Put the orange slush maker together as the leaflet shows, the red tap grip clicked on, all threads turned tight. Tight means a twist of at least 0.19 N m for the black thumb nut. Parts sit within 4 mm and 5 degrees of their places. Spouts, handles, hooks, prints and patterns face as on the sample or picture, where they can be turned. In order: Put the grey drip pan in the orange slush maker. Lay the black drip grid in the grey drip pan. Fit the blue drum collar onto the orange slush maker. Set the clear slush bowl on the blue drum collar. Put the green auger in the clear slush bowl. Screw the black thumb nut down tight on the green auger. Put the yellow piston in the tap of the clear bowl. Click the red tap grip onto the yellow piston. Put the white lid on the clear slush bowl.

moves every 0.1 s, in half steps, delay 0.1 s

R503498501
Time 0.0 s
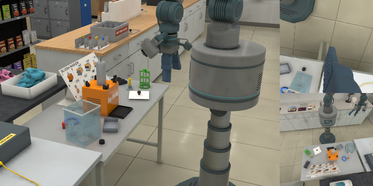C522 R526614552501600500455501411090e561473598

B501497500
B505490500
B509479500
B514468500
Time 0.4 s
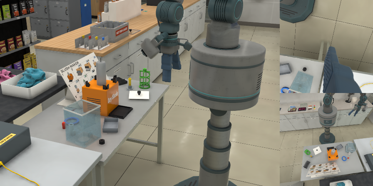C522 R526614554501600501455501411090e561473599

B518458500
B522451500
B524445500
B526440500
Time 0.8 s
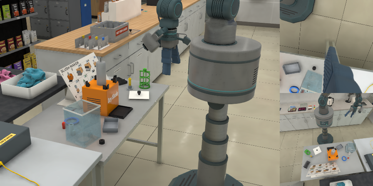C522 R527614575501600500455501411090e562473617

B527437500
B528437500
B527439499
B525443499
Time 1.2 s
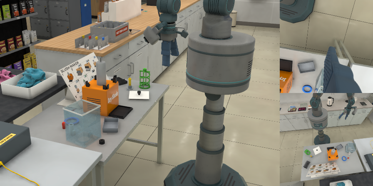C522 R529614603501600500455501411090e564473645

B522449500
B519456500
B516464500
B512474500
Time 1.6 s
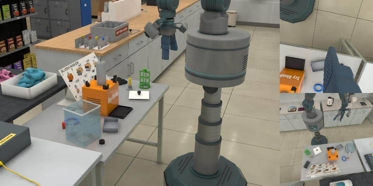C522 R530614626501600500455501411090e565473669

B507485500
hold
hold
hold
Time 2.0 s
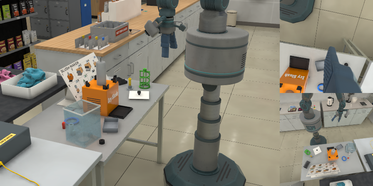C522 R530614632501600500455501411090e565473677

hold
hold
R504500503
R503508501e498514496
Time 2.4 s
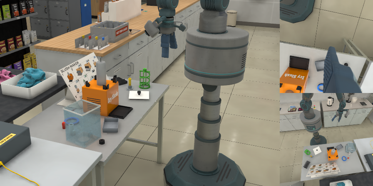C522 R530614632501600500455501411090e565473677

R502522499e499526498
R503536501e499540498
R503546501e497548495
R503552501e495550494
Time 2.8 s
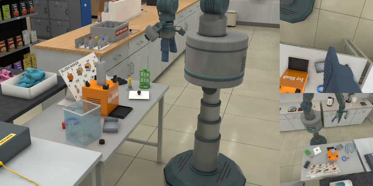C522 R530620632501600500455501411090e565478677

R503550501e495550494
R503544501e498546496
R503538501e499544498
R503538501e499542498
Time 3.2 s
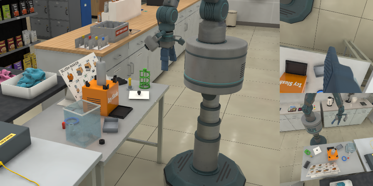C522 R530631631501600500455501411090e564488676

R503538501e499542498
R503538501e500542500
R503540501e499544498
R503538501e500544500
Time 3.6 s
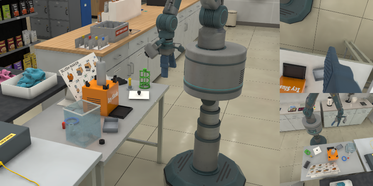C522 R530639631501600500455501411090e564497676

R503538501e500544500
R503532501e502542504
R503522501e504532504
R503508501
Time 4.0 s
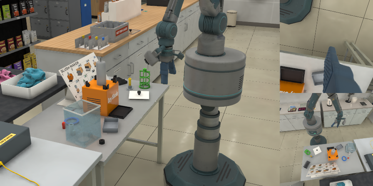C522 R530647631501600500455501411090e565505676

hold
hold
hold
hold
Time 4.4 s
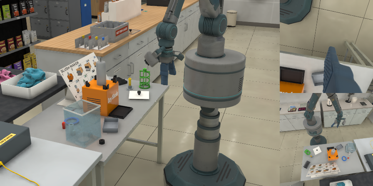C522 R530648631501600500455501411090e565507677

R487514509495500503500
R466530517489498505500
R446548526483496511500
R432560530482494517500
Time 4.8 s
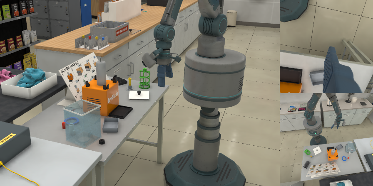C522 R525652633498600495456495410090e563508677

R423568535484494523500
R425566535487494525460
R446546527492494520460
R470524517496496515460
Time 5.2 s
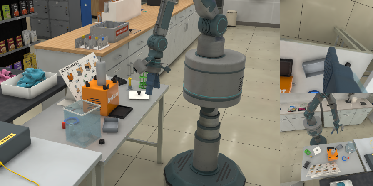C522 R510666640484598484461479410090e551515677

R484514509497496510460
R485514509499498508460
R480514513500498510474
R481514515502498509500
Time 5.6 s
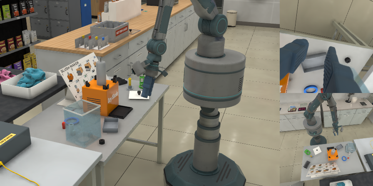C522 R505670642478596482465475410023e546519676

R485514513502498509500
R485514510499498508500
R477522514500496513500
R454540523504494523500
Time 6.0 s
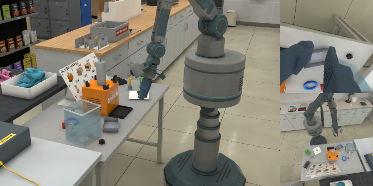C522 R501673644472594482469473409023e543521675

R435554532508490530500
R432556535511488533500
R435552534513490534500
R440548531517490534500
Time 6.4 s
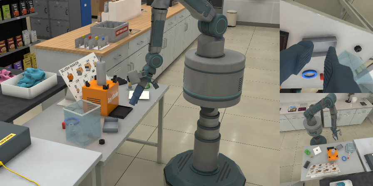C522 R488684650455588485481474405023e534532673

R443546529518490533500
R445544529521490534500
R446542528522492533500
R449540528522492532500
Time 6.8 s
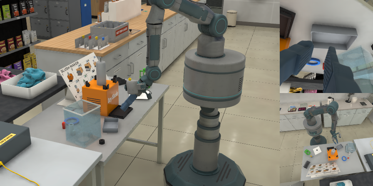C522 R476695656437577492494484401023e526548668

R453534525521492529500
R460530521519494525500
R471520515514498519500
R486508508507500511500
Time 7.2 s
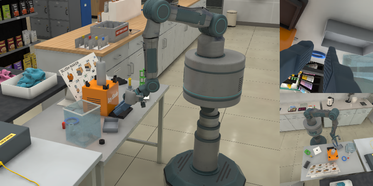C522 R466702661424564498501498400023e520564666

R498500502503500505500
hold
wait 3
R504494500
hold
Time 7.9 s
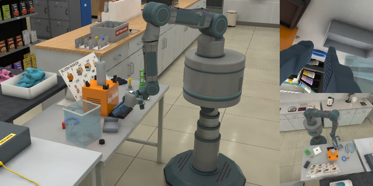C522 R465703662422562500501500400023e519568665

hold
hold
R492508502
R480522500
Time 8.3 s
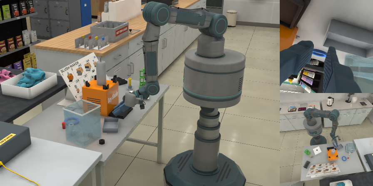C522 R465703662422562500501500400023e520568665

R474532500
R472532500
R474528504
R478520506
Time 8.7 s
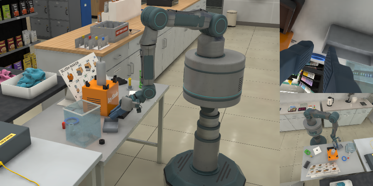C522 R460709661422562500500500400023e517574666

R488510508
R498502508500498500500
hold
hold
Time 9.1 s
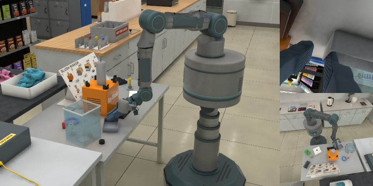C522 R457712663422562499501500400023e515577668

hold
R502496502500500500477
hold
hold
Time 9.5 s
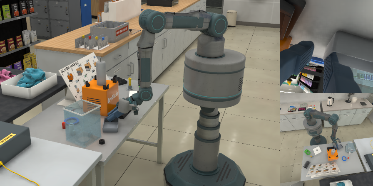C522 R457712663422562499501500400015e515577669

hold
hold
hold
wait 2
R504478504
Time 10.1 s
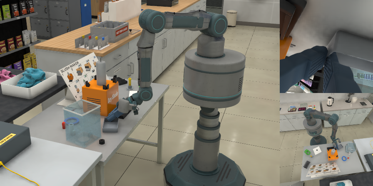C522 R457712663422562499501500400001e515577669

R510460512500502500500
R528456540498504500500
R546468570500508500500
R549476588500516502500
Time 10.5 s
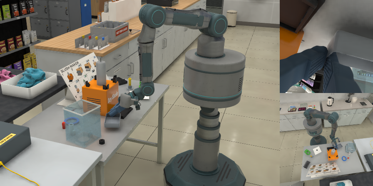C522 R461706669422563500499500400001e515571670

R545480595500522502500
R539484600500526500500
R535490604502528500500
R529496605502532500500
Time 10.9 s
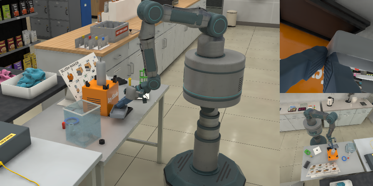C522 R469702689423563512484499401001e512568677

R521502600500532500500
R514508577500526502500
R509512549502516501500
R506510521502508499500
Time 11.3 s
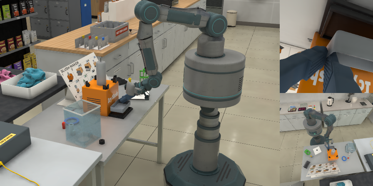C522 R473704707426562527465500406001e509569685

hold
hold
R502496499
R502498499
R500506500498498501500
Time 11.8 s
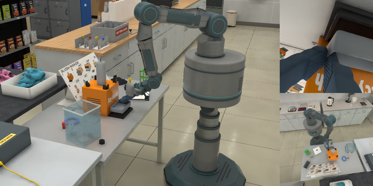C522 R473705709427562529463500407001e508571685

R499514498497496503500
R500518500497498503500
R502516499
R502514500498500500500
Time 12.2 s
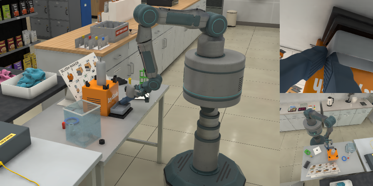C522 R473708708426562527465499407001e507574686

R502512498
hold
hold
hold
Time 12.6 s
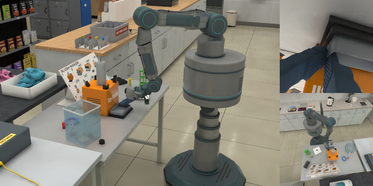C522 R473710708426562527464498407001e507577686

R500498500500500500517
hold
hold
hold
R502496502
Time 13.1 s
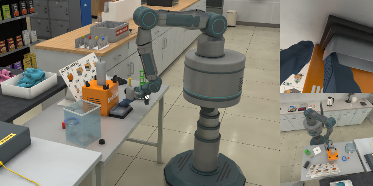C522 R473710708426562527464498407023e507577685

hold
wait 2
R513482492
R524464484
R535446490501500494500
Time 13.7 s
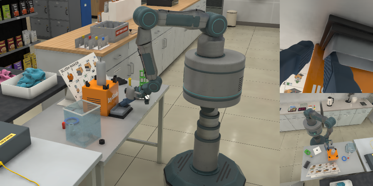C522 R474709708426562527464498407023e507575685

R538442512502500488503
R529452545503500477500
R513470574505502468500
R505478589506502464500
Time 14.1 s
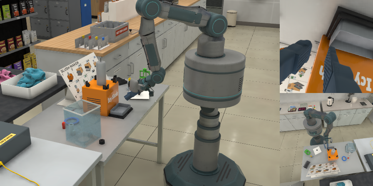C522 R480699710432568528465503406026e510561687

R502480592504500465500
R503478592502500463500
R503478594502500463500
R499478595497496464500
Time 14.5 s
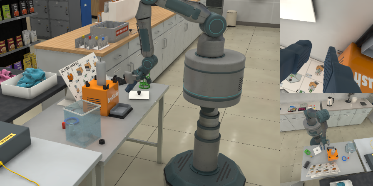C522 R481695728452583530467514407026e510547709

R496482597491494467500
R490488602484492471500
R486496595480490476500
R489500570483490485500
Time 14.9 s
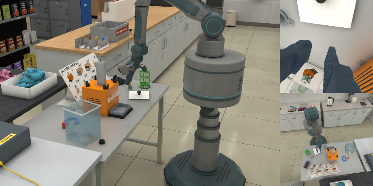C522 R479692749472593523474516405026e515538732

R494500540490494494500
R499500524494496498500
R499500522494496498500
R500500524492496499500
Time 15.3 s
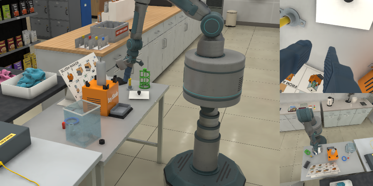C522 R477692759478597512480508402026e517538745

R498500526494496498500
R503502528494496497500
R501502528492494499500
R494504551484488502500
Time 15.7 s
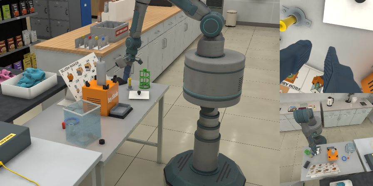C522 R476693765480598507483503401026e518539751

R483506575477482507500
R480508592474478514500
R484508588477476517500
R484506582480478519500
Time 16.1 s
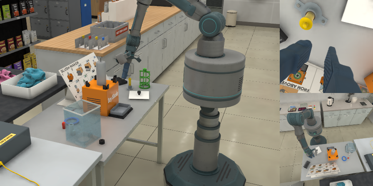C522 R472695778477597490495489401026e522545766

R483504577483478521500
R484504572486476523500
R485504568489476525500
R485502565491478529500
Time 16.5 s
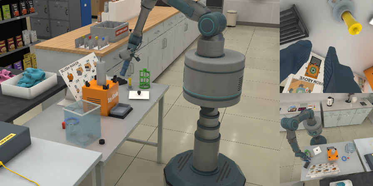C522 R468696795466590472514476404026e528555783

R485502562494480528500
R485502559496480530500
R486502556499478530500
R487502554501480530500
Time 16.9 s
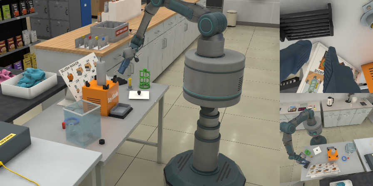C522 R465697809454580461535476409026e533567794

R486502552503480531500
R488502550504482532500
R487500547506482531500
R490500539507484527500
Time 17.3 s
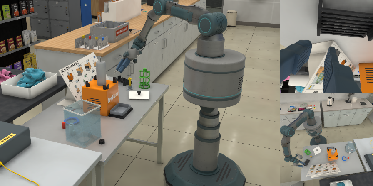C522 R462698820444569454552486416026e538581801

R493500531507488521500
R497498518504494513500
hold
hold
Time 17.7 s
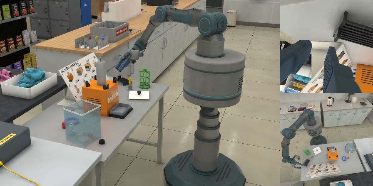C522 R460699827439562451561498421026e541592804

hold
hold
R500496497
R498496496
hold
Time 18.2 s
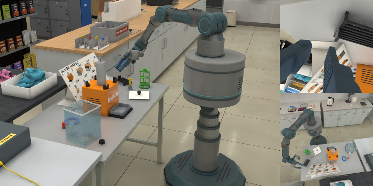C522 R460698827438561451561499421026e541592804

hold
hold
R515498492499500504500
R527498486498500506500
R532498485496502505500
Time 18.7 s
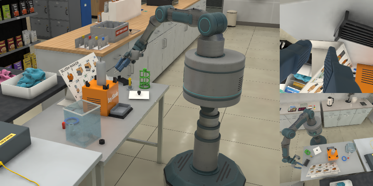C522 R460699827438561451561499421026e541591805

R528496486496502505500
R517496491
hold
hold
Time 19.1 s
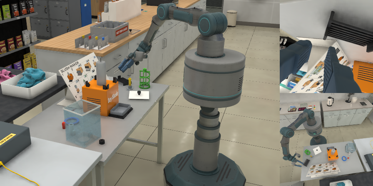C522 R466699825435557450560499420026e544588806

hold
R494510491
R485524484
R478534479
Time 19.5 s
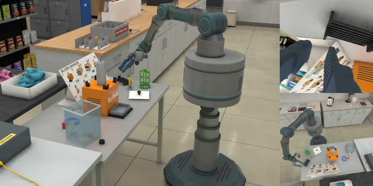C522 R466699824435557450560499420026e543589806

R476534479
R476528482499500502500
R478522486
R484510495500500500500
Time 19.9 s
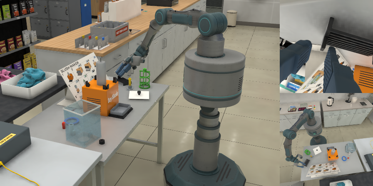C522 R460707820435557450561499421026e540597804

R492502501
hold
hold
R501496498500500500474
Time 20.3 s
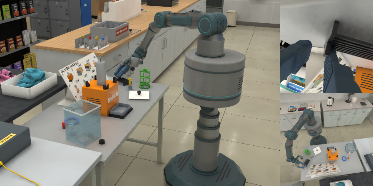C522 R458709820435557449561499421026e539600803

hold
hold
hold
hold
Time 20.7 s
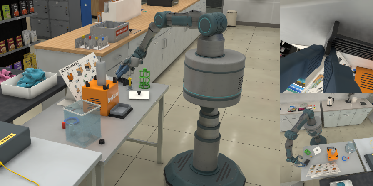C522 R458709820435557449561498421005e539600803

hold
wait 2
R501472496501502498500
R502448491501504496500
R505426478502512486500
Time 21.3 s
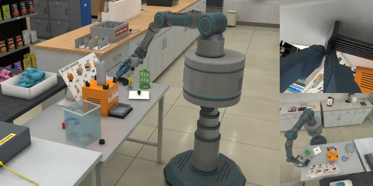C522 R458707820435557450560498420005e539598803

R510424467502520476500
R512424459503524470500
R513432455502524470500
R513440453502524470500
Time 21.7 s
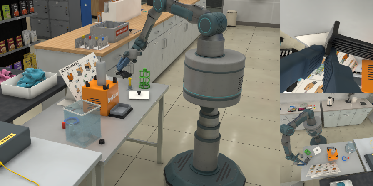C522 R460692815438567459548492413005e537571798

R517446451503526471500
R518452447504526472500
R519458444504526471500
R519466439504526471500
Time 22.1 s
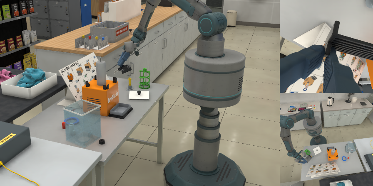C522 R463681805447580472528486405005e535549787

R520472434506526473500
R524480428509526474500
R527486424510526475500
R528494415513526478500
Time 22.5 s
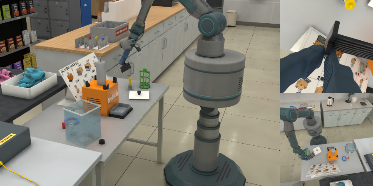C522 R468676792460590486506487401005e533535773

R530502405516526482500
R532510398522524485500
R535514398522520488500
R532514419519514493500
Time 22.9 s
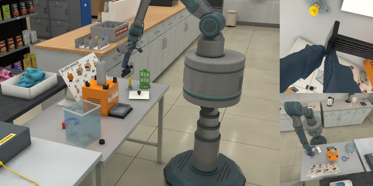C522 R474676773472596504486500401005e529527755

R523508442512508501500
R518506453508506504500
R517506454508506504500
R518508446512506504500
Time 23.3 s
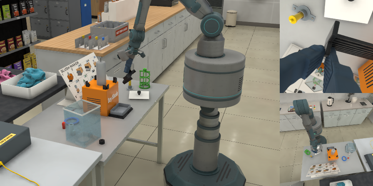C522 R478678759474595517479512403005e525526741

R522510422516506510500
R525514401517506517500
R520516389515502526500
R511520390511500530500
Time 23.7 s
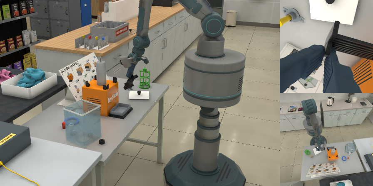C522 R483680744469591528474520406005e521528725

R499524396505500536500
R487526406501500539500
R472528418494500539500
R463530428491500540500
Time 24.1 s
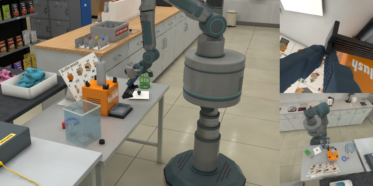C522 R483686722448578534468519407005e516540700

R456532436489500539500
R457532442491502536500
R467532456493502527500
R480526473495502518500
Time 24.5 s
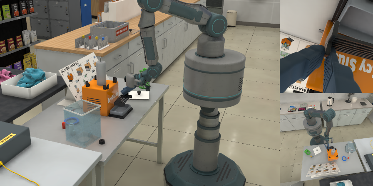C522 R474693708429564530464504407005e512557685

R493512490
hold
hold
R501498502
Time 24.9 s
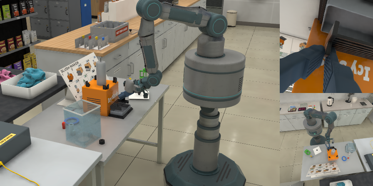C522 R471696704424558529463499407005e511564681

R503500503
R507508508501498502500
R508514512
R508518512
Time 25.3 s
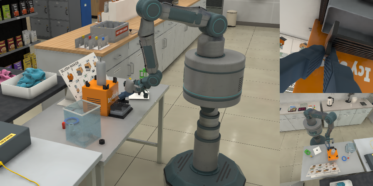C522 R471697705424558529464499407005e511566682

R504518507
R505520503
R502520499
R502522499
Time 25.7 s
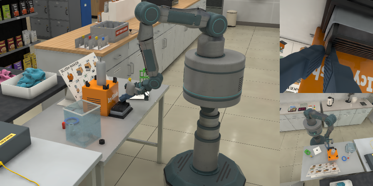C522 R472702706423558529464499407005e509571683

R502518499
R502508499
hold
hold
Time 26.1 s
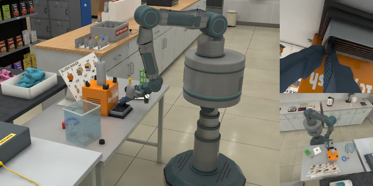C522 R472705706423557529464499407005e508575682

hold
R502500501500500500520
hold
hold
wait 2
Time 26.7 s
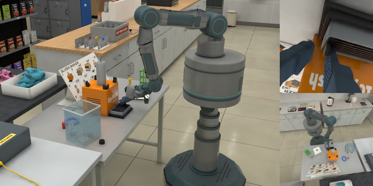C522 R472706706423557529464499407026e508575682

hold
hold
hold
R503496503
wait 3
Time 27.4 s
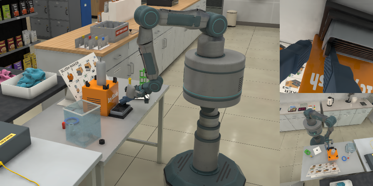C522 R472706706423557529464499407026e508575682

R514482492
R526462482
R535436483
R535418498
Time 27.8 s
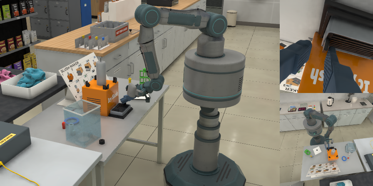C522 R475702705423557529464499407026e510572680

R521406521
R504400541
R494396552
R494396552
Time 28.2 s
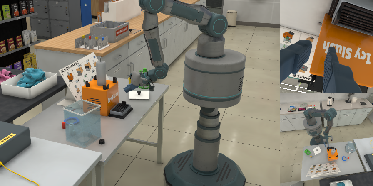C522 R479684708423558529464499407026e514553684

R494398552
R495404549
R496422538
R499444525
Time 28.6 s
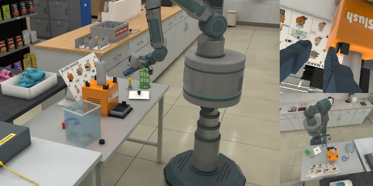C522 R477663718423558528464499407026e522531699

R500470515
hold
hold
hold
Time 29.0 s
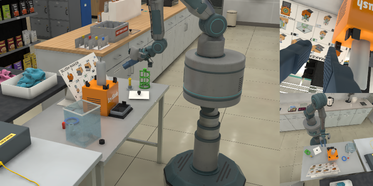C522 R477656722423558528464499407026e527524704

hold
B500504500
B499511500
B498521500
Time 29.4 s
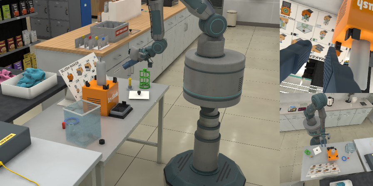C522 R476656722423558529464499407026e526524703

B497529500
B497537500
B496544500
B496551500
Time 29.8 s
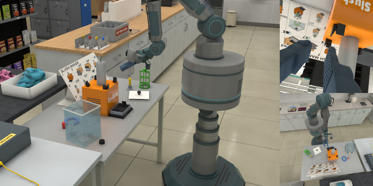C522 R472656711423558529464499407026e522524693

B495557500
B495562500
B494566500
B494569500
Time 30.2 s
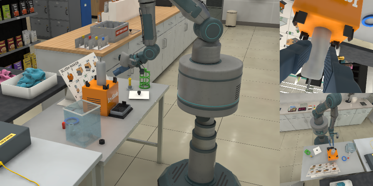C522 R463656689423558529464499407026e514524671

B494571500
B494573500
B493573500
B493572500
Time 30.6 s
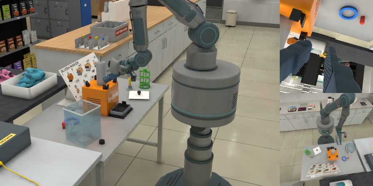C522 R452656662423558529464499407026e502524643

B494570500
B495568500
B495564500
B494559500
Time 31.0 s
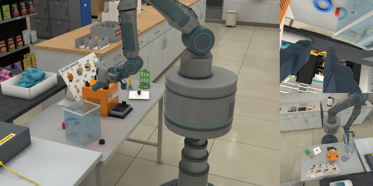C522 R441656634423558529464499407026e491524616

B495553500
B496546500
B497539500
B497532500
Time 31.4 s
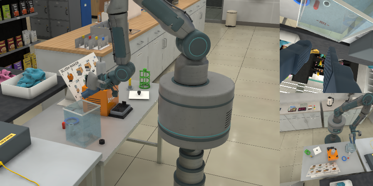C522 R433656612423558529464499407026e483524595

B498524500
B499515500
B499507500
hold
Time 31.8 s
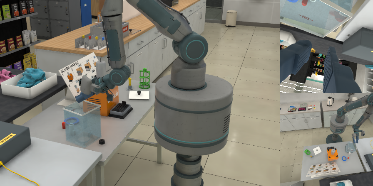C522 R429656602423558529464499407026e479524585

hold
hold
hold
R498498509489506499500
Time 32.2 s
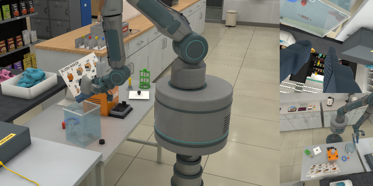C522 R429656602423558529464499407026e479524584

R495498518478512496500
R490500528471516496500
R490500529468518496500
R490500531467518495500
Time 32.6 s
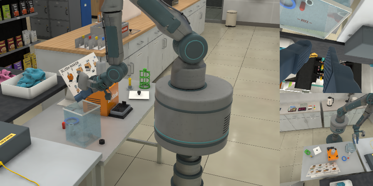C522 R427656605426562526457488410026e480521589

R487498532468520493500
R487498532470520493500
R486500533468520492540
R486500537468520492540
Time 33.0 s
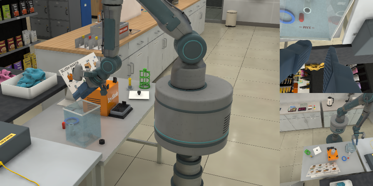C522 R424657612433571521444470422026e483517599

R487500539471522490540
R486498540471522488540
R482498540472522489532
R481502546476524485500
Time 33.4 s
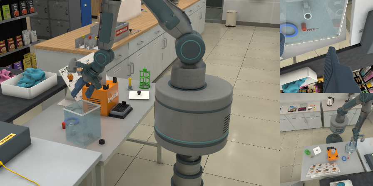C522 R421658619441580514431459441066e486515608

R481504550477526483500
R479506552481526480500
R478508551483524479500
R483508538489518484500
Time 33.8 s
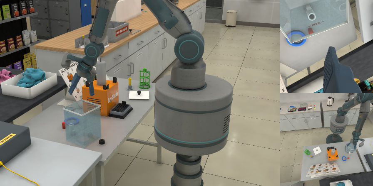C522 R416659629454588510416461462090e486516615

R489508532496514489500
R492506526499512492500
R492506526501512492500
R492506524501510492500
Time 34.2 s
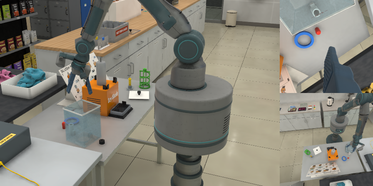C522 R412661636464593509409468474090e483519619

R485514533502514488500
R475528548503522481500
R470544555509526478500
R472552553517528481500
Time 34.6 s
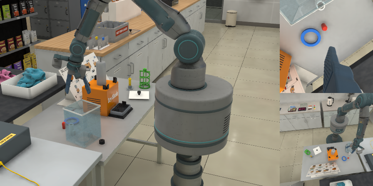C522 R409665643475596514404477484090e478525621

R476552544524526486500
R479550536529524490500
R481550530529524493500
R482550524531524494500
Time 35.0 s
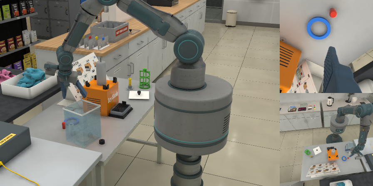C522 R403677653491595531400490501090e467540621

R487548522532524495500
R489548518532522495500
R490548519532520495500
R489548516532520494500
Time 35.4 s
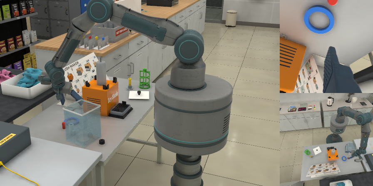C522 R400687658503586551402493516090e458558617

R490546515534520495500
R490546513532520495500
R492542512529520496500
R494536510526516498500
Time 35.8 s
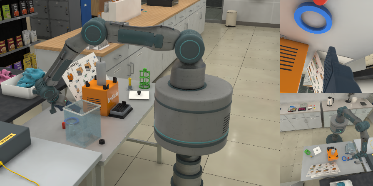C522 R397698661516572568405493529090e452581612

R498522507519510498500
hold
hold
hold
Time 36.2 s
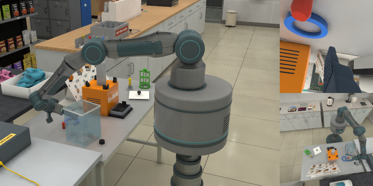C522 R396703663523562575407490536090e451599610

hold
R505512509
R510524517
R513536525502500501500
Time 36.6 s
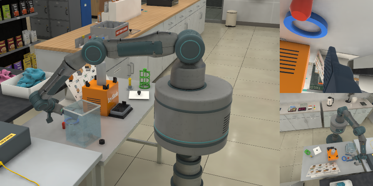C522 R396704663523562575407490536090e452600610

R511536526
R512532524
R509522521
R510512513
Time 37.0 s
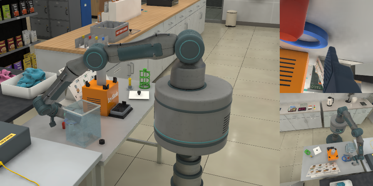C522 R398712668523561576407490536090e453607613

R509502504
hold
hold
hold
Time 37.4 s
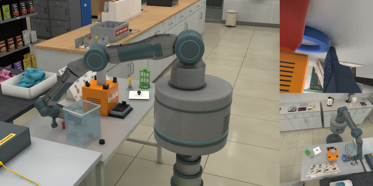C522 R399714670522561576407489536090e453608614

R504498502499500502460
R504498502499500502460
R503496499500500500460
R503496499500500500460
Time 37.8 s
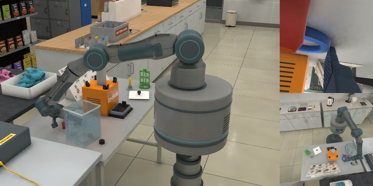C522 R399714670522561576407489536083e453608614

R502498501500500500490
R503498503500500500490
R504496502500500500490
R502496501
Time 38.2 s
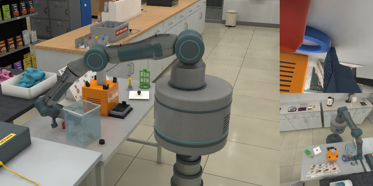C522 R399714670523561575407490536081e453608614

hold
hold
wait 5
R504496500
hold
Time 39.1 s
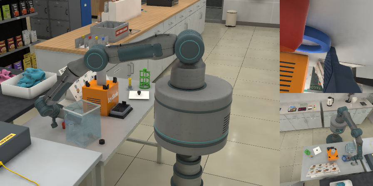C522 R399714670523561576407490536081e453608614

hold
hold
R504474502499498502500
R504450502497494501500
R505428504492486499500
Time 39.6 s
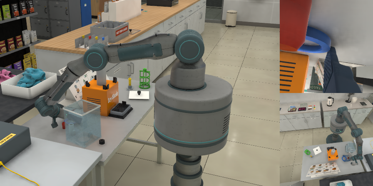C522 R399713670522561576407489536081e452605614

R511422510484478496500
R512418511481472496500
R513420510480470497500
R513424508479470495500
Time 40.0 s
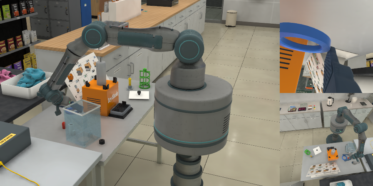C522 R400697671511568573403493522081e453579616

R515424510479470496500
R515426510481468497500
R515426510482468497500
R514426510482468497500
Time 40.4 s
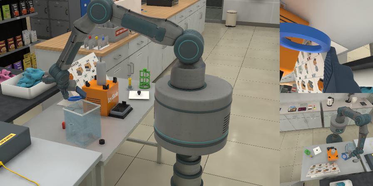C522 R403682673497577563400497499081e460554621

R516426512482468498500
R516428514482468500500
R517430513484468501500
R517432513486466503500
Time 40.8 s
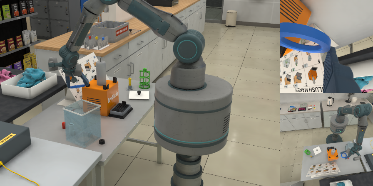C522 R405667675484585551403496476081e471536627

R518434514487466505500
R520436515491466507500
R522438516494466509500
R523440518498466512500
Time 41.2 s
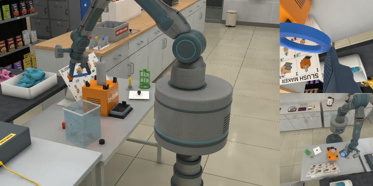C522 R408653678470588537412490453081e484522631

R523444520502468513500
R520456516504474511500
R517470509503480509500
R513476508505484509500
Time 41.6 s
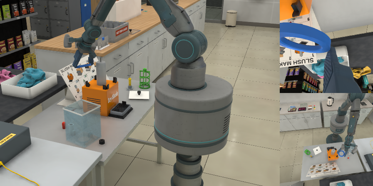C522 R412642683455584529426483435081e495514634

R515474510507484511500
R522464515510482515500
R532456521516478519500
R542454526520476520500
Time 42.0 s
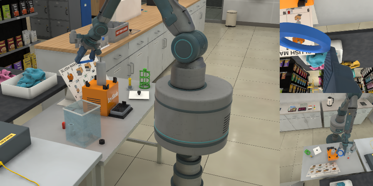C522 R415636685445579526437480425081e502510636

R552458529520478517500
R570470535520482517500
R581482535519488514500
R569498529514494509500
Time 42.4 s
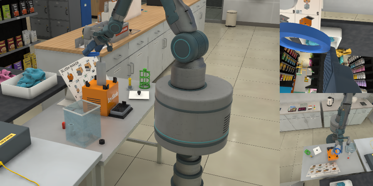C522 R426628692430567527452484414081e512506639

R545508518510496504500
R519510506
R506502500502500501500
hold
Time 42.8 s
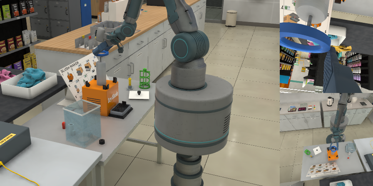C522 R436629697426561529456489411081e516506644

hold
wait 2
R499498496
hold
R499498496
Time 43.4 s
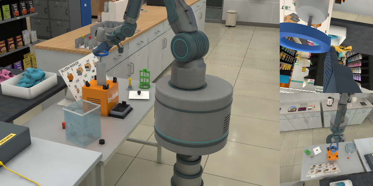C522 R436629697426561529456489411081e516506643

hold
hold
hold
R501516498
R497534497
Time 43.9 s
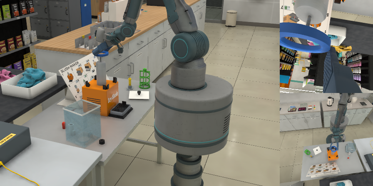C522 R436629696426561529456489411081e516506643

R494546498
R496548499
R499544498
R501542498
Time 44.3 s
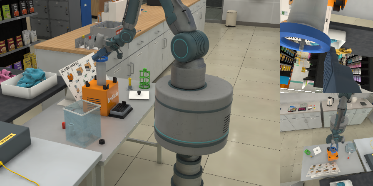C522 R435638696426561529456489411081e510512649

R501546498
R501556496
R501560496
R501560496
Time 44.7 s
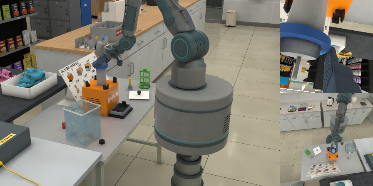C522 R435648696426561529456490411081e505519655

R501560496
R501560496
R501560496
R501558496
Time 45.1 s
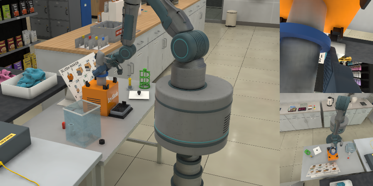C522 R435661696426561529456490411081e499529661

R501552496
R501544496
R501534496
R501522496
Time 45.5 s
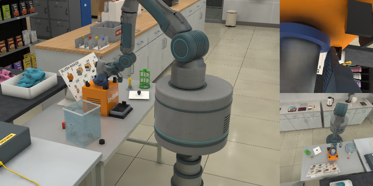C522 R435671696426561529456490411081e494538666

R501512496
hold
hold
R503506497
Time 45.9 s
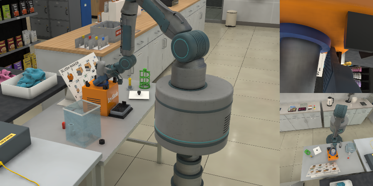C522 R435673696426561530456489411081e493540667

R503500497498500500510
hold
hold
hold
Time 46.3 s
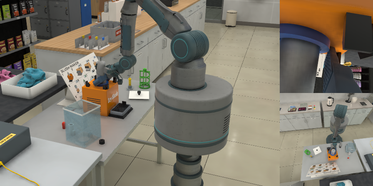C522 R435673696426561529456489411090e494540667

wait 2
R513480489
R527462478501498498460
R542444462500494500460
R549446445500486500460
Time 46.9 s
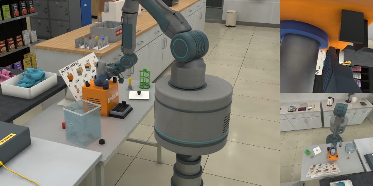C522 R438670694426561529456489411087e496536666

R543460421502474501460
R533470388506464500460
R517478373508458502465
R506492396506460501500
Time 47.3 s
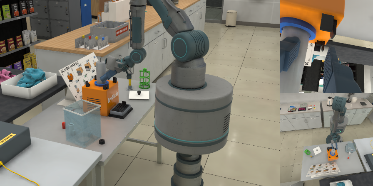C522 R447662681422561517470489405024e502528664

R499496413504460502500
R491494416502460501500
R480494417502460501500
R470496422502460501500
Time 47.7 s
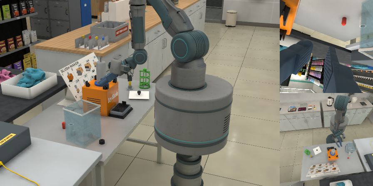C522 R447661661420560497497492400024e501527661

R465500428503460502500
R463502433503460502500
R462504440502460501500
R463508447502460501500
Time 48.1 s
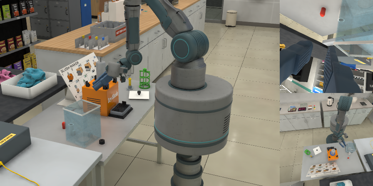C522 R440661646423560476526495404024e496528657

R464510451502462501500
R464512455504462501500
R464512460504462501500
R465514461503462500500
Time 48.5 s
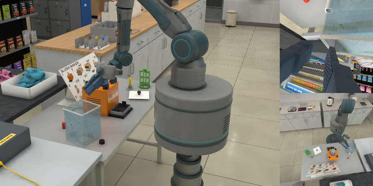C522 R432663636433560457552497415024e489531654

R465516464501462501500
R466518466503462503500
R469516474504466502500
R476512478503474500500
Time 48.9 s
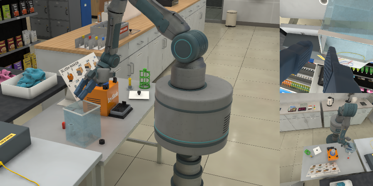C522 R424667628447560441574499432024e482537651

R487506487501484502500
hold
R503496500500500500500
hold
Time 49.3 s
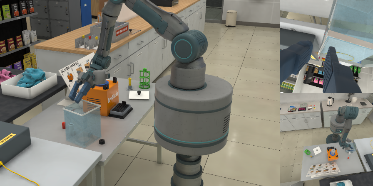C522 R421669626455561435582500443024e479541650

hold
R496510491
R490524483
R486534475500502500500
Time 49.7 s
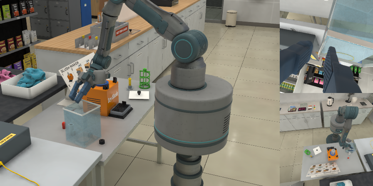C522 R420670625455561435582499442024e478541650

R485534474
R485528476
R484520482
R488512491
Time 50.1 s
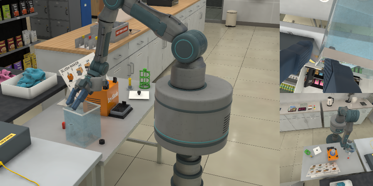C522 R417677620454561435581499442024e473547648

R493502500
hold
hold
R502498499
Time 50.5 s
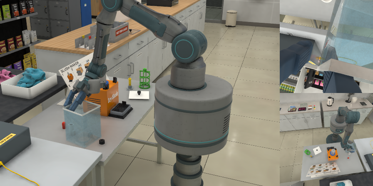C522 R415679620454561435581499442024e472549647

R502498499500500500476
hold
hold
hold
hold
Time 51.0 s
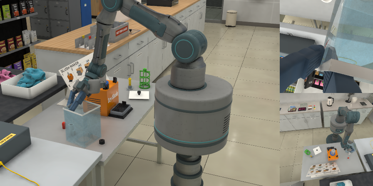C522 R415679620454561435581499442003e472549647

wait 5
R501496502
hold
hold
hold
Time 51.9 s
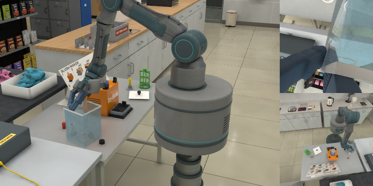C522 R415679620454561435581499442002e472549647

R504472502502502499500
R508446507503506498500
R513424520505518493500
R520418533508528491500
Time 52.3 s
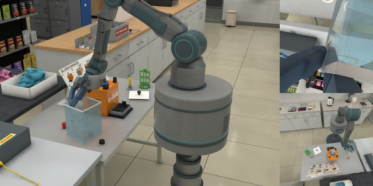C522 R416672621453563438579500439002e474544646

R524416543511534491500
R525420543511534492500
R524424544511534490500
R524426543511536489500
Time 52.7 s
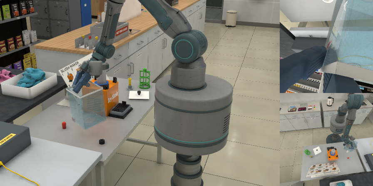C522 R420655630444570456562501421003e487524641

R523428543512536491500
R524432539511536492500
R523436540509536492500
R522440541508536491500
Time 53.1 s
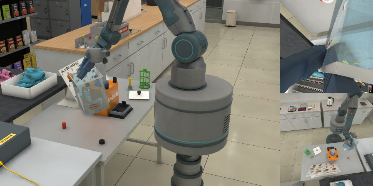C522 R425641639440577478539505408003e502509632

R523442541509536492500
R523444540510538493500
R522446539508538494500
R522452537507538495500
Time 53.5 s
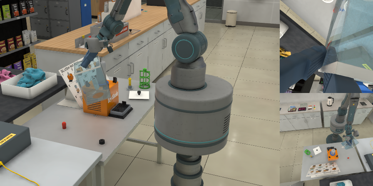C522 R430630648441581500514510401003e514500624

R519454537507538498500
R521456536507540497500
R520460535506540499500
R520464533504538500500
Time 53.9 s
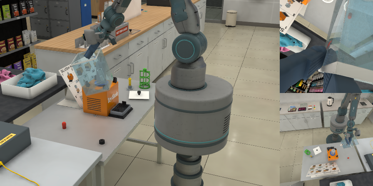C522 R434620656446582520486514402003e523495617

R521466534504538502500
R522466533505538503500
R521464533505538504500
R520466532504540506500
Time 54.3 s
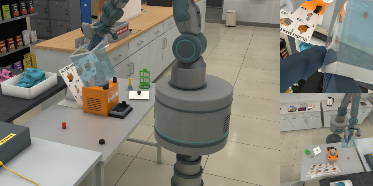C522 R437613663453580537459518410003e528493613

R520466531504540506500
R521466530504538506500
R522466530504538508500
R520464531503538509500
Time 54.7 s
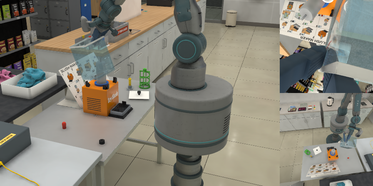C522 R441607670462577552435518426003e531493611

R520466531504538509500
R521466530504538507500
R521468530504538507500
R521470530504538509500
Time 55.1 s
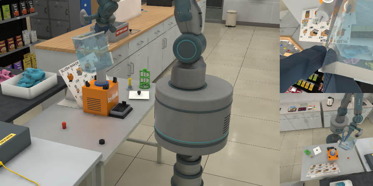C522 R445600677474573563416516448003e531492610

R522470530506538510500
R522472530506538510500
R522474531505538510500
R522476533507538509500
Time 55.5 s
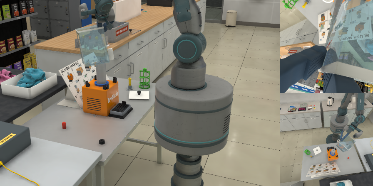C522 R449595684489569571404511474003e529493611

R523480532508536508500
R525484533507536508500
R525488536507538508500
R527492538506538506500
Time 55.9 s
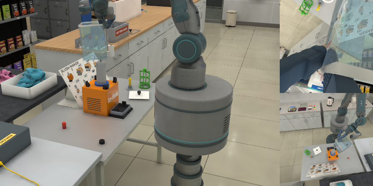C522 R454591691505565576400506501003e524494613

R526496541507538505500
R528500539506538505500
R525508534505532504500
R519512524504524502500
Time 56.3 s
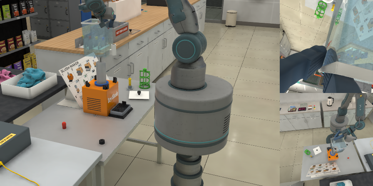C522 R459592700525562574404503529003e517498618

R512506512504512502500
R504500502
R503496498501500502500
hold
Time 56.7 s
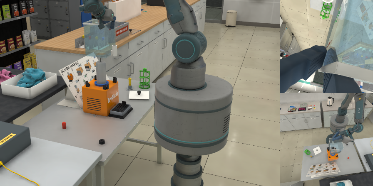C522 R461594702530561573407501537003e513500621

hold
hold
R499514498
R500532500
R499544503502500504500
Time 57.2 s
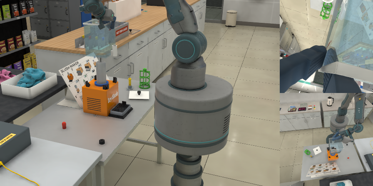C522 R461595702530561573407501537003e512500622

R499544503
R500542500
R501540497
R501544497
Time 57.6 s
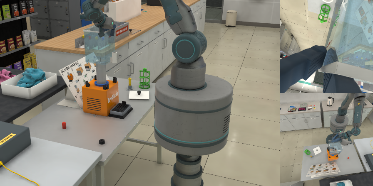C522 R460605703530561573407500537003e507503624

R501548497
R501556497498498501500
R499560498
R499560498
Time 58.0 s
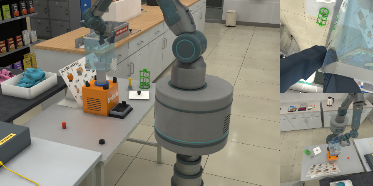C522 R460614703529561574407499537003e502507627

R501560498
R501560497
R501558497
R499550498
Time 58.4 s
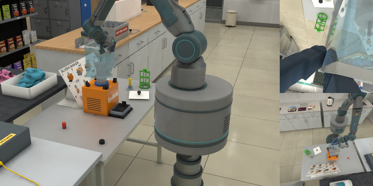C522 R460627703529561574407499537003e495513630

R499542498
R499530498
R501522497
R501512497
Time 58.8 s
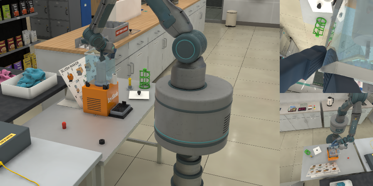C522 R460635703529561574407499537003e490517632

hold
hold
R501502496
R501500496500500500518
R501498496
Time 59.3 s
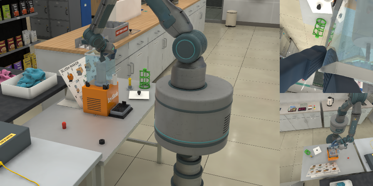C522 R460636703529561574407500537003e490518633

hold
hold
hold
hold
R493486492
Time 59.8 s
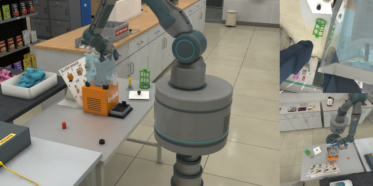C522 R460636703529561574407500537024e490517632

R486472483
R482452470
R482438464
R489424472
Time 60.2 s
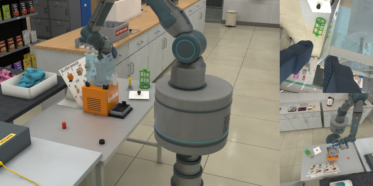C522 R458631700529561574407500537024e491515629

R495422485
R501434496
R500454500
R500476500
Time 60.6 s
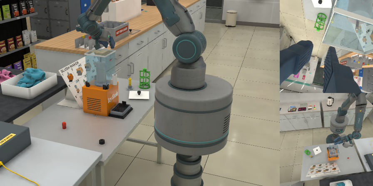C522 R456616696529561574407499537024e499508624

R502492499500500500500
hold
hold
hold
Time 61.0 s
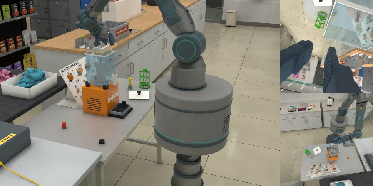C522 R456614696529561573407500537024e500507623

hold
B499497500
B496489500
B491476500
B486463500
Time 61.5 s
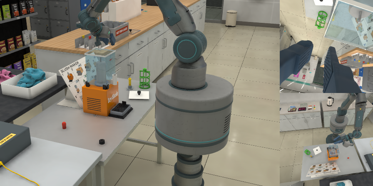C522 R457614697529561574407500537024e502507624

B482453500
B479446500
B477441500
B477440500
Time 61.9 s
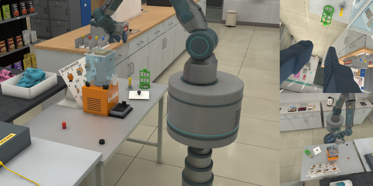C522 R474614712529561573407500537024e516507638

B478443499
B480448499
B483456500
B487466500
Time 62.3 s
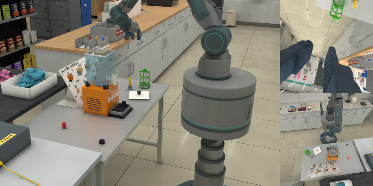C522 R493614730529562573407500537024e535507655

B492479500
hold
hold
R499496496
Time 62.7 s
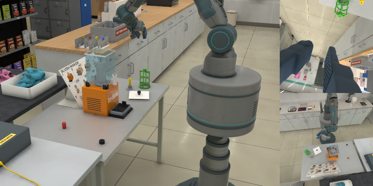C522 R499614735529562573407500537024e543507662

hold
hold
hold
hold
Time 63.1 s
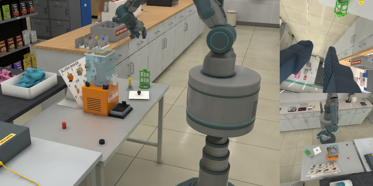C522 R498613735529561573407500537024e543507662

R503510516492496501500
R505524534484492503500
R509536557477488502500
R508544565472484503500
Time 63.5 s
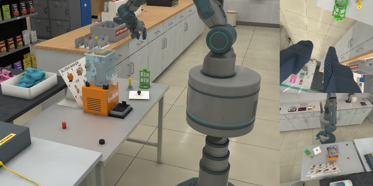C522 R499617739526567570406501534024e544507664

R510548570471482506500
R507548570469482505500
R508548569469482504500
R508548569469482505500
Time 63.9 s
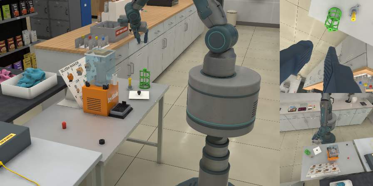C522 R500628754517581556402506521024e546510675

R508548567469482505500
R508546567470482504500
R508546567470482504500
R508546567470482504500
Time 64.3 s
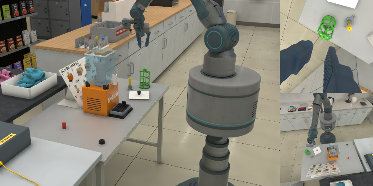C522 R501638769509592537400506507024e547517690

R509546565470482504500
R509546565470482504500
R508546565469482505500
R507542563471484505500
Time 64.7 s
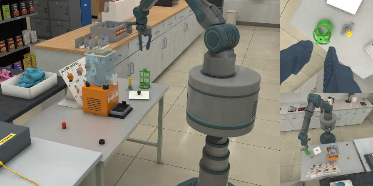C522 R502649784503599516400504494024e547530706

R508534549475486503500
R506524533484490502500
R502510514492494503500
R502500502
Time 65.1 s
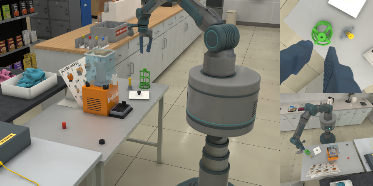C522 R503656794500600499401500485024e548548720

hold
hold
hold
hold
R500516498
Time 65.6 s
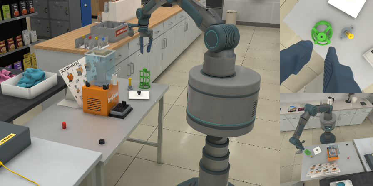C522 R503656794499600499401499484024e548550721

R498536498502500500517
R496562499
R496570499500500498500
R498564498
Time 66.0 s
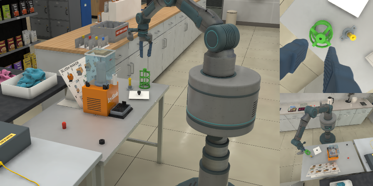C522 R503666794500600499401500484041e547554722

R498542498
R500518498
hold
hold
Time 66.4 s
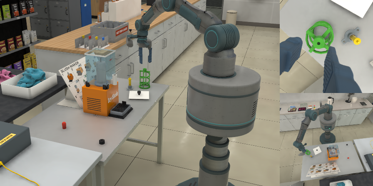C522 R502674794501600499401500484041e545561724

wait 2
R501512496
R501530496
R501546496500502500500
R500548498
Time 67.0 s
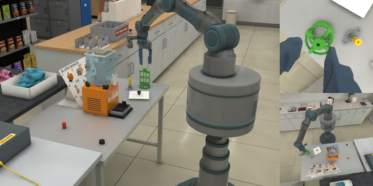C522 R502677794500600499401500484041e545563725

R502544498
R504532499
R507518497
R507504497
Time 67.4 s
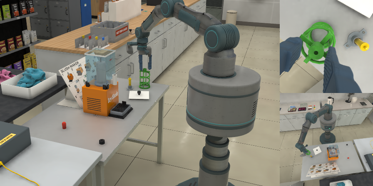C522 R502687794501600499401500485041e544570726

R507498497
hold
hold
R500500498500500500460
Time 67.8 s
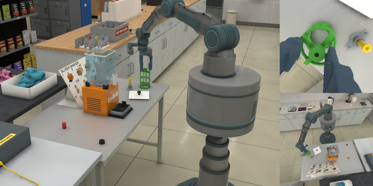C522 R503688794500600499401500485041e545570726

hold
hold
R503500496
hold
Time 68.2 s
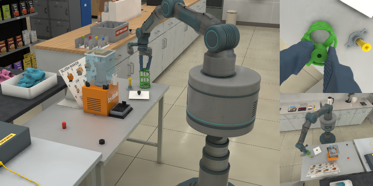C522 R503687795500600499401500485023e545570726

hold
hold
hold
R501476494500498498500
R496450487500494498500
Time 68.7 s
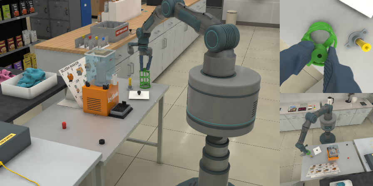C522 R503687794499600499401499485022e545570727

R482420469502486500500
R470410446500478500500
R463404438500472500500
R461408433498470500500
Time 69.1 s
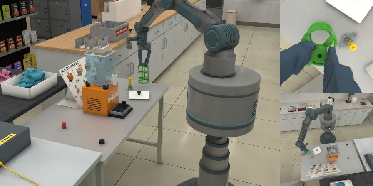C522 R500674789499600500403499476022e544557721

R462410434498468499500
R460410434498468499500
R460410432498470499500
R460410433498470499500
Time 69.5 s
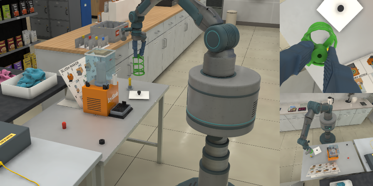C522 R492656775500600500411500455022e542541711

R460410433500470500500
R462410434499470502500
R462408434497470500500
R461410434498468499500
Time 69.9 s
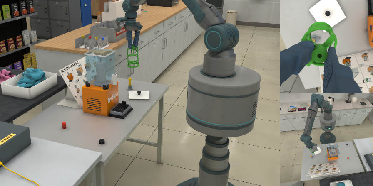C522 R483637762500600500423500436022e542528700

R458410434500468500500
R458412433500470500500
R459412433498470501500
R458414431498468501500
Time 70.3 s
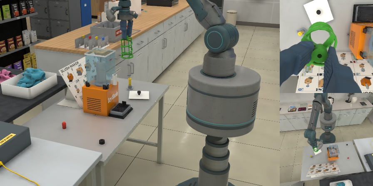C522 R474619748500600500440500420022e542520689

R456416428498468501500
R453420425500468500500
R449430423500466500500
R445438419500466500500
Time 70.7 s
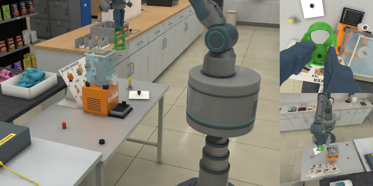C522 R465602734500600499460499408022e541515680

R443456412498464501500
R441472407498464501500
R441490402500464500500
R445502407500466500500
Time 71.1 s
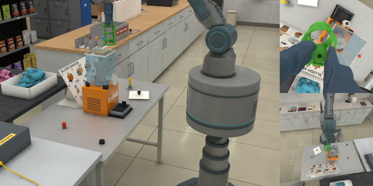C522 R453592716500600499485499401022e537514672

R458512427498474500500
R473514455498482502500
R490510480
R500502494
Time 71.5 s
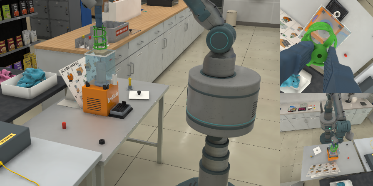C522 R443594700500600499505499400022e532517666

hold
R502496500500500500500
hold
R502500500
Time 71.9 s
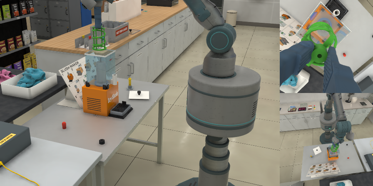C522 R443595700500600499506499400022e531517666

R504516500
R506532498498500500500
R506544498496502500500
R504546500496502500500
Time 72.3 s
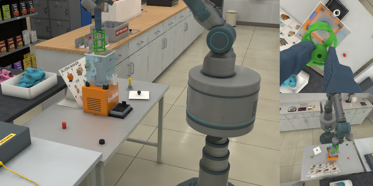C522 R443598699500600498506498400022e531517666

R504548500496500500500
R504546498496500500500
R506544498
R504542500
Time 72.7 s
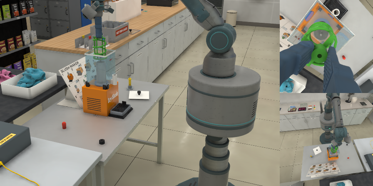C522 R443609699500600495505495400022e529519668

R504544500
R502548500
R502550500
R502552500
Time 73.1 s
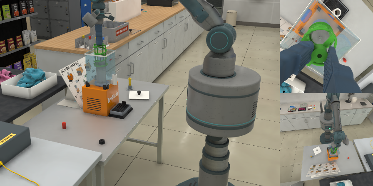C522 R444619699500600495505495400022e527522669

R502554500
R502552500
R502546498
R504536498
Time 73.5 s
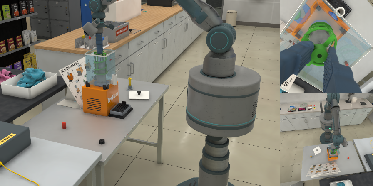C522 R444631700501600495505495400022e524526670

R502526500
R502522498498500500500
R500520498
R502518498
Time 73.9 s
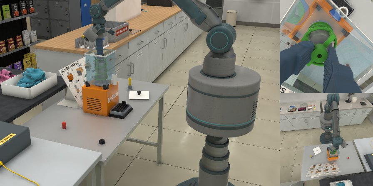C522 R444638700501600495505495400022e522528671

R502516498
R502512498
R500506498
hold
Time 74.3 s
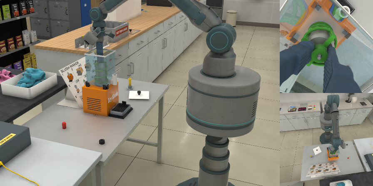C522 R444642700501600494505494400022e521530672

hold
hold
R500498498500500500519
hold
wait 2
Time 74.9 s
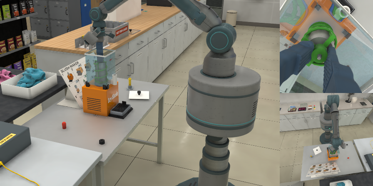C522 R444642700501600494505494400023e521530672

hold
hold
hold
hold
R502476496
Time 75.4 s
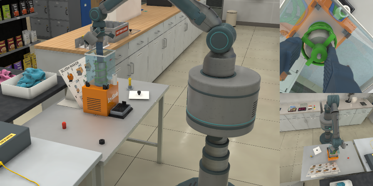C522 R444642699501600494505494400041e521530672

R504450494
R506426484500496500500
R508420468500490500500
R510436436502478500500
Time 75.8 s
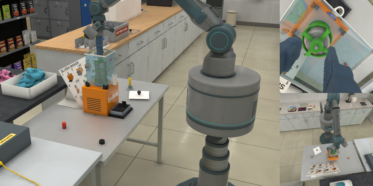C522 R444631697501600494507494400041e523526670

R515458408502468500500
R519478395500462500500
R522490396500462502500
R527506402500462502500
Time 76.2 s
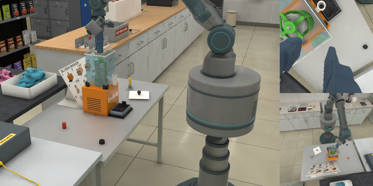C522 R447624679501600496530495405041e529517660

R531520405500462500500
R531538409500464500500
R533552414500464500500
R529564420499462502500
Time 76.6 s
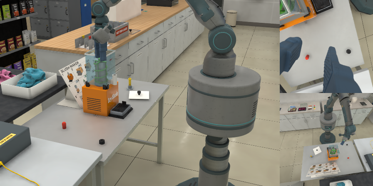C522 R453630659501600497554497416041e532513651

R522572426499462502500
R515578431499464502500
R511582434500464500500
R508584436499462501500
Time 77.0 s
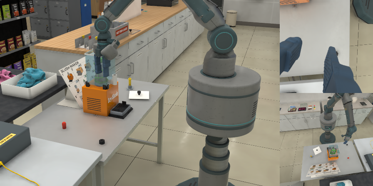C522 R457646643502600498575497434041e528516644

R506588439498462501500
R505590442500462503500
R501590442501462502500
R501590443501462502500
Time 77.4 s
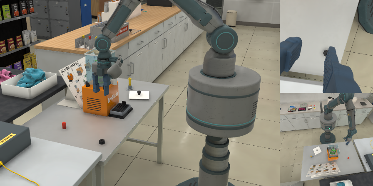C522 R458665630502600498591498458041e519525637

R501590443499464503500
R503590444499464503500
R503588443501462502500
R502588442500462502500
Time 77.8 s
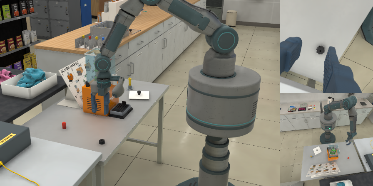C522 R458685618501600499599499484041e510538629

R501584445498466502500
R501568458498474502500
R502544472500482502500
R503520486500490502500
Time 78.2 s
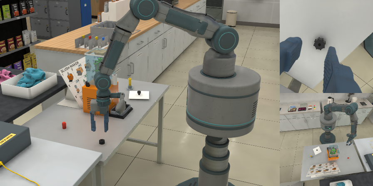C522 R458701608501600500600499506041e504552620

hold
R502496500
hold
R502500500
R502514502
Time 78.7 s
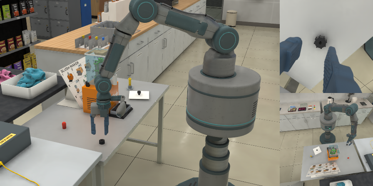C522 R458703607500600500600500509041e503555619

R504528504
R506542505
R506546505
R504542504
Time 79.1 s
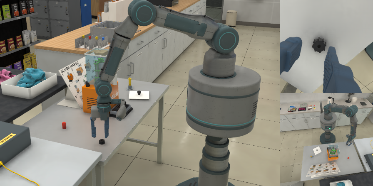C522 R458709607501600500600499509041e501559619

R500532502
R498518500
R496506500
hold
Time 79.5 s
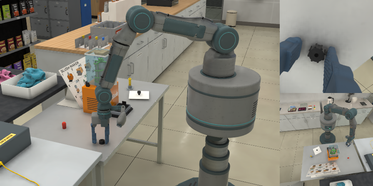C522 R458717608501600500600499509041e499566618

hold
R502496500500500500460
R502496500
hold
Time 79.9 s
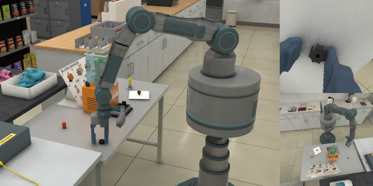C522 R458717608501600500600499509041e499567618

hold
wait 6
R502496502
hold
hold
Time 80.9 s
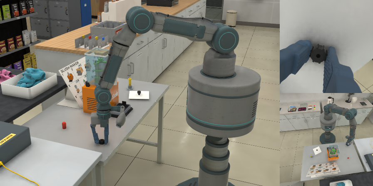C522 R458716608501600500600499509026e499566618

hold
R502474504
R501448510
R497422528500496500500
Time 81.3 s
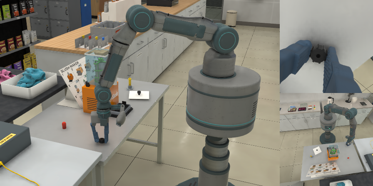C522 R457713608500600500600500509026e500565619

R495412548500492500500
R492404561500492500500
R492404565500492498500
R491406565500492498500
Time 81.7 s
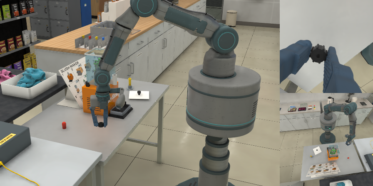C522 R456695618500600499599500514026e504550626

R490406563500492500500
R491406563502492500500
R492406564502492498500
R491406565502492498500
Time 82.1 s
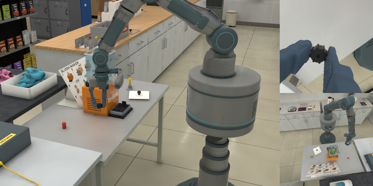C522 R453676632500600499598500520026e510536635

R490406565500492500500
R491406566500490500500
R492406566500490500500
R492408568502488501500
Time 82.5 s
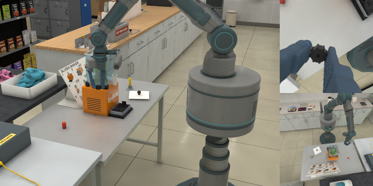C522 R451657645500600499596500527026e518526643

R490410570502486501500
R490412570503484499500
R491414573501480498500
R492418578500476500500
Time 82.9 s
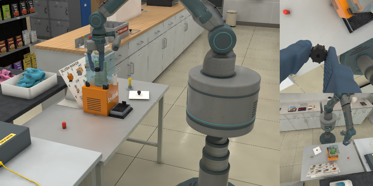C522 R448638660501600499593500537026e525519649

R492424586500474500500
R495436593502470501500
R498450599502470501500
R503470605500470500500
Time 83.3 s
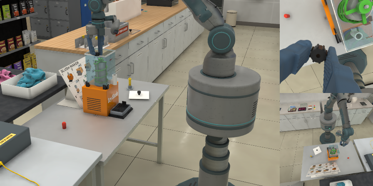C522 R446624678500600499583500555026e529516657

R506490609501472498500
R507510607503474500500
R508522597502476501500
R507534562501484501500
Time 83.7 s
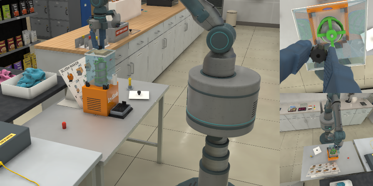C522 R446623700501600499570500571026e528520667

R505538526
R501524501
R502508496
hold
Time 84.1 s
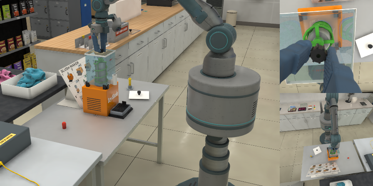C522 R447629706501600500567500574026e526524672

hold
R503498500
hold
hold
hold
R503498497
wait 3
R500510497
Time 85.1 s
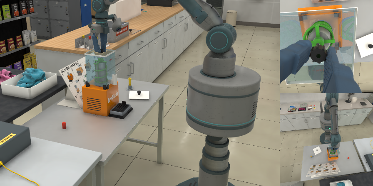C522 R447630706501600500567500574026e526524672

R499522496
R499528496
R499524496501500501500
R502520496
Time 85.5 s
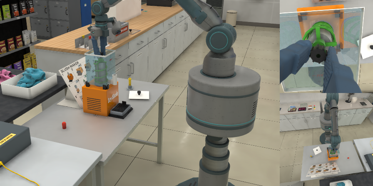C522 R446634705501600500567500574026e525525672

R503516497501506501500
R504508496500532500500
R507506493500564500500
R507506490500592500500
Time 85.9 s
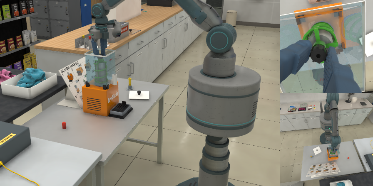C522 R447637705500600500578499563026e524526672

R506506487499610502500
R504506486499616502500
R501506486500618502500
R498506486500618502500
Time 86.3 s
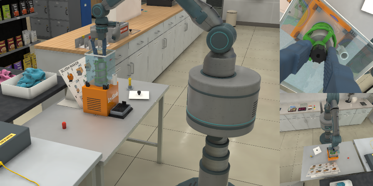C522 R447637702501600500600499490026e524526671

R496506489498618502500
R493506490499616503500
R491506492500616503500
R490506494500618503500
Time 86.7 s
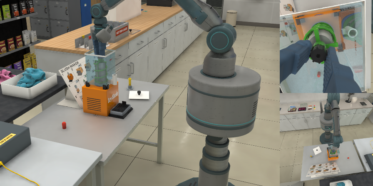C522 R446637700501600499559499419026e523526670

R489506499501618503500
R489506501501618503500
R490506503502618502500
R491506505502618502500
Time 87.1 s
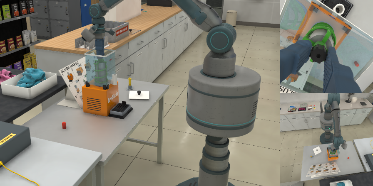C522 R443637700501600498478499403026e522527670

R493506509503616501500
R495506510503616501500
R497506511503618500500
R501506513503618499500
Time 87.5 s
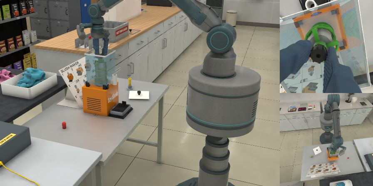C522 R441637701499600498412499452026e521529671

R503506514503618499500
R506506513502618498500
R508506512502616498500
R511506512502616499500
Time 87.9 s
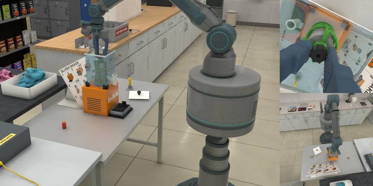C522 R441637704499600500406499534026e521529672

R513506509502618499500
R515506506499618498500
R515506504498616499500
R515506501498604499500
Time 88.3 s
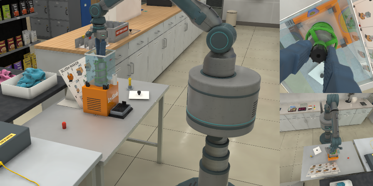C522 R443637706499600501463499593026e522529673

R513506499498584499500
R510506499498550500500
R506506498498520500500
hold
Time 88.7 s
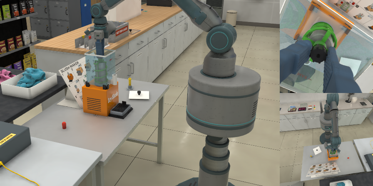C522 R445637706500600501512499599026e523528672

hold
R504504499498500498519
R504500499
R503500504498496500500
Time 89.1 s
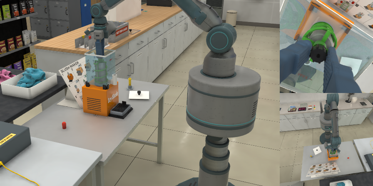C522 R445637706500600501512499599026e523528672

R503500508498488500500
R499498508500464500500
R493496507500438500500
R486496500500410500500
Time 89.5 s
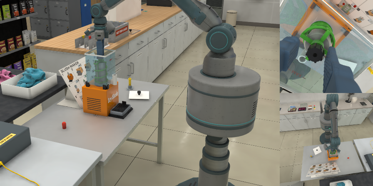C522 R444637708500600501494499600045e522528673

R485498494500390498500
R485496489500380500500
R486496485500380500500
R489498482500380500500
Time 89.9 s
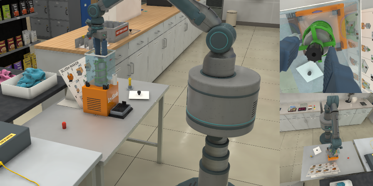C522 R441637706500600500425500566045e520531673

R495498479500380500500
R500498478500380500500
R504496479500380502500
R507498480500378500500
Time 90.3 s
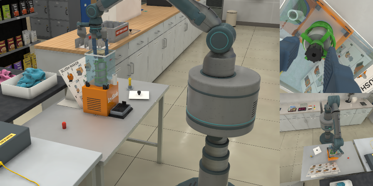C522 R439637702500600500401500484045e520531671

R511498480500378500500
R516498483500380500500
R519496487500380500500
R521496492499380498500
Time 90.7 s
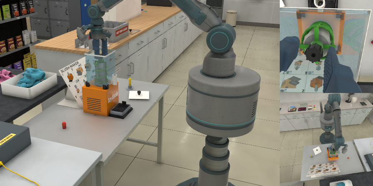C522 R441637698499600500449500414045e521528669

R524498496499380498500
R525498501500380500500
R524498504500380500500
R520496509500380498500
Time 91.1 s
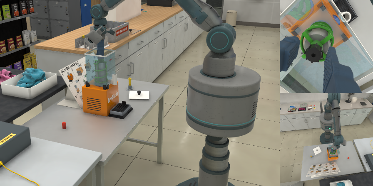C522 R446637698499600499534500406045e524525669

R518496513501380498500
R515498517501378498500
R512498518502378499500
R507498519501380497500
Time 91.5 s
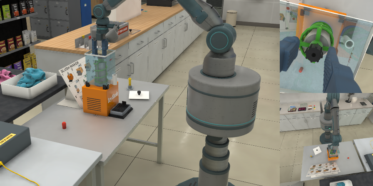C522 R449637701500600500594500466045e525524670

R503498520500382498500
R498498516500394500500
R494496511500412500500
R492496503502444501500
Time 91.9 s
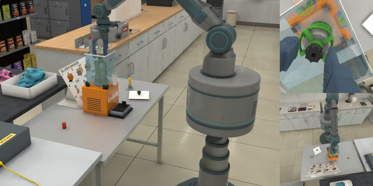C522 R449637705500600500590500545045e525525672

R492498498502472501460
R495498497500490500460
R500498497500498500460
R501498498500500500465
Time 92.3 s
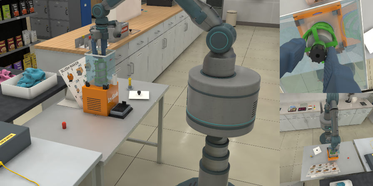C522 R447637705501600500579500562027e524526672

hold
hold
R503498500500506500500
R505498496499532502500
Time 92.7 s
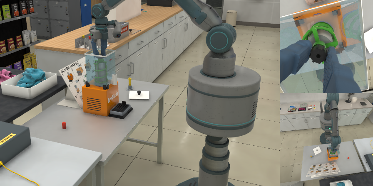C522 R447637705501600500579499561026e524526672

R506498492499564502500
R505498489499590502500
R503498488499604502500
R501498488500610502500
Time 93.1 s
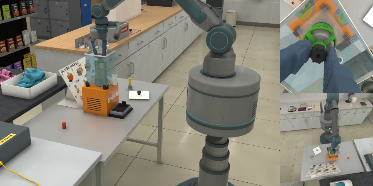C522 R447637703501600500599499516026e524526671

R499498488500612502500
R496498488501612504500
R494498489501612504500
R493498493501614502500
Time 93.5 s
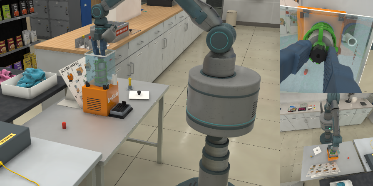C522 R447637701501600499579498439026e524526670

R492498494501614504500
R489498498502612504500
R489498500501612503500
R489498502502612502500
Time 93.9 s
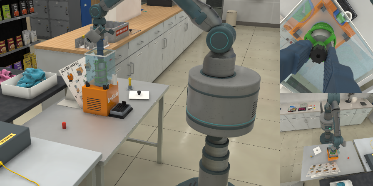C522 R444637699501600498509498400026e523527670

R490498504502612502500
R492498508502612501500
R493498510503612501500
R496498511503614500500
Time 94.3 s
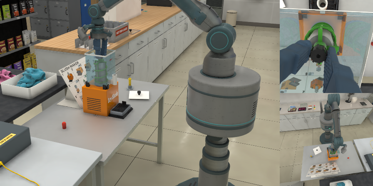C522 R442637700500600498433499425026e521528670

R498498511503614500500
R502498513503612499500
R504498514503612499500
R507498513502612500500
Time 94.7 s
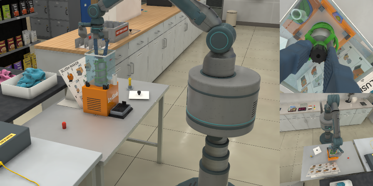C522 R441637703499600499400499498026e521529671

R509498511502612500500
R512498511502612499500
R514498508502612499500
R514498507502612499500
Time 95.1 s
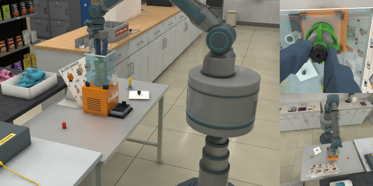C522 R442637705499600500431499572026e521529672

R515498504500610500500
R515498501500600500500
R513498499500582500500
R508498499500548500500
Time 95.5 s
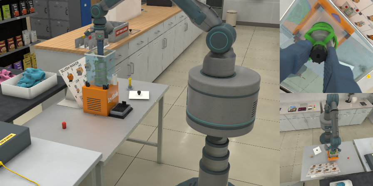C522 R444637706500600501499499600026e522528673

hold
R504498499
hold
R504498499500500500519
hold
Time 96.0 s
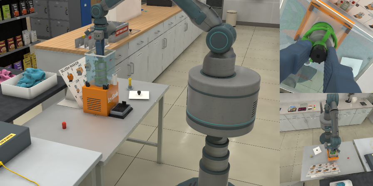C522 R445637706500600501513499599026e523528673

hold
hold
R502498500500498500500
R501498504500494500500
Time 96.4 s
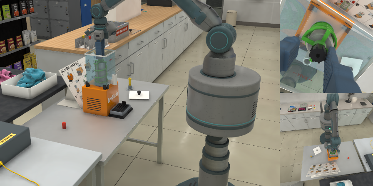C522 R445637706500600501513499599045e523528673

R501498508500488500500
R497498508500464500500
R493498507500438500500
R486496500500410500500
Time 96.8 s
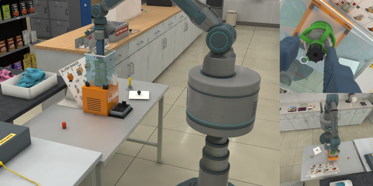C522 R445638707500600500500500600045e522529673

R483496494500390500500
R483496488500382500500
R487498486500380500500
R490498481501380501500
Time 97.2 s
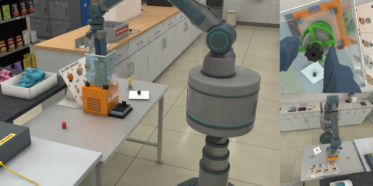C522 R441637707500600500433500574045e520531673

R495498479501380502500
R500496478500380500500
R502496479500380500500
R507498480500378500500
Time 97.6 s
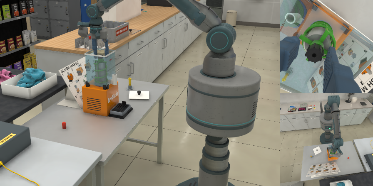C522 R439637703500600500400500496045e520531671

R511498480500378500500
R516496483500380500500
R519496487500380500500
R522498493500380500500
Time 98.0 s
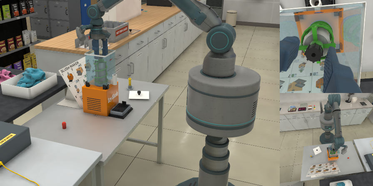C522 R441637699499600500440499420045e521528669

R524498496501380497500
R523496501500380498500
R522498504500380498500
R522498510500380500500
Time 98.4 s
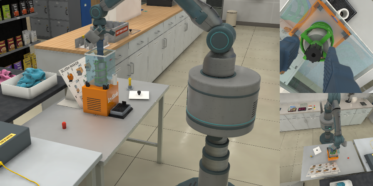C522 R445637698500600500523500403045e523525669

R519498511500380500500
R516496515501380498500
R512498518502378499500
R508498521501378497500
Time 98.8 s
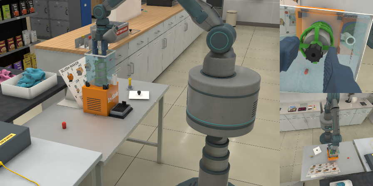C522 R449638700500600500589500455045e525524670

R503498520500382498500
R496498516500394498500
R494496511502412500500
R492496503502444501500
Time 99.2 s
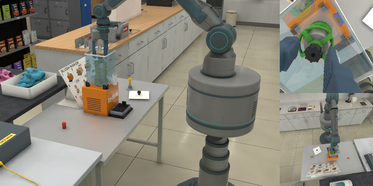C522 R449638704501600499593499537045e525525672

R492498498500472500460
R493498495500490500460
R500498497500498500460
R501496498500500500460
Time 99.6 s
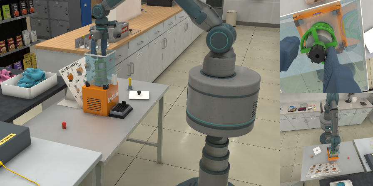C522 R447638705501600500579499561042e524526672

R503496500500500500473
hold
R504496498499506502500
R505496496499532502500
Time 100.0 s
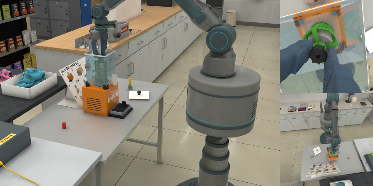C522 R447638705501600500579499561026e524527672

R506496492499564502500
R505496489499590502500
R504496486499604502500
R501496486500610502500
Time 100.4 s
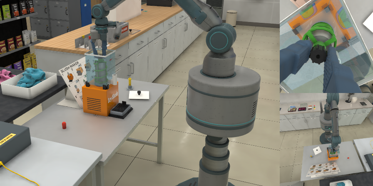C522 R447638703501600500597499525026e524526671

R498496488500612504500
R496496488501612504500
R494496490501612504500
R492496491502614503500
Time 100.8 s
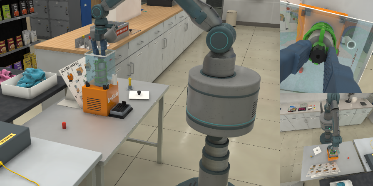C522 R447638701502600499585498447026e524526670

R492496494503614503500
R489496498502612504500
R489496500503612503500
R489496502504612503500
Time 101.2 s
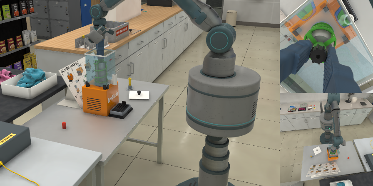C522 R445638699501600498519498402026e523527670

R490496504504612502500
R492496508502612501500
R493496510503612501500
R496498511503612500500
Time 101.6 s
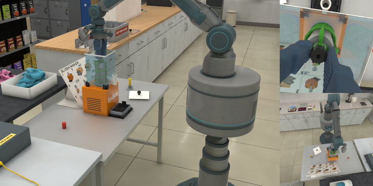C522 R442638700500600498441498419026e521528671

R497498513503612500500
R501498514503612499500
R504498514503614499500
R507498513502614498500
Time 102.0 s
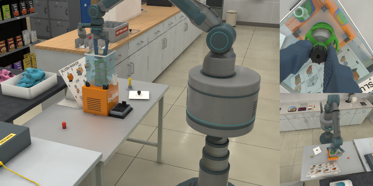C522 R441638702499600499401499488026e521529671

R509498513502612498500
R512498511502612499500
R514498508502612499500
R514498507500612500500
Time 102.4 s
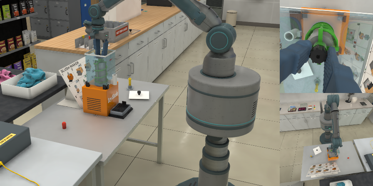C522 R442638705499600500424499565026e521529672

R516498505500610500500
R514498502500598500500
R513498499500580500500
R510498499500548500500
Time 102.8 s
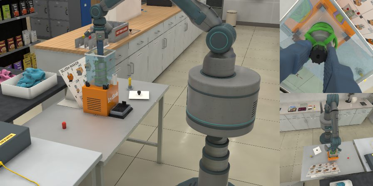C522 R444638706500600501492499600026e522528673

hold
hold
hold
R504498499500500500519
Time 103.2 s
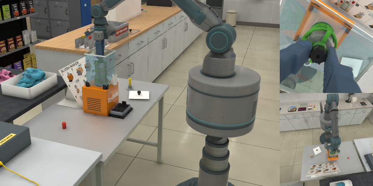C522 R445638706500600501513499599026e523528673

hold
hold
hold
R502498502500496500500
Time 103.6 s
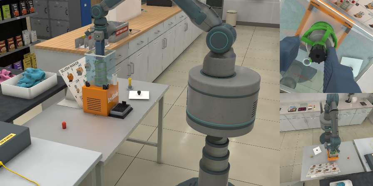C522 R445638706500600501514499599045e523528673

R501498506500492500500
R499498508500476500500
R495498509500452500500
R490496503500422500500
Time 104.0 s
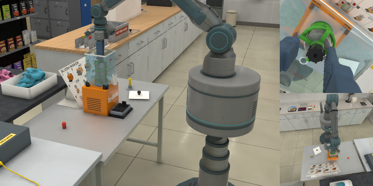C522 R445638707500600501501499600045e522528673

R484496497500398500500
R484496491500386500500
R484498487500380500500
R488498482500380500500
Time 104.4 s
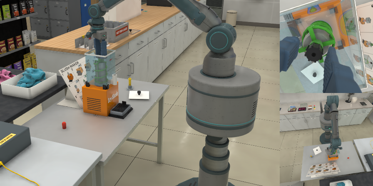C522 R441638707500600500433500574045e521531673

R491498481500380500500
R495496480500380500500
R502498479500378500500
R507496479500378500500
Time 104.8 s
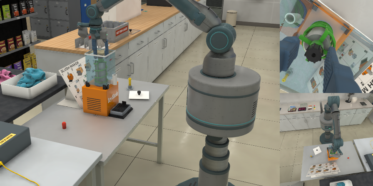C522 R439638703500600500400500496045e519531672

R509496479500380500500
R514498482500380500500
R517498485500380500500
R522496491500380500500
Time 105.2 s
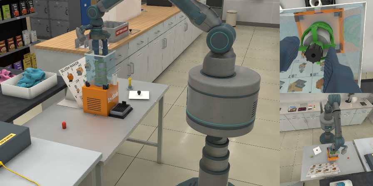C522 R441638699500600500440500420045e520529669

R522496494500380500500
R523498499499380498500
R522498502500380498500
R523498507500380498500
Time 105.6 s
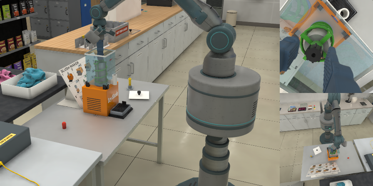C522 R445638698500600500523500403045e523526669

R522498510500380500500
R516496515500380500500
R513496518501378499500
R508498521501378497500
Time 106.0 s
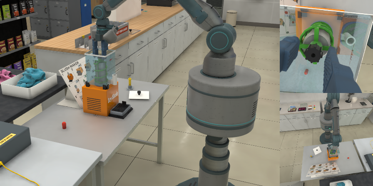C522 R449638700500600500589500455045e525524670

R505498520501380497500
R500498518500388498500
R497496514500402500500
R493498508500428500500
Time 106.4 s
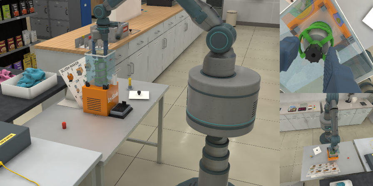C522 R449638705501600499593499537045e525525672

R492498498502458501500
R492498495502482501475
hold
hold
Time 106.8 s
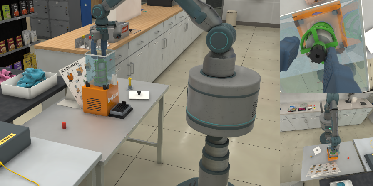C522 R447638705500600500579500561043e524526672

R503498500500500500500
hold
R503498500
R504498498500518500492
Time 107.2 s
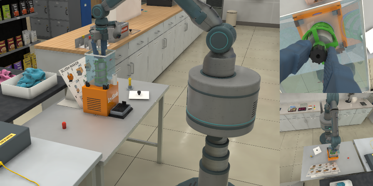C522 R447638705501600500579499561026e524526672

R505498494499548502500
R506498492499578502500
R506498489499598502500
R502498488499608502500
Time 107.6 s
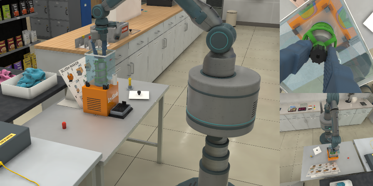C522 R447638703501600500597499525026e524526671

R500498488500612502500
R497498488500612502500
R495498491501612504500
R494498492500612504500
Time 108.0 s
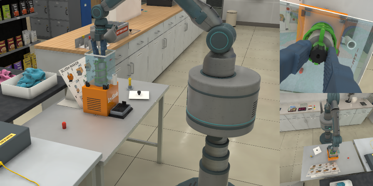C522 R447638701502600499585498447026e523526670

R492498493501612504500
R491498495500612503500
R489498499501614503500
R491498502501614502500
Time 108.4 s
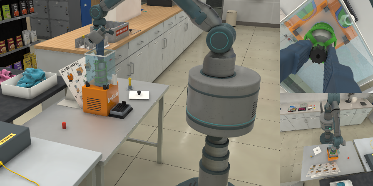C522 R445638699501600499520499402026e523527670

R490498503502614502500
R491498507502616502500
R489498512501618502500
R493498513501618502500
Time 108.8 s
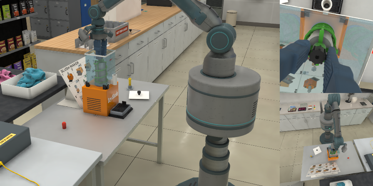C522 R442638700500600499443500418028e521528670

R496498517501618502500
R499498514502618501500
R501498516502618501500
R506498516500618502500
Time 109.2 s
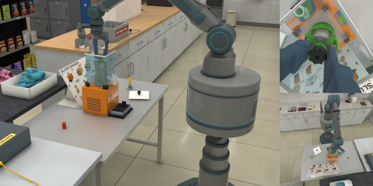C522 R441638702500600500401500486028e520530671

R509498514500618502500
R513498514500618500500
R515498511500618500500
R518498509500618500500
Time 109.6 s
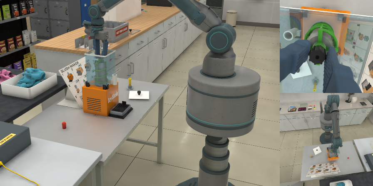C522 R441638705500600501422500563028e521530672

R520498506499618501500
R517498504499610502500
R515498499500598500500
R509498498502570500500
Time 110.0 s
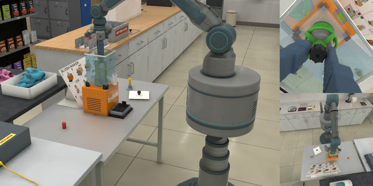C522 R444638706500600500489500599028e522529673

R504498498500536500500
hold
hold
R502498500500502500515
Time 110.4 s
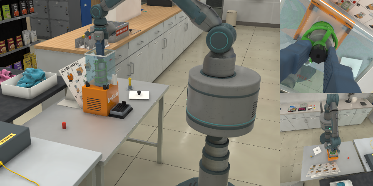C522 R445638706501600501512499599026e522528673

hold
hold
hold
hold
hold
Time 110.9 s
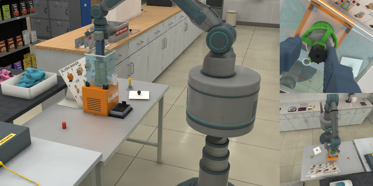C522 R445638706501600500512499599042e522528673

hold
hold
R502498498
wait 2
R502474502
R505450507500500502500
R514426516503494504500
R526422527507488505495
R540442543511480509500
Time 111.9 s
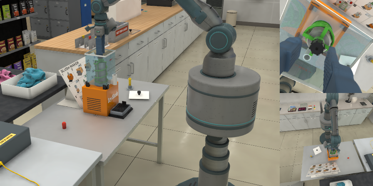C522 R446630708500600501511499599042e526524672

R551468557515472512500
R554486559517468513500
R547488553519468511500
R541494545518468510500
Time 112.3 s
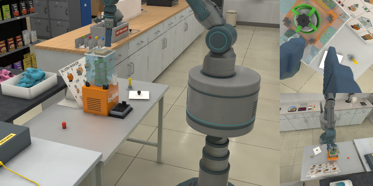C522 R455622719490599510493489599037e537515672

R534498538518466508500
R527504531520466507500
R520508526520466506500
R517516524520466504500
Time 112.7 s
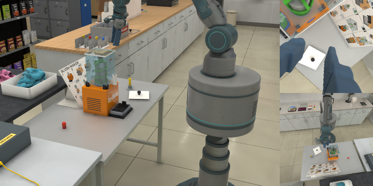C522 R462622727480596519470476592037e544509672

R516522525520466503500
R516528524520466502500
R517532525520466503500
R515534527520466502500
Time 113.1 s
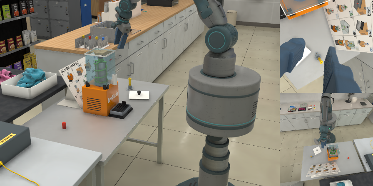C522 R465627733472592526449462578037e546509674

R516536528521466500500
R515538529522466499500
R515540528522466500500
R515542529522466501500
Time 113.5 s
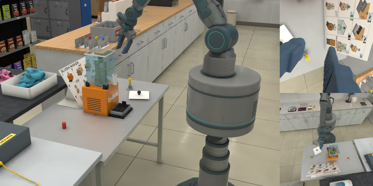C522 R468635739464588532432452556037e546511678

R514540529522468500500
R516542529523468499500
R515542530524470498500
R516546531525470497500
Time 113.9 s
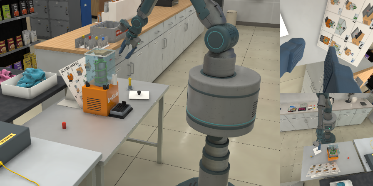C522 R470644745456582536422445529037e544515685

R515544531525470497500
R516544530526470498500
R515544530528472498500
R515544531528474498500
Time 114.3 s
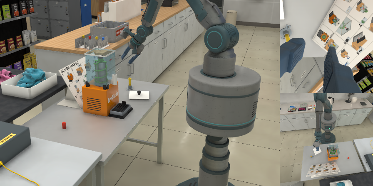C522 R473654752449576540417444501037e542523693

R513544529528474498500
R515544530528474498500
R516544529531474497500
R516544530533476498500
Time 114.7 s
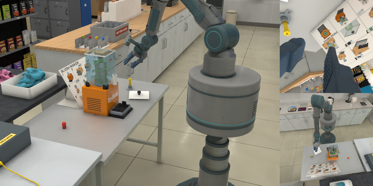C522 R476664759442569544419448473037e540532703

R515542529533478500500
R513542529533478499500
R515542528534480499500
R514542528535482500500
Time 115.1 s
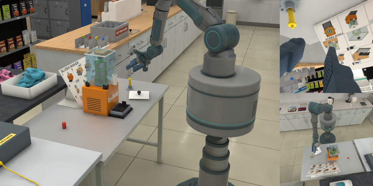C522 R479674766434558548425458448037e540545712

R514540530535484501500
R515538529537484499500
R516538527538486501500
R514538525538488501500
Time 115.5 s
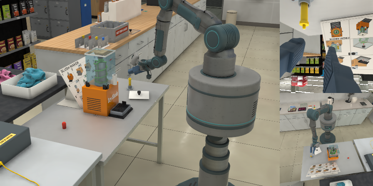C522 R482683773428545553433475430037e541561721

R514536526537490502500
R512530521534492500500
R511522517528494502500
R505510509517498501500
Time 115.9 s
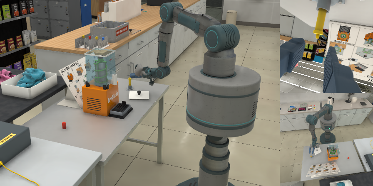C522 R485691778423530557439494421037e544578727

hold
R500496497
hold
R500500500
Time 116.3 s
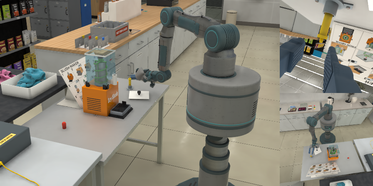C522 R485693780423526558440500420037e544583728

R489506506
R481512512497498500500
R472518516
R471520519
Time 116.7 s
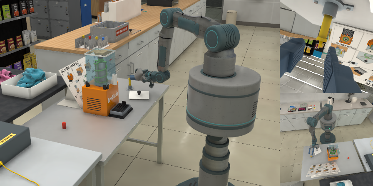C522 R483695781422526557440499420037e544584728

R474516519
R482508516
R492500513
R500498507
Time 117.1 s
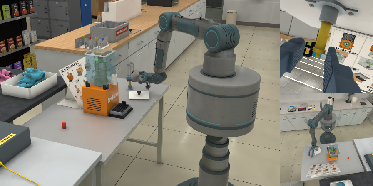C522 R478699785422527557441499419037e542590727

R504498502
hold
R500496497500500500463
hold
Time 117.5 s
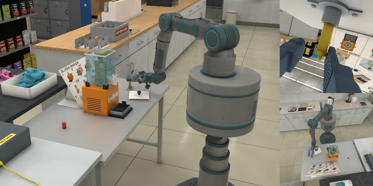C522 R478699787422527557441499420037e542590728

hold
hold
R502498499
hold
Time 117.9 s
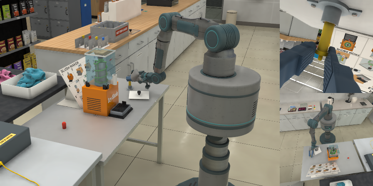C522 R478699787422527557441499419019e542590728

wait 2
R500474497
R500452490
R500432466500496500500
R501430433500492500500
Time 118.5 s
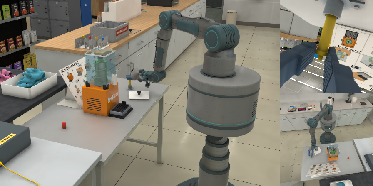C522 R478694786422527557441499420019e542585727

R499430412500490500500
R496436403501490502500
R495442398501490502500
R495444396501490502500
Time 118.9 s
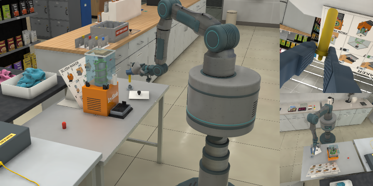C522 R478681770419527553445499416019e540569723

R495444397
R494444396501494502500
R492444396500494500500
R491444397498494501500
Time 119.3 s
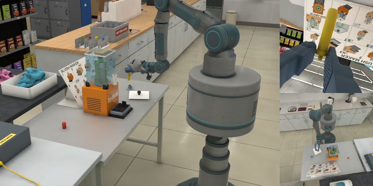C522 R477670749417527549449499414019e534557714

R489444396499494503500
R486444396501494502500
R483444398501494502500
R478442401500494500500
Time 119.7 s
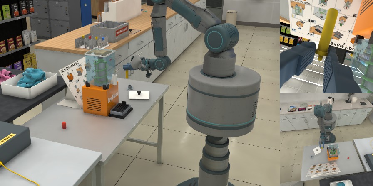C522 R475658728415527546452499412019e527546701

R471440403501492502500
R463440407501490502500
R454442413500490500500
R450444424500488500500
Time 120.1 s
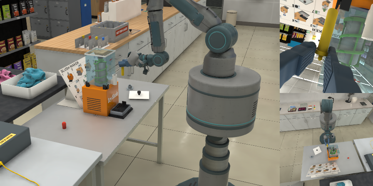C522 R469647708413527541457499410019e523535683

R457460440500490500500
R471480460501492502500
R486494480
hold
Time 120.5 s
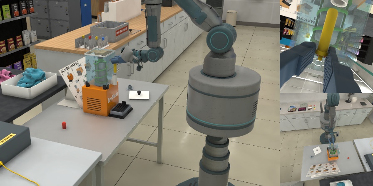C522 R460639695410527536463499407019e523527671

hold
hold
hold
R503508501499500498500
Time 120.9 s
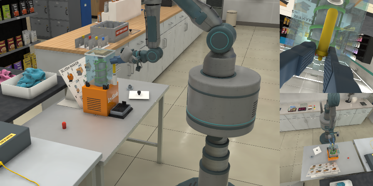C522 R460639694410526535464499407019e522527670

R503522503499500496500
R503530503
R503534501499500498500
R502540499
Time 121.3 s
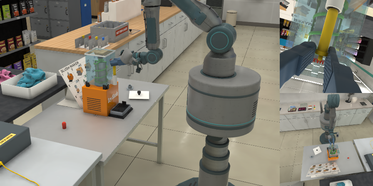C522 R460643695410528535464499407019e520530672

R504546499
R504544499
R502536499
R502526499
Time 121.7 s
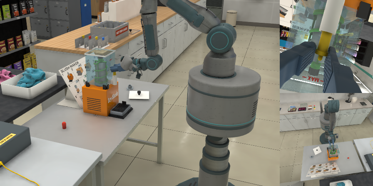C522 R460652695411528535464499407019e515539674

R502516499
R502508499
hold
hold
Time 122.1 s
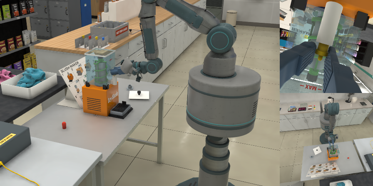C522 R460655695410527535464499407019e513543675

R502504499
R502500499499500498517
R502498499
hold
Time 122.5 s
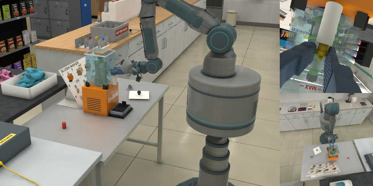C522 R460655695411528535464499407022e513542674

hold
hold
hold
hold
R519486488
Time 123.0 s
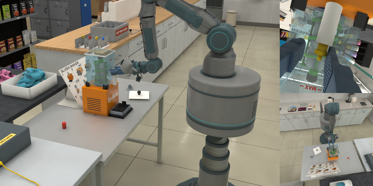C522 R460655695411528535464499407036e513542674

R533476475
R529480453
R509496434499500498500
R479520420499498498500
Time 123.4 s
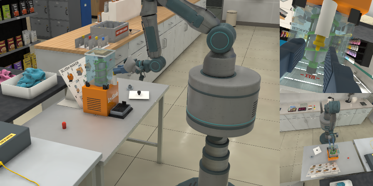C522 R464652690411528535464499407036e513539671

R454540417499496496500
R437554421499496496500
R433556426498496494500
R433558431497494492500
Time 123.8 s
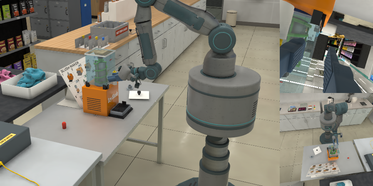C522 R456659673411531533465499406036e506545654

R429560438497492491500
R426564445499490490500
R423566451498490488500
R423568456496488487500
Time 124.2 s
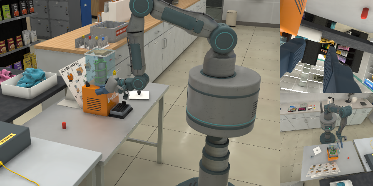C522 R441673660411536528470500405036e501554642

R423566455495486485500
R423566458495486483500
R420566457495486483500
R422566459496486482500
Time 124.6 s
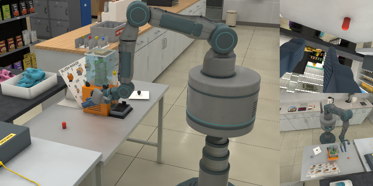C522 R424688650413546520478500402036e497565638

R426562463497486484500
R441548471495488487500
R460532480496490490500
R481512492
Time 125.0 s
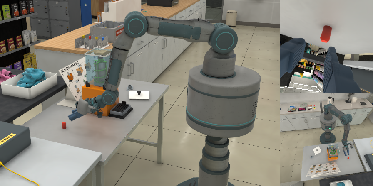C522 R408702641418556511487500401036e495576636

R496502500500498498500
hold
R502496502
hold
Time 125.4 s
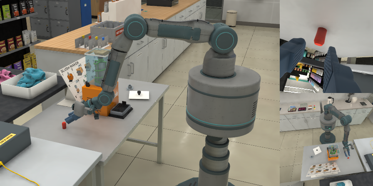C522 R405704640419558509489499401036e495578637

hold
R502496502
R500496504
hold
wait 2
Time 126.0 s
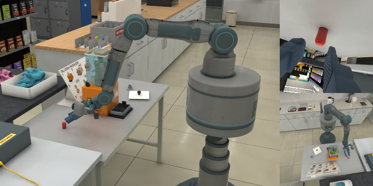C522 R405704641419558509489499401036e495578637

R494508500
R484522501
R476532504
R474534504
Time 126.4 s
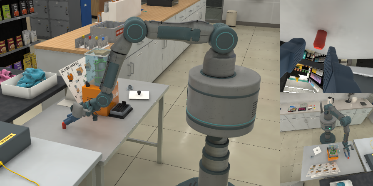C522 R403707641419558509489499401036e494581637

R474528506
R480520506
R489508507
R499500506
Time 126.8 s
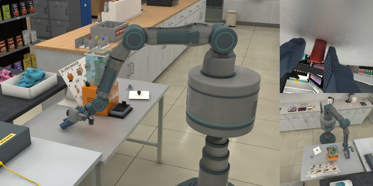C522 R397713642419558509489499401036e494590638

R503496506
hold
hold
R502496500500500500464
hold
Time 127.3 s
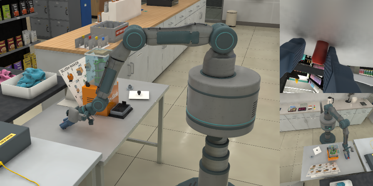C522 R397714643419558509489499401036e494591639

hold
hold
hold
hold
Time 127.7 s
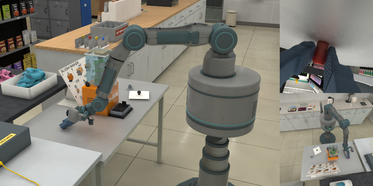C522 R397714642419558509489499401020e494591639

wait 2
R506474501
R512450505500502500500
R537430513500506500500
R562428520500510500500
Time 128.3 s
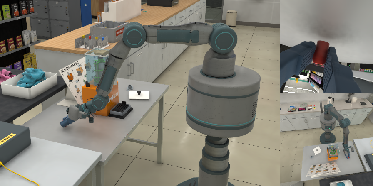C522 R398709643419558509489499401020e494586639

R579426526500512500500
R582428529500512500500
R585428531500512500500
R583430533500512500500
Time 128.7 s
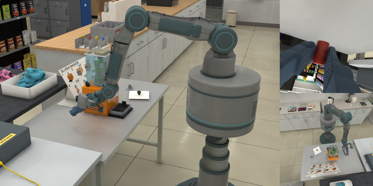C522 R413694648420558515481499402020e497567639

R585430535500510500500
R583432536500508498500
R584432537500506498500
R583432539502506500500
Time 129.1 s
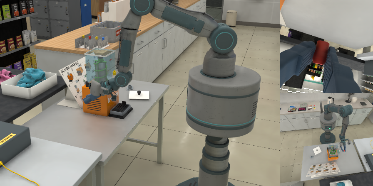C522 R430680655421558520475499403020e503549642

R582434543
R577434548500504500500
R571434558500504500500
R566432564500506500500
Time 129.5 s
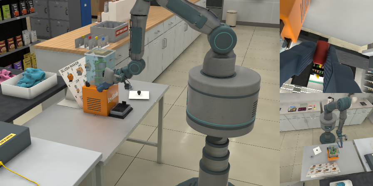C522 R447666663422558522472499404020e512534648

R554434575500506500500
R543436584500508500500
R531440591500508500500
R523446589502508499500
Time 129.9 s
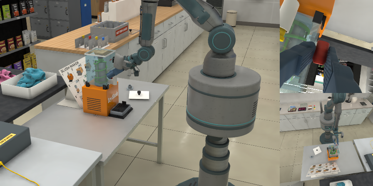C522 R458653678423558525468499405020e524521658

R516464570502506499500
R511482547
R506494523
R503498508501502502500
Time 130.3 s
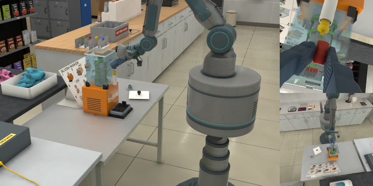C522 R461645693424559528464499407020e533515666

R502498499
hold
hold
hold
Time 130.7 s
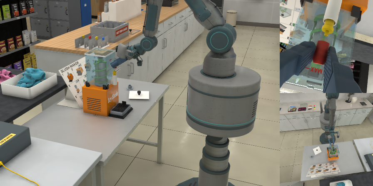C522 R461645694424558529464499407020e533516667

hold
R501498497
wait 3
R500508500
R498520501501500502500
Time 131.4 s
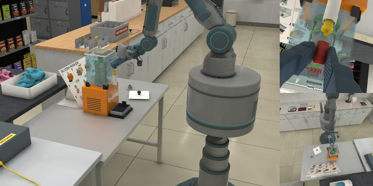C522 R461645694424558529464499407020e533516666

R498524501
R500518500
R504516499
R502516499
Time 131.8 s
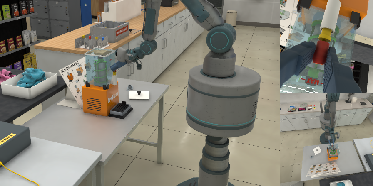C522 R461650694424557529464499407020e529520668

R502516499
R502522499
R502528499
R502534499
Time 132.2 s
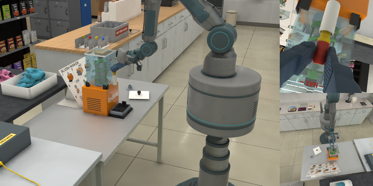C522 R461651694423556530464500407020e527522669

R502536499497500497500
hold
R502536499496500495500
hold
R502534499
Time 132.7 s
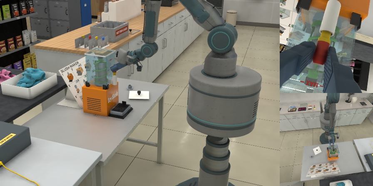C522 R461651694422554531463500407020e526523669

R502526499
R502516499
R502508499
R502502499497500497518
R504500499
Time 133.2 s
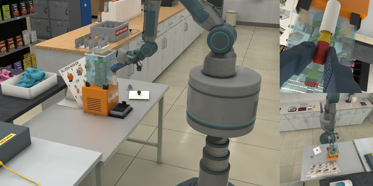C522 R461651694423556530463499407020e527522669

hold
hold
hold
R502496499
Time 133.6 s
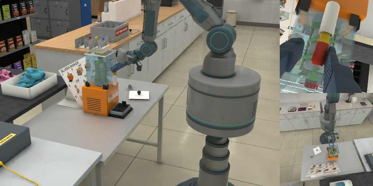C522 R461652694423557530463499407038e527521669

hold
hold
hold
R515482489
R530468482500502500500
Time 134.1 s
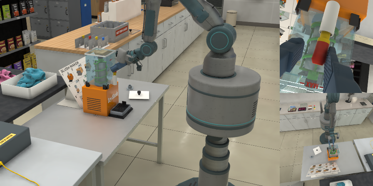C522 R461651694423557529463499407038e527521669

R549470495500508500500
R556488517500516500504
R555526546499526498500
R549560567499534498500
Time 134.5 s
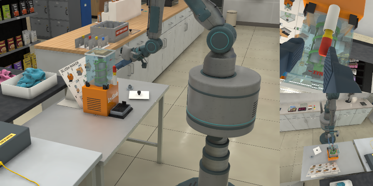C522 R469647694425557534458499409041e532516667

R546578578500538500500
R545578578500540500500
R546578577500540500500
R546578575502538499500
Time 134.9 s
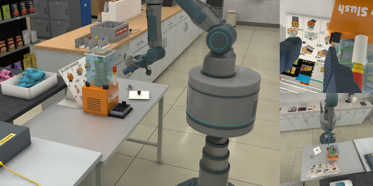C522 R479661709436558551436498423042e523529675

R540580575502538499500
R536580578500538500500
R531580578500538500500
R533580579500540500500
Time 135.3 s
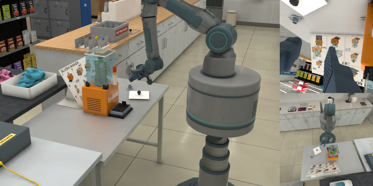C522 R487678725453558566418499442042e515546684

R530578577501540498500
R530576573501536498500
R524560559500528500500
R518540542498520499500
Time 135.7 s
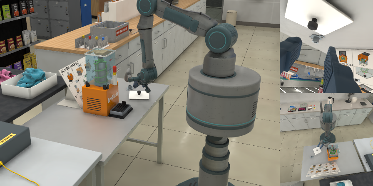C522 R493695741473558577406500467042e512563691

R508518520500512500500
R503504505
hold
hold
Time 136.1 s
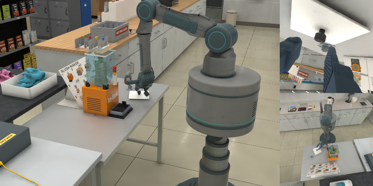C522 R495701747480558579403499476042e512568694

R497510510
R494522519
R494532527
R494530529
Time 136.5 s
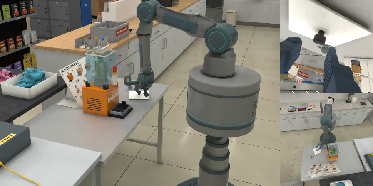C522 R495703749480558579403500476042e512571695

R498526529
R502520523
R506510514
R507502506
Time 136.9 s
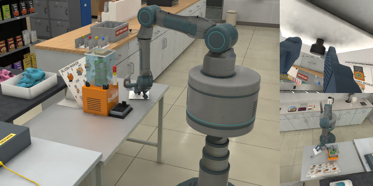C522 R494710755480558579403500476042e513577699

hold
hold
R502496499500500500460
R502496499500500500460
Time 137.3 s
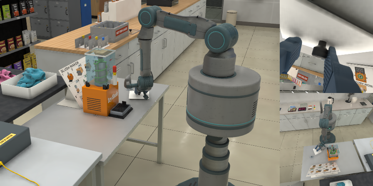C522 R495710756480558579403499476042e514578700

R502498499500500500460
R501498498500500500468
hold
hold
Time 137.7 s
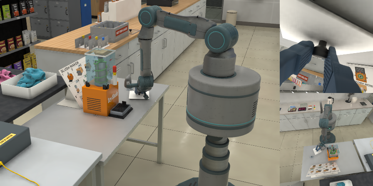C522 R495710756480558579403499476022e514578701

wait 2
R499474497501498498500
R497448495501496498500
R489416487502486501500
R484398477502476501500
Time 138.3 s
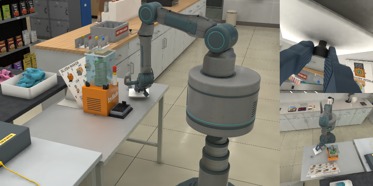C522 R494704755479558578404500474022e515573700

R477388472500470500500
R475390469500466500500
R474390469500466500500
R474390468502466501500
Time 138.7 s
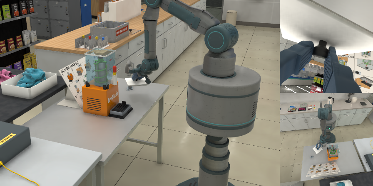C522 R489682749462558571412500453022e521552698

R473390467502464501500
R474390468500464500500
R474388468500464500500
R474388466500464500500
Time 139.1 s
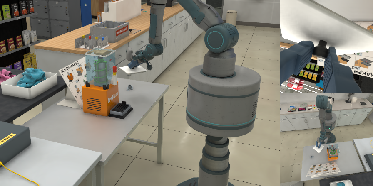C522 R484659743445558560426500432022e533531693

R475390466501466501500
R475390466501466502500
R473390465500468500500
R472392463500470500500
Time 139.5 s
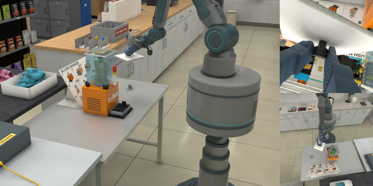C522 R478637735432558544445499416022e547513684

R465396458500474500500
R458406450501478502500
R439430440503480501500
R423458429501480502500
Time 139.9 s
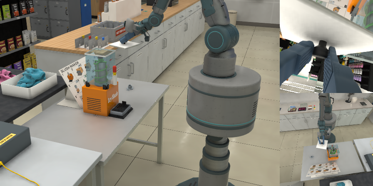C522 R470618726425558532461499408022e559502673

R415482423500478500500
R415494423500476500500
R417498425501474502500
R421502428501474502500
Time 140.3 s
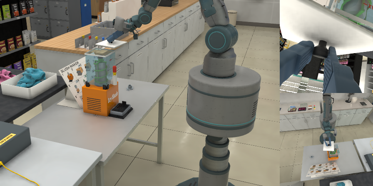C522 R452615711421558520476500403022e555502667

R440508443501480502500
R461514463500488500500
R484508483
R497500494
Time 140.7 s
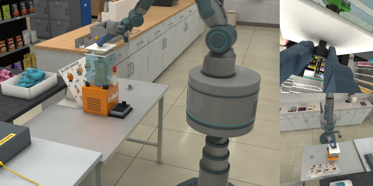C522 R441618700419558510488500401022e547505666

hold
hold
R502506498498498502500
R501514494496498503500
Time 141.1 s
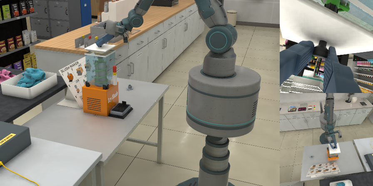C522 R440618700419558510488500401022e547506666

R501516494
R502514496
R502512498
R502510498
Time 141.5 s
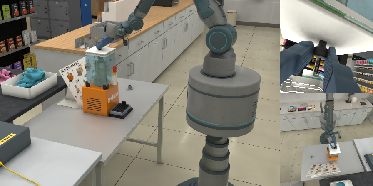C522 R440621699418557508489498401022e544508668

hold
R502508498
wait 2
R504496498
R504484498
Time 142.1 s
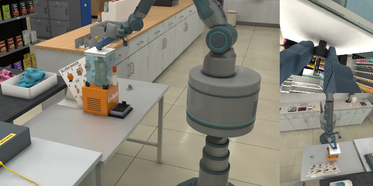C522 R440622699418557507489497401022e544508668

R504474498
R502468498
R502478500
hold
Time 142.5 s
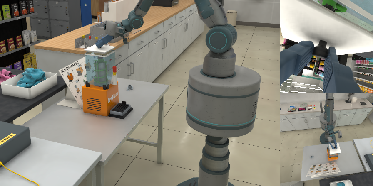C522 R440618699419557508489498401022e546506667

hold
hold
R502506498
R502514500502500502500
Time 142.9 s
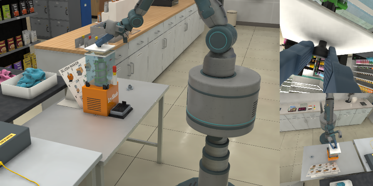C522 R440617699419557508489498401022e547506666

R502518500
R504516500
R504512498
R502510498
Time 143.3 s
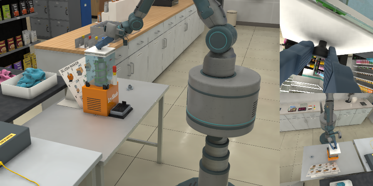C522 R440621699418557509489499401022e544508668

R502510498
hold
hold
hold
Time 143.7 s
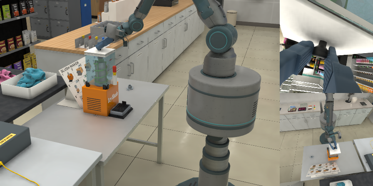C522 R440622699418556508489498401022e543509668

R504494496
R504482496
R504472498
R504468498
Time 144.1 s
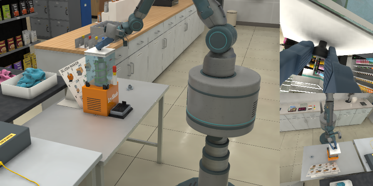C522 R440621699418557508489499401022e544508668

R502478500
hold
hold
hold
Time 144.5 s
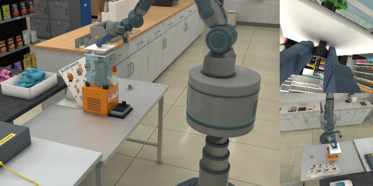C522 R440617699418557509489499401022e547506666

R504502502502500500500
R502510506504500500500
R503514508504502500500
R501514506
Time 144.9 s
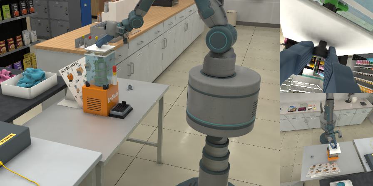C522 R440619700418557509489500401022e546507667

R502512502
R502512500502500502500
R503510497
R503510497
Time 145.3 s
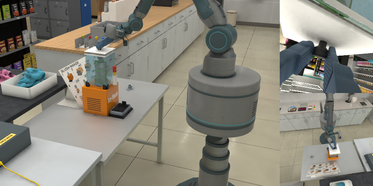C522 R440622701418557511488501401022e543508668

R501504498
hold
R501500498
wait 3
R501498498500500500520
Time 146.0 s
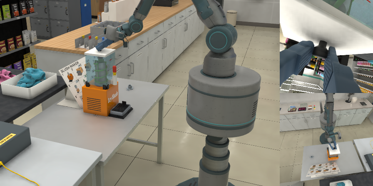C522 R440623700418556511488502401022e542509668

hold
hold
R502498499
hold
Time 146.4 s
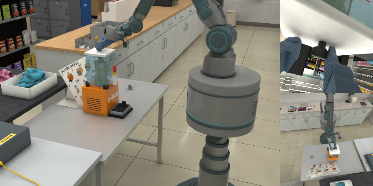C522 R440624700418557511488502401042e542509668

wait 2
R513486493
R524472488
R539456483
R548448487
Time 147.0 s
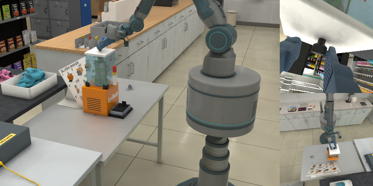C522 R442621699418556511488502401042e545507667

R555444490
R556446491
R556448491
R556452491
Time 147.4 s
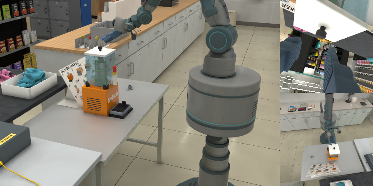C522 R453610697418556511488502401042e558499661

R546460494
R532470496
R515484496
hold
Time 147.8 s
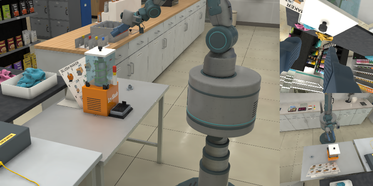C522 R462602696418556511488502401042e569494656

hold
hold
hold
hold
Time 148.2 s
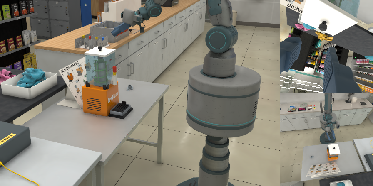C522 R463602696418556511488502401042e570494656

hold
hold
hold
hold
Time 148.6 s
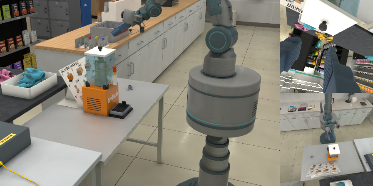C522 R463602695418556511488502401042e570494656

hold
hold
hold
hold
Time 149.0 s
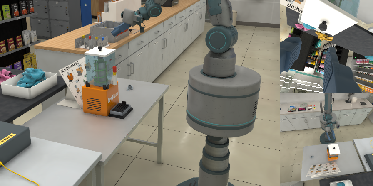C522 R463602695418556511488502401042e570494656

done
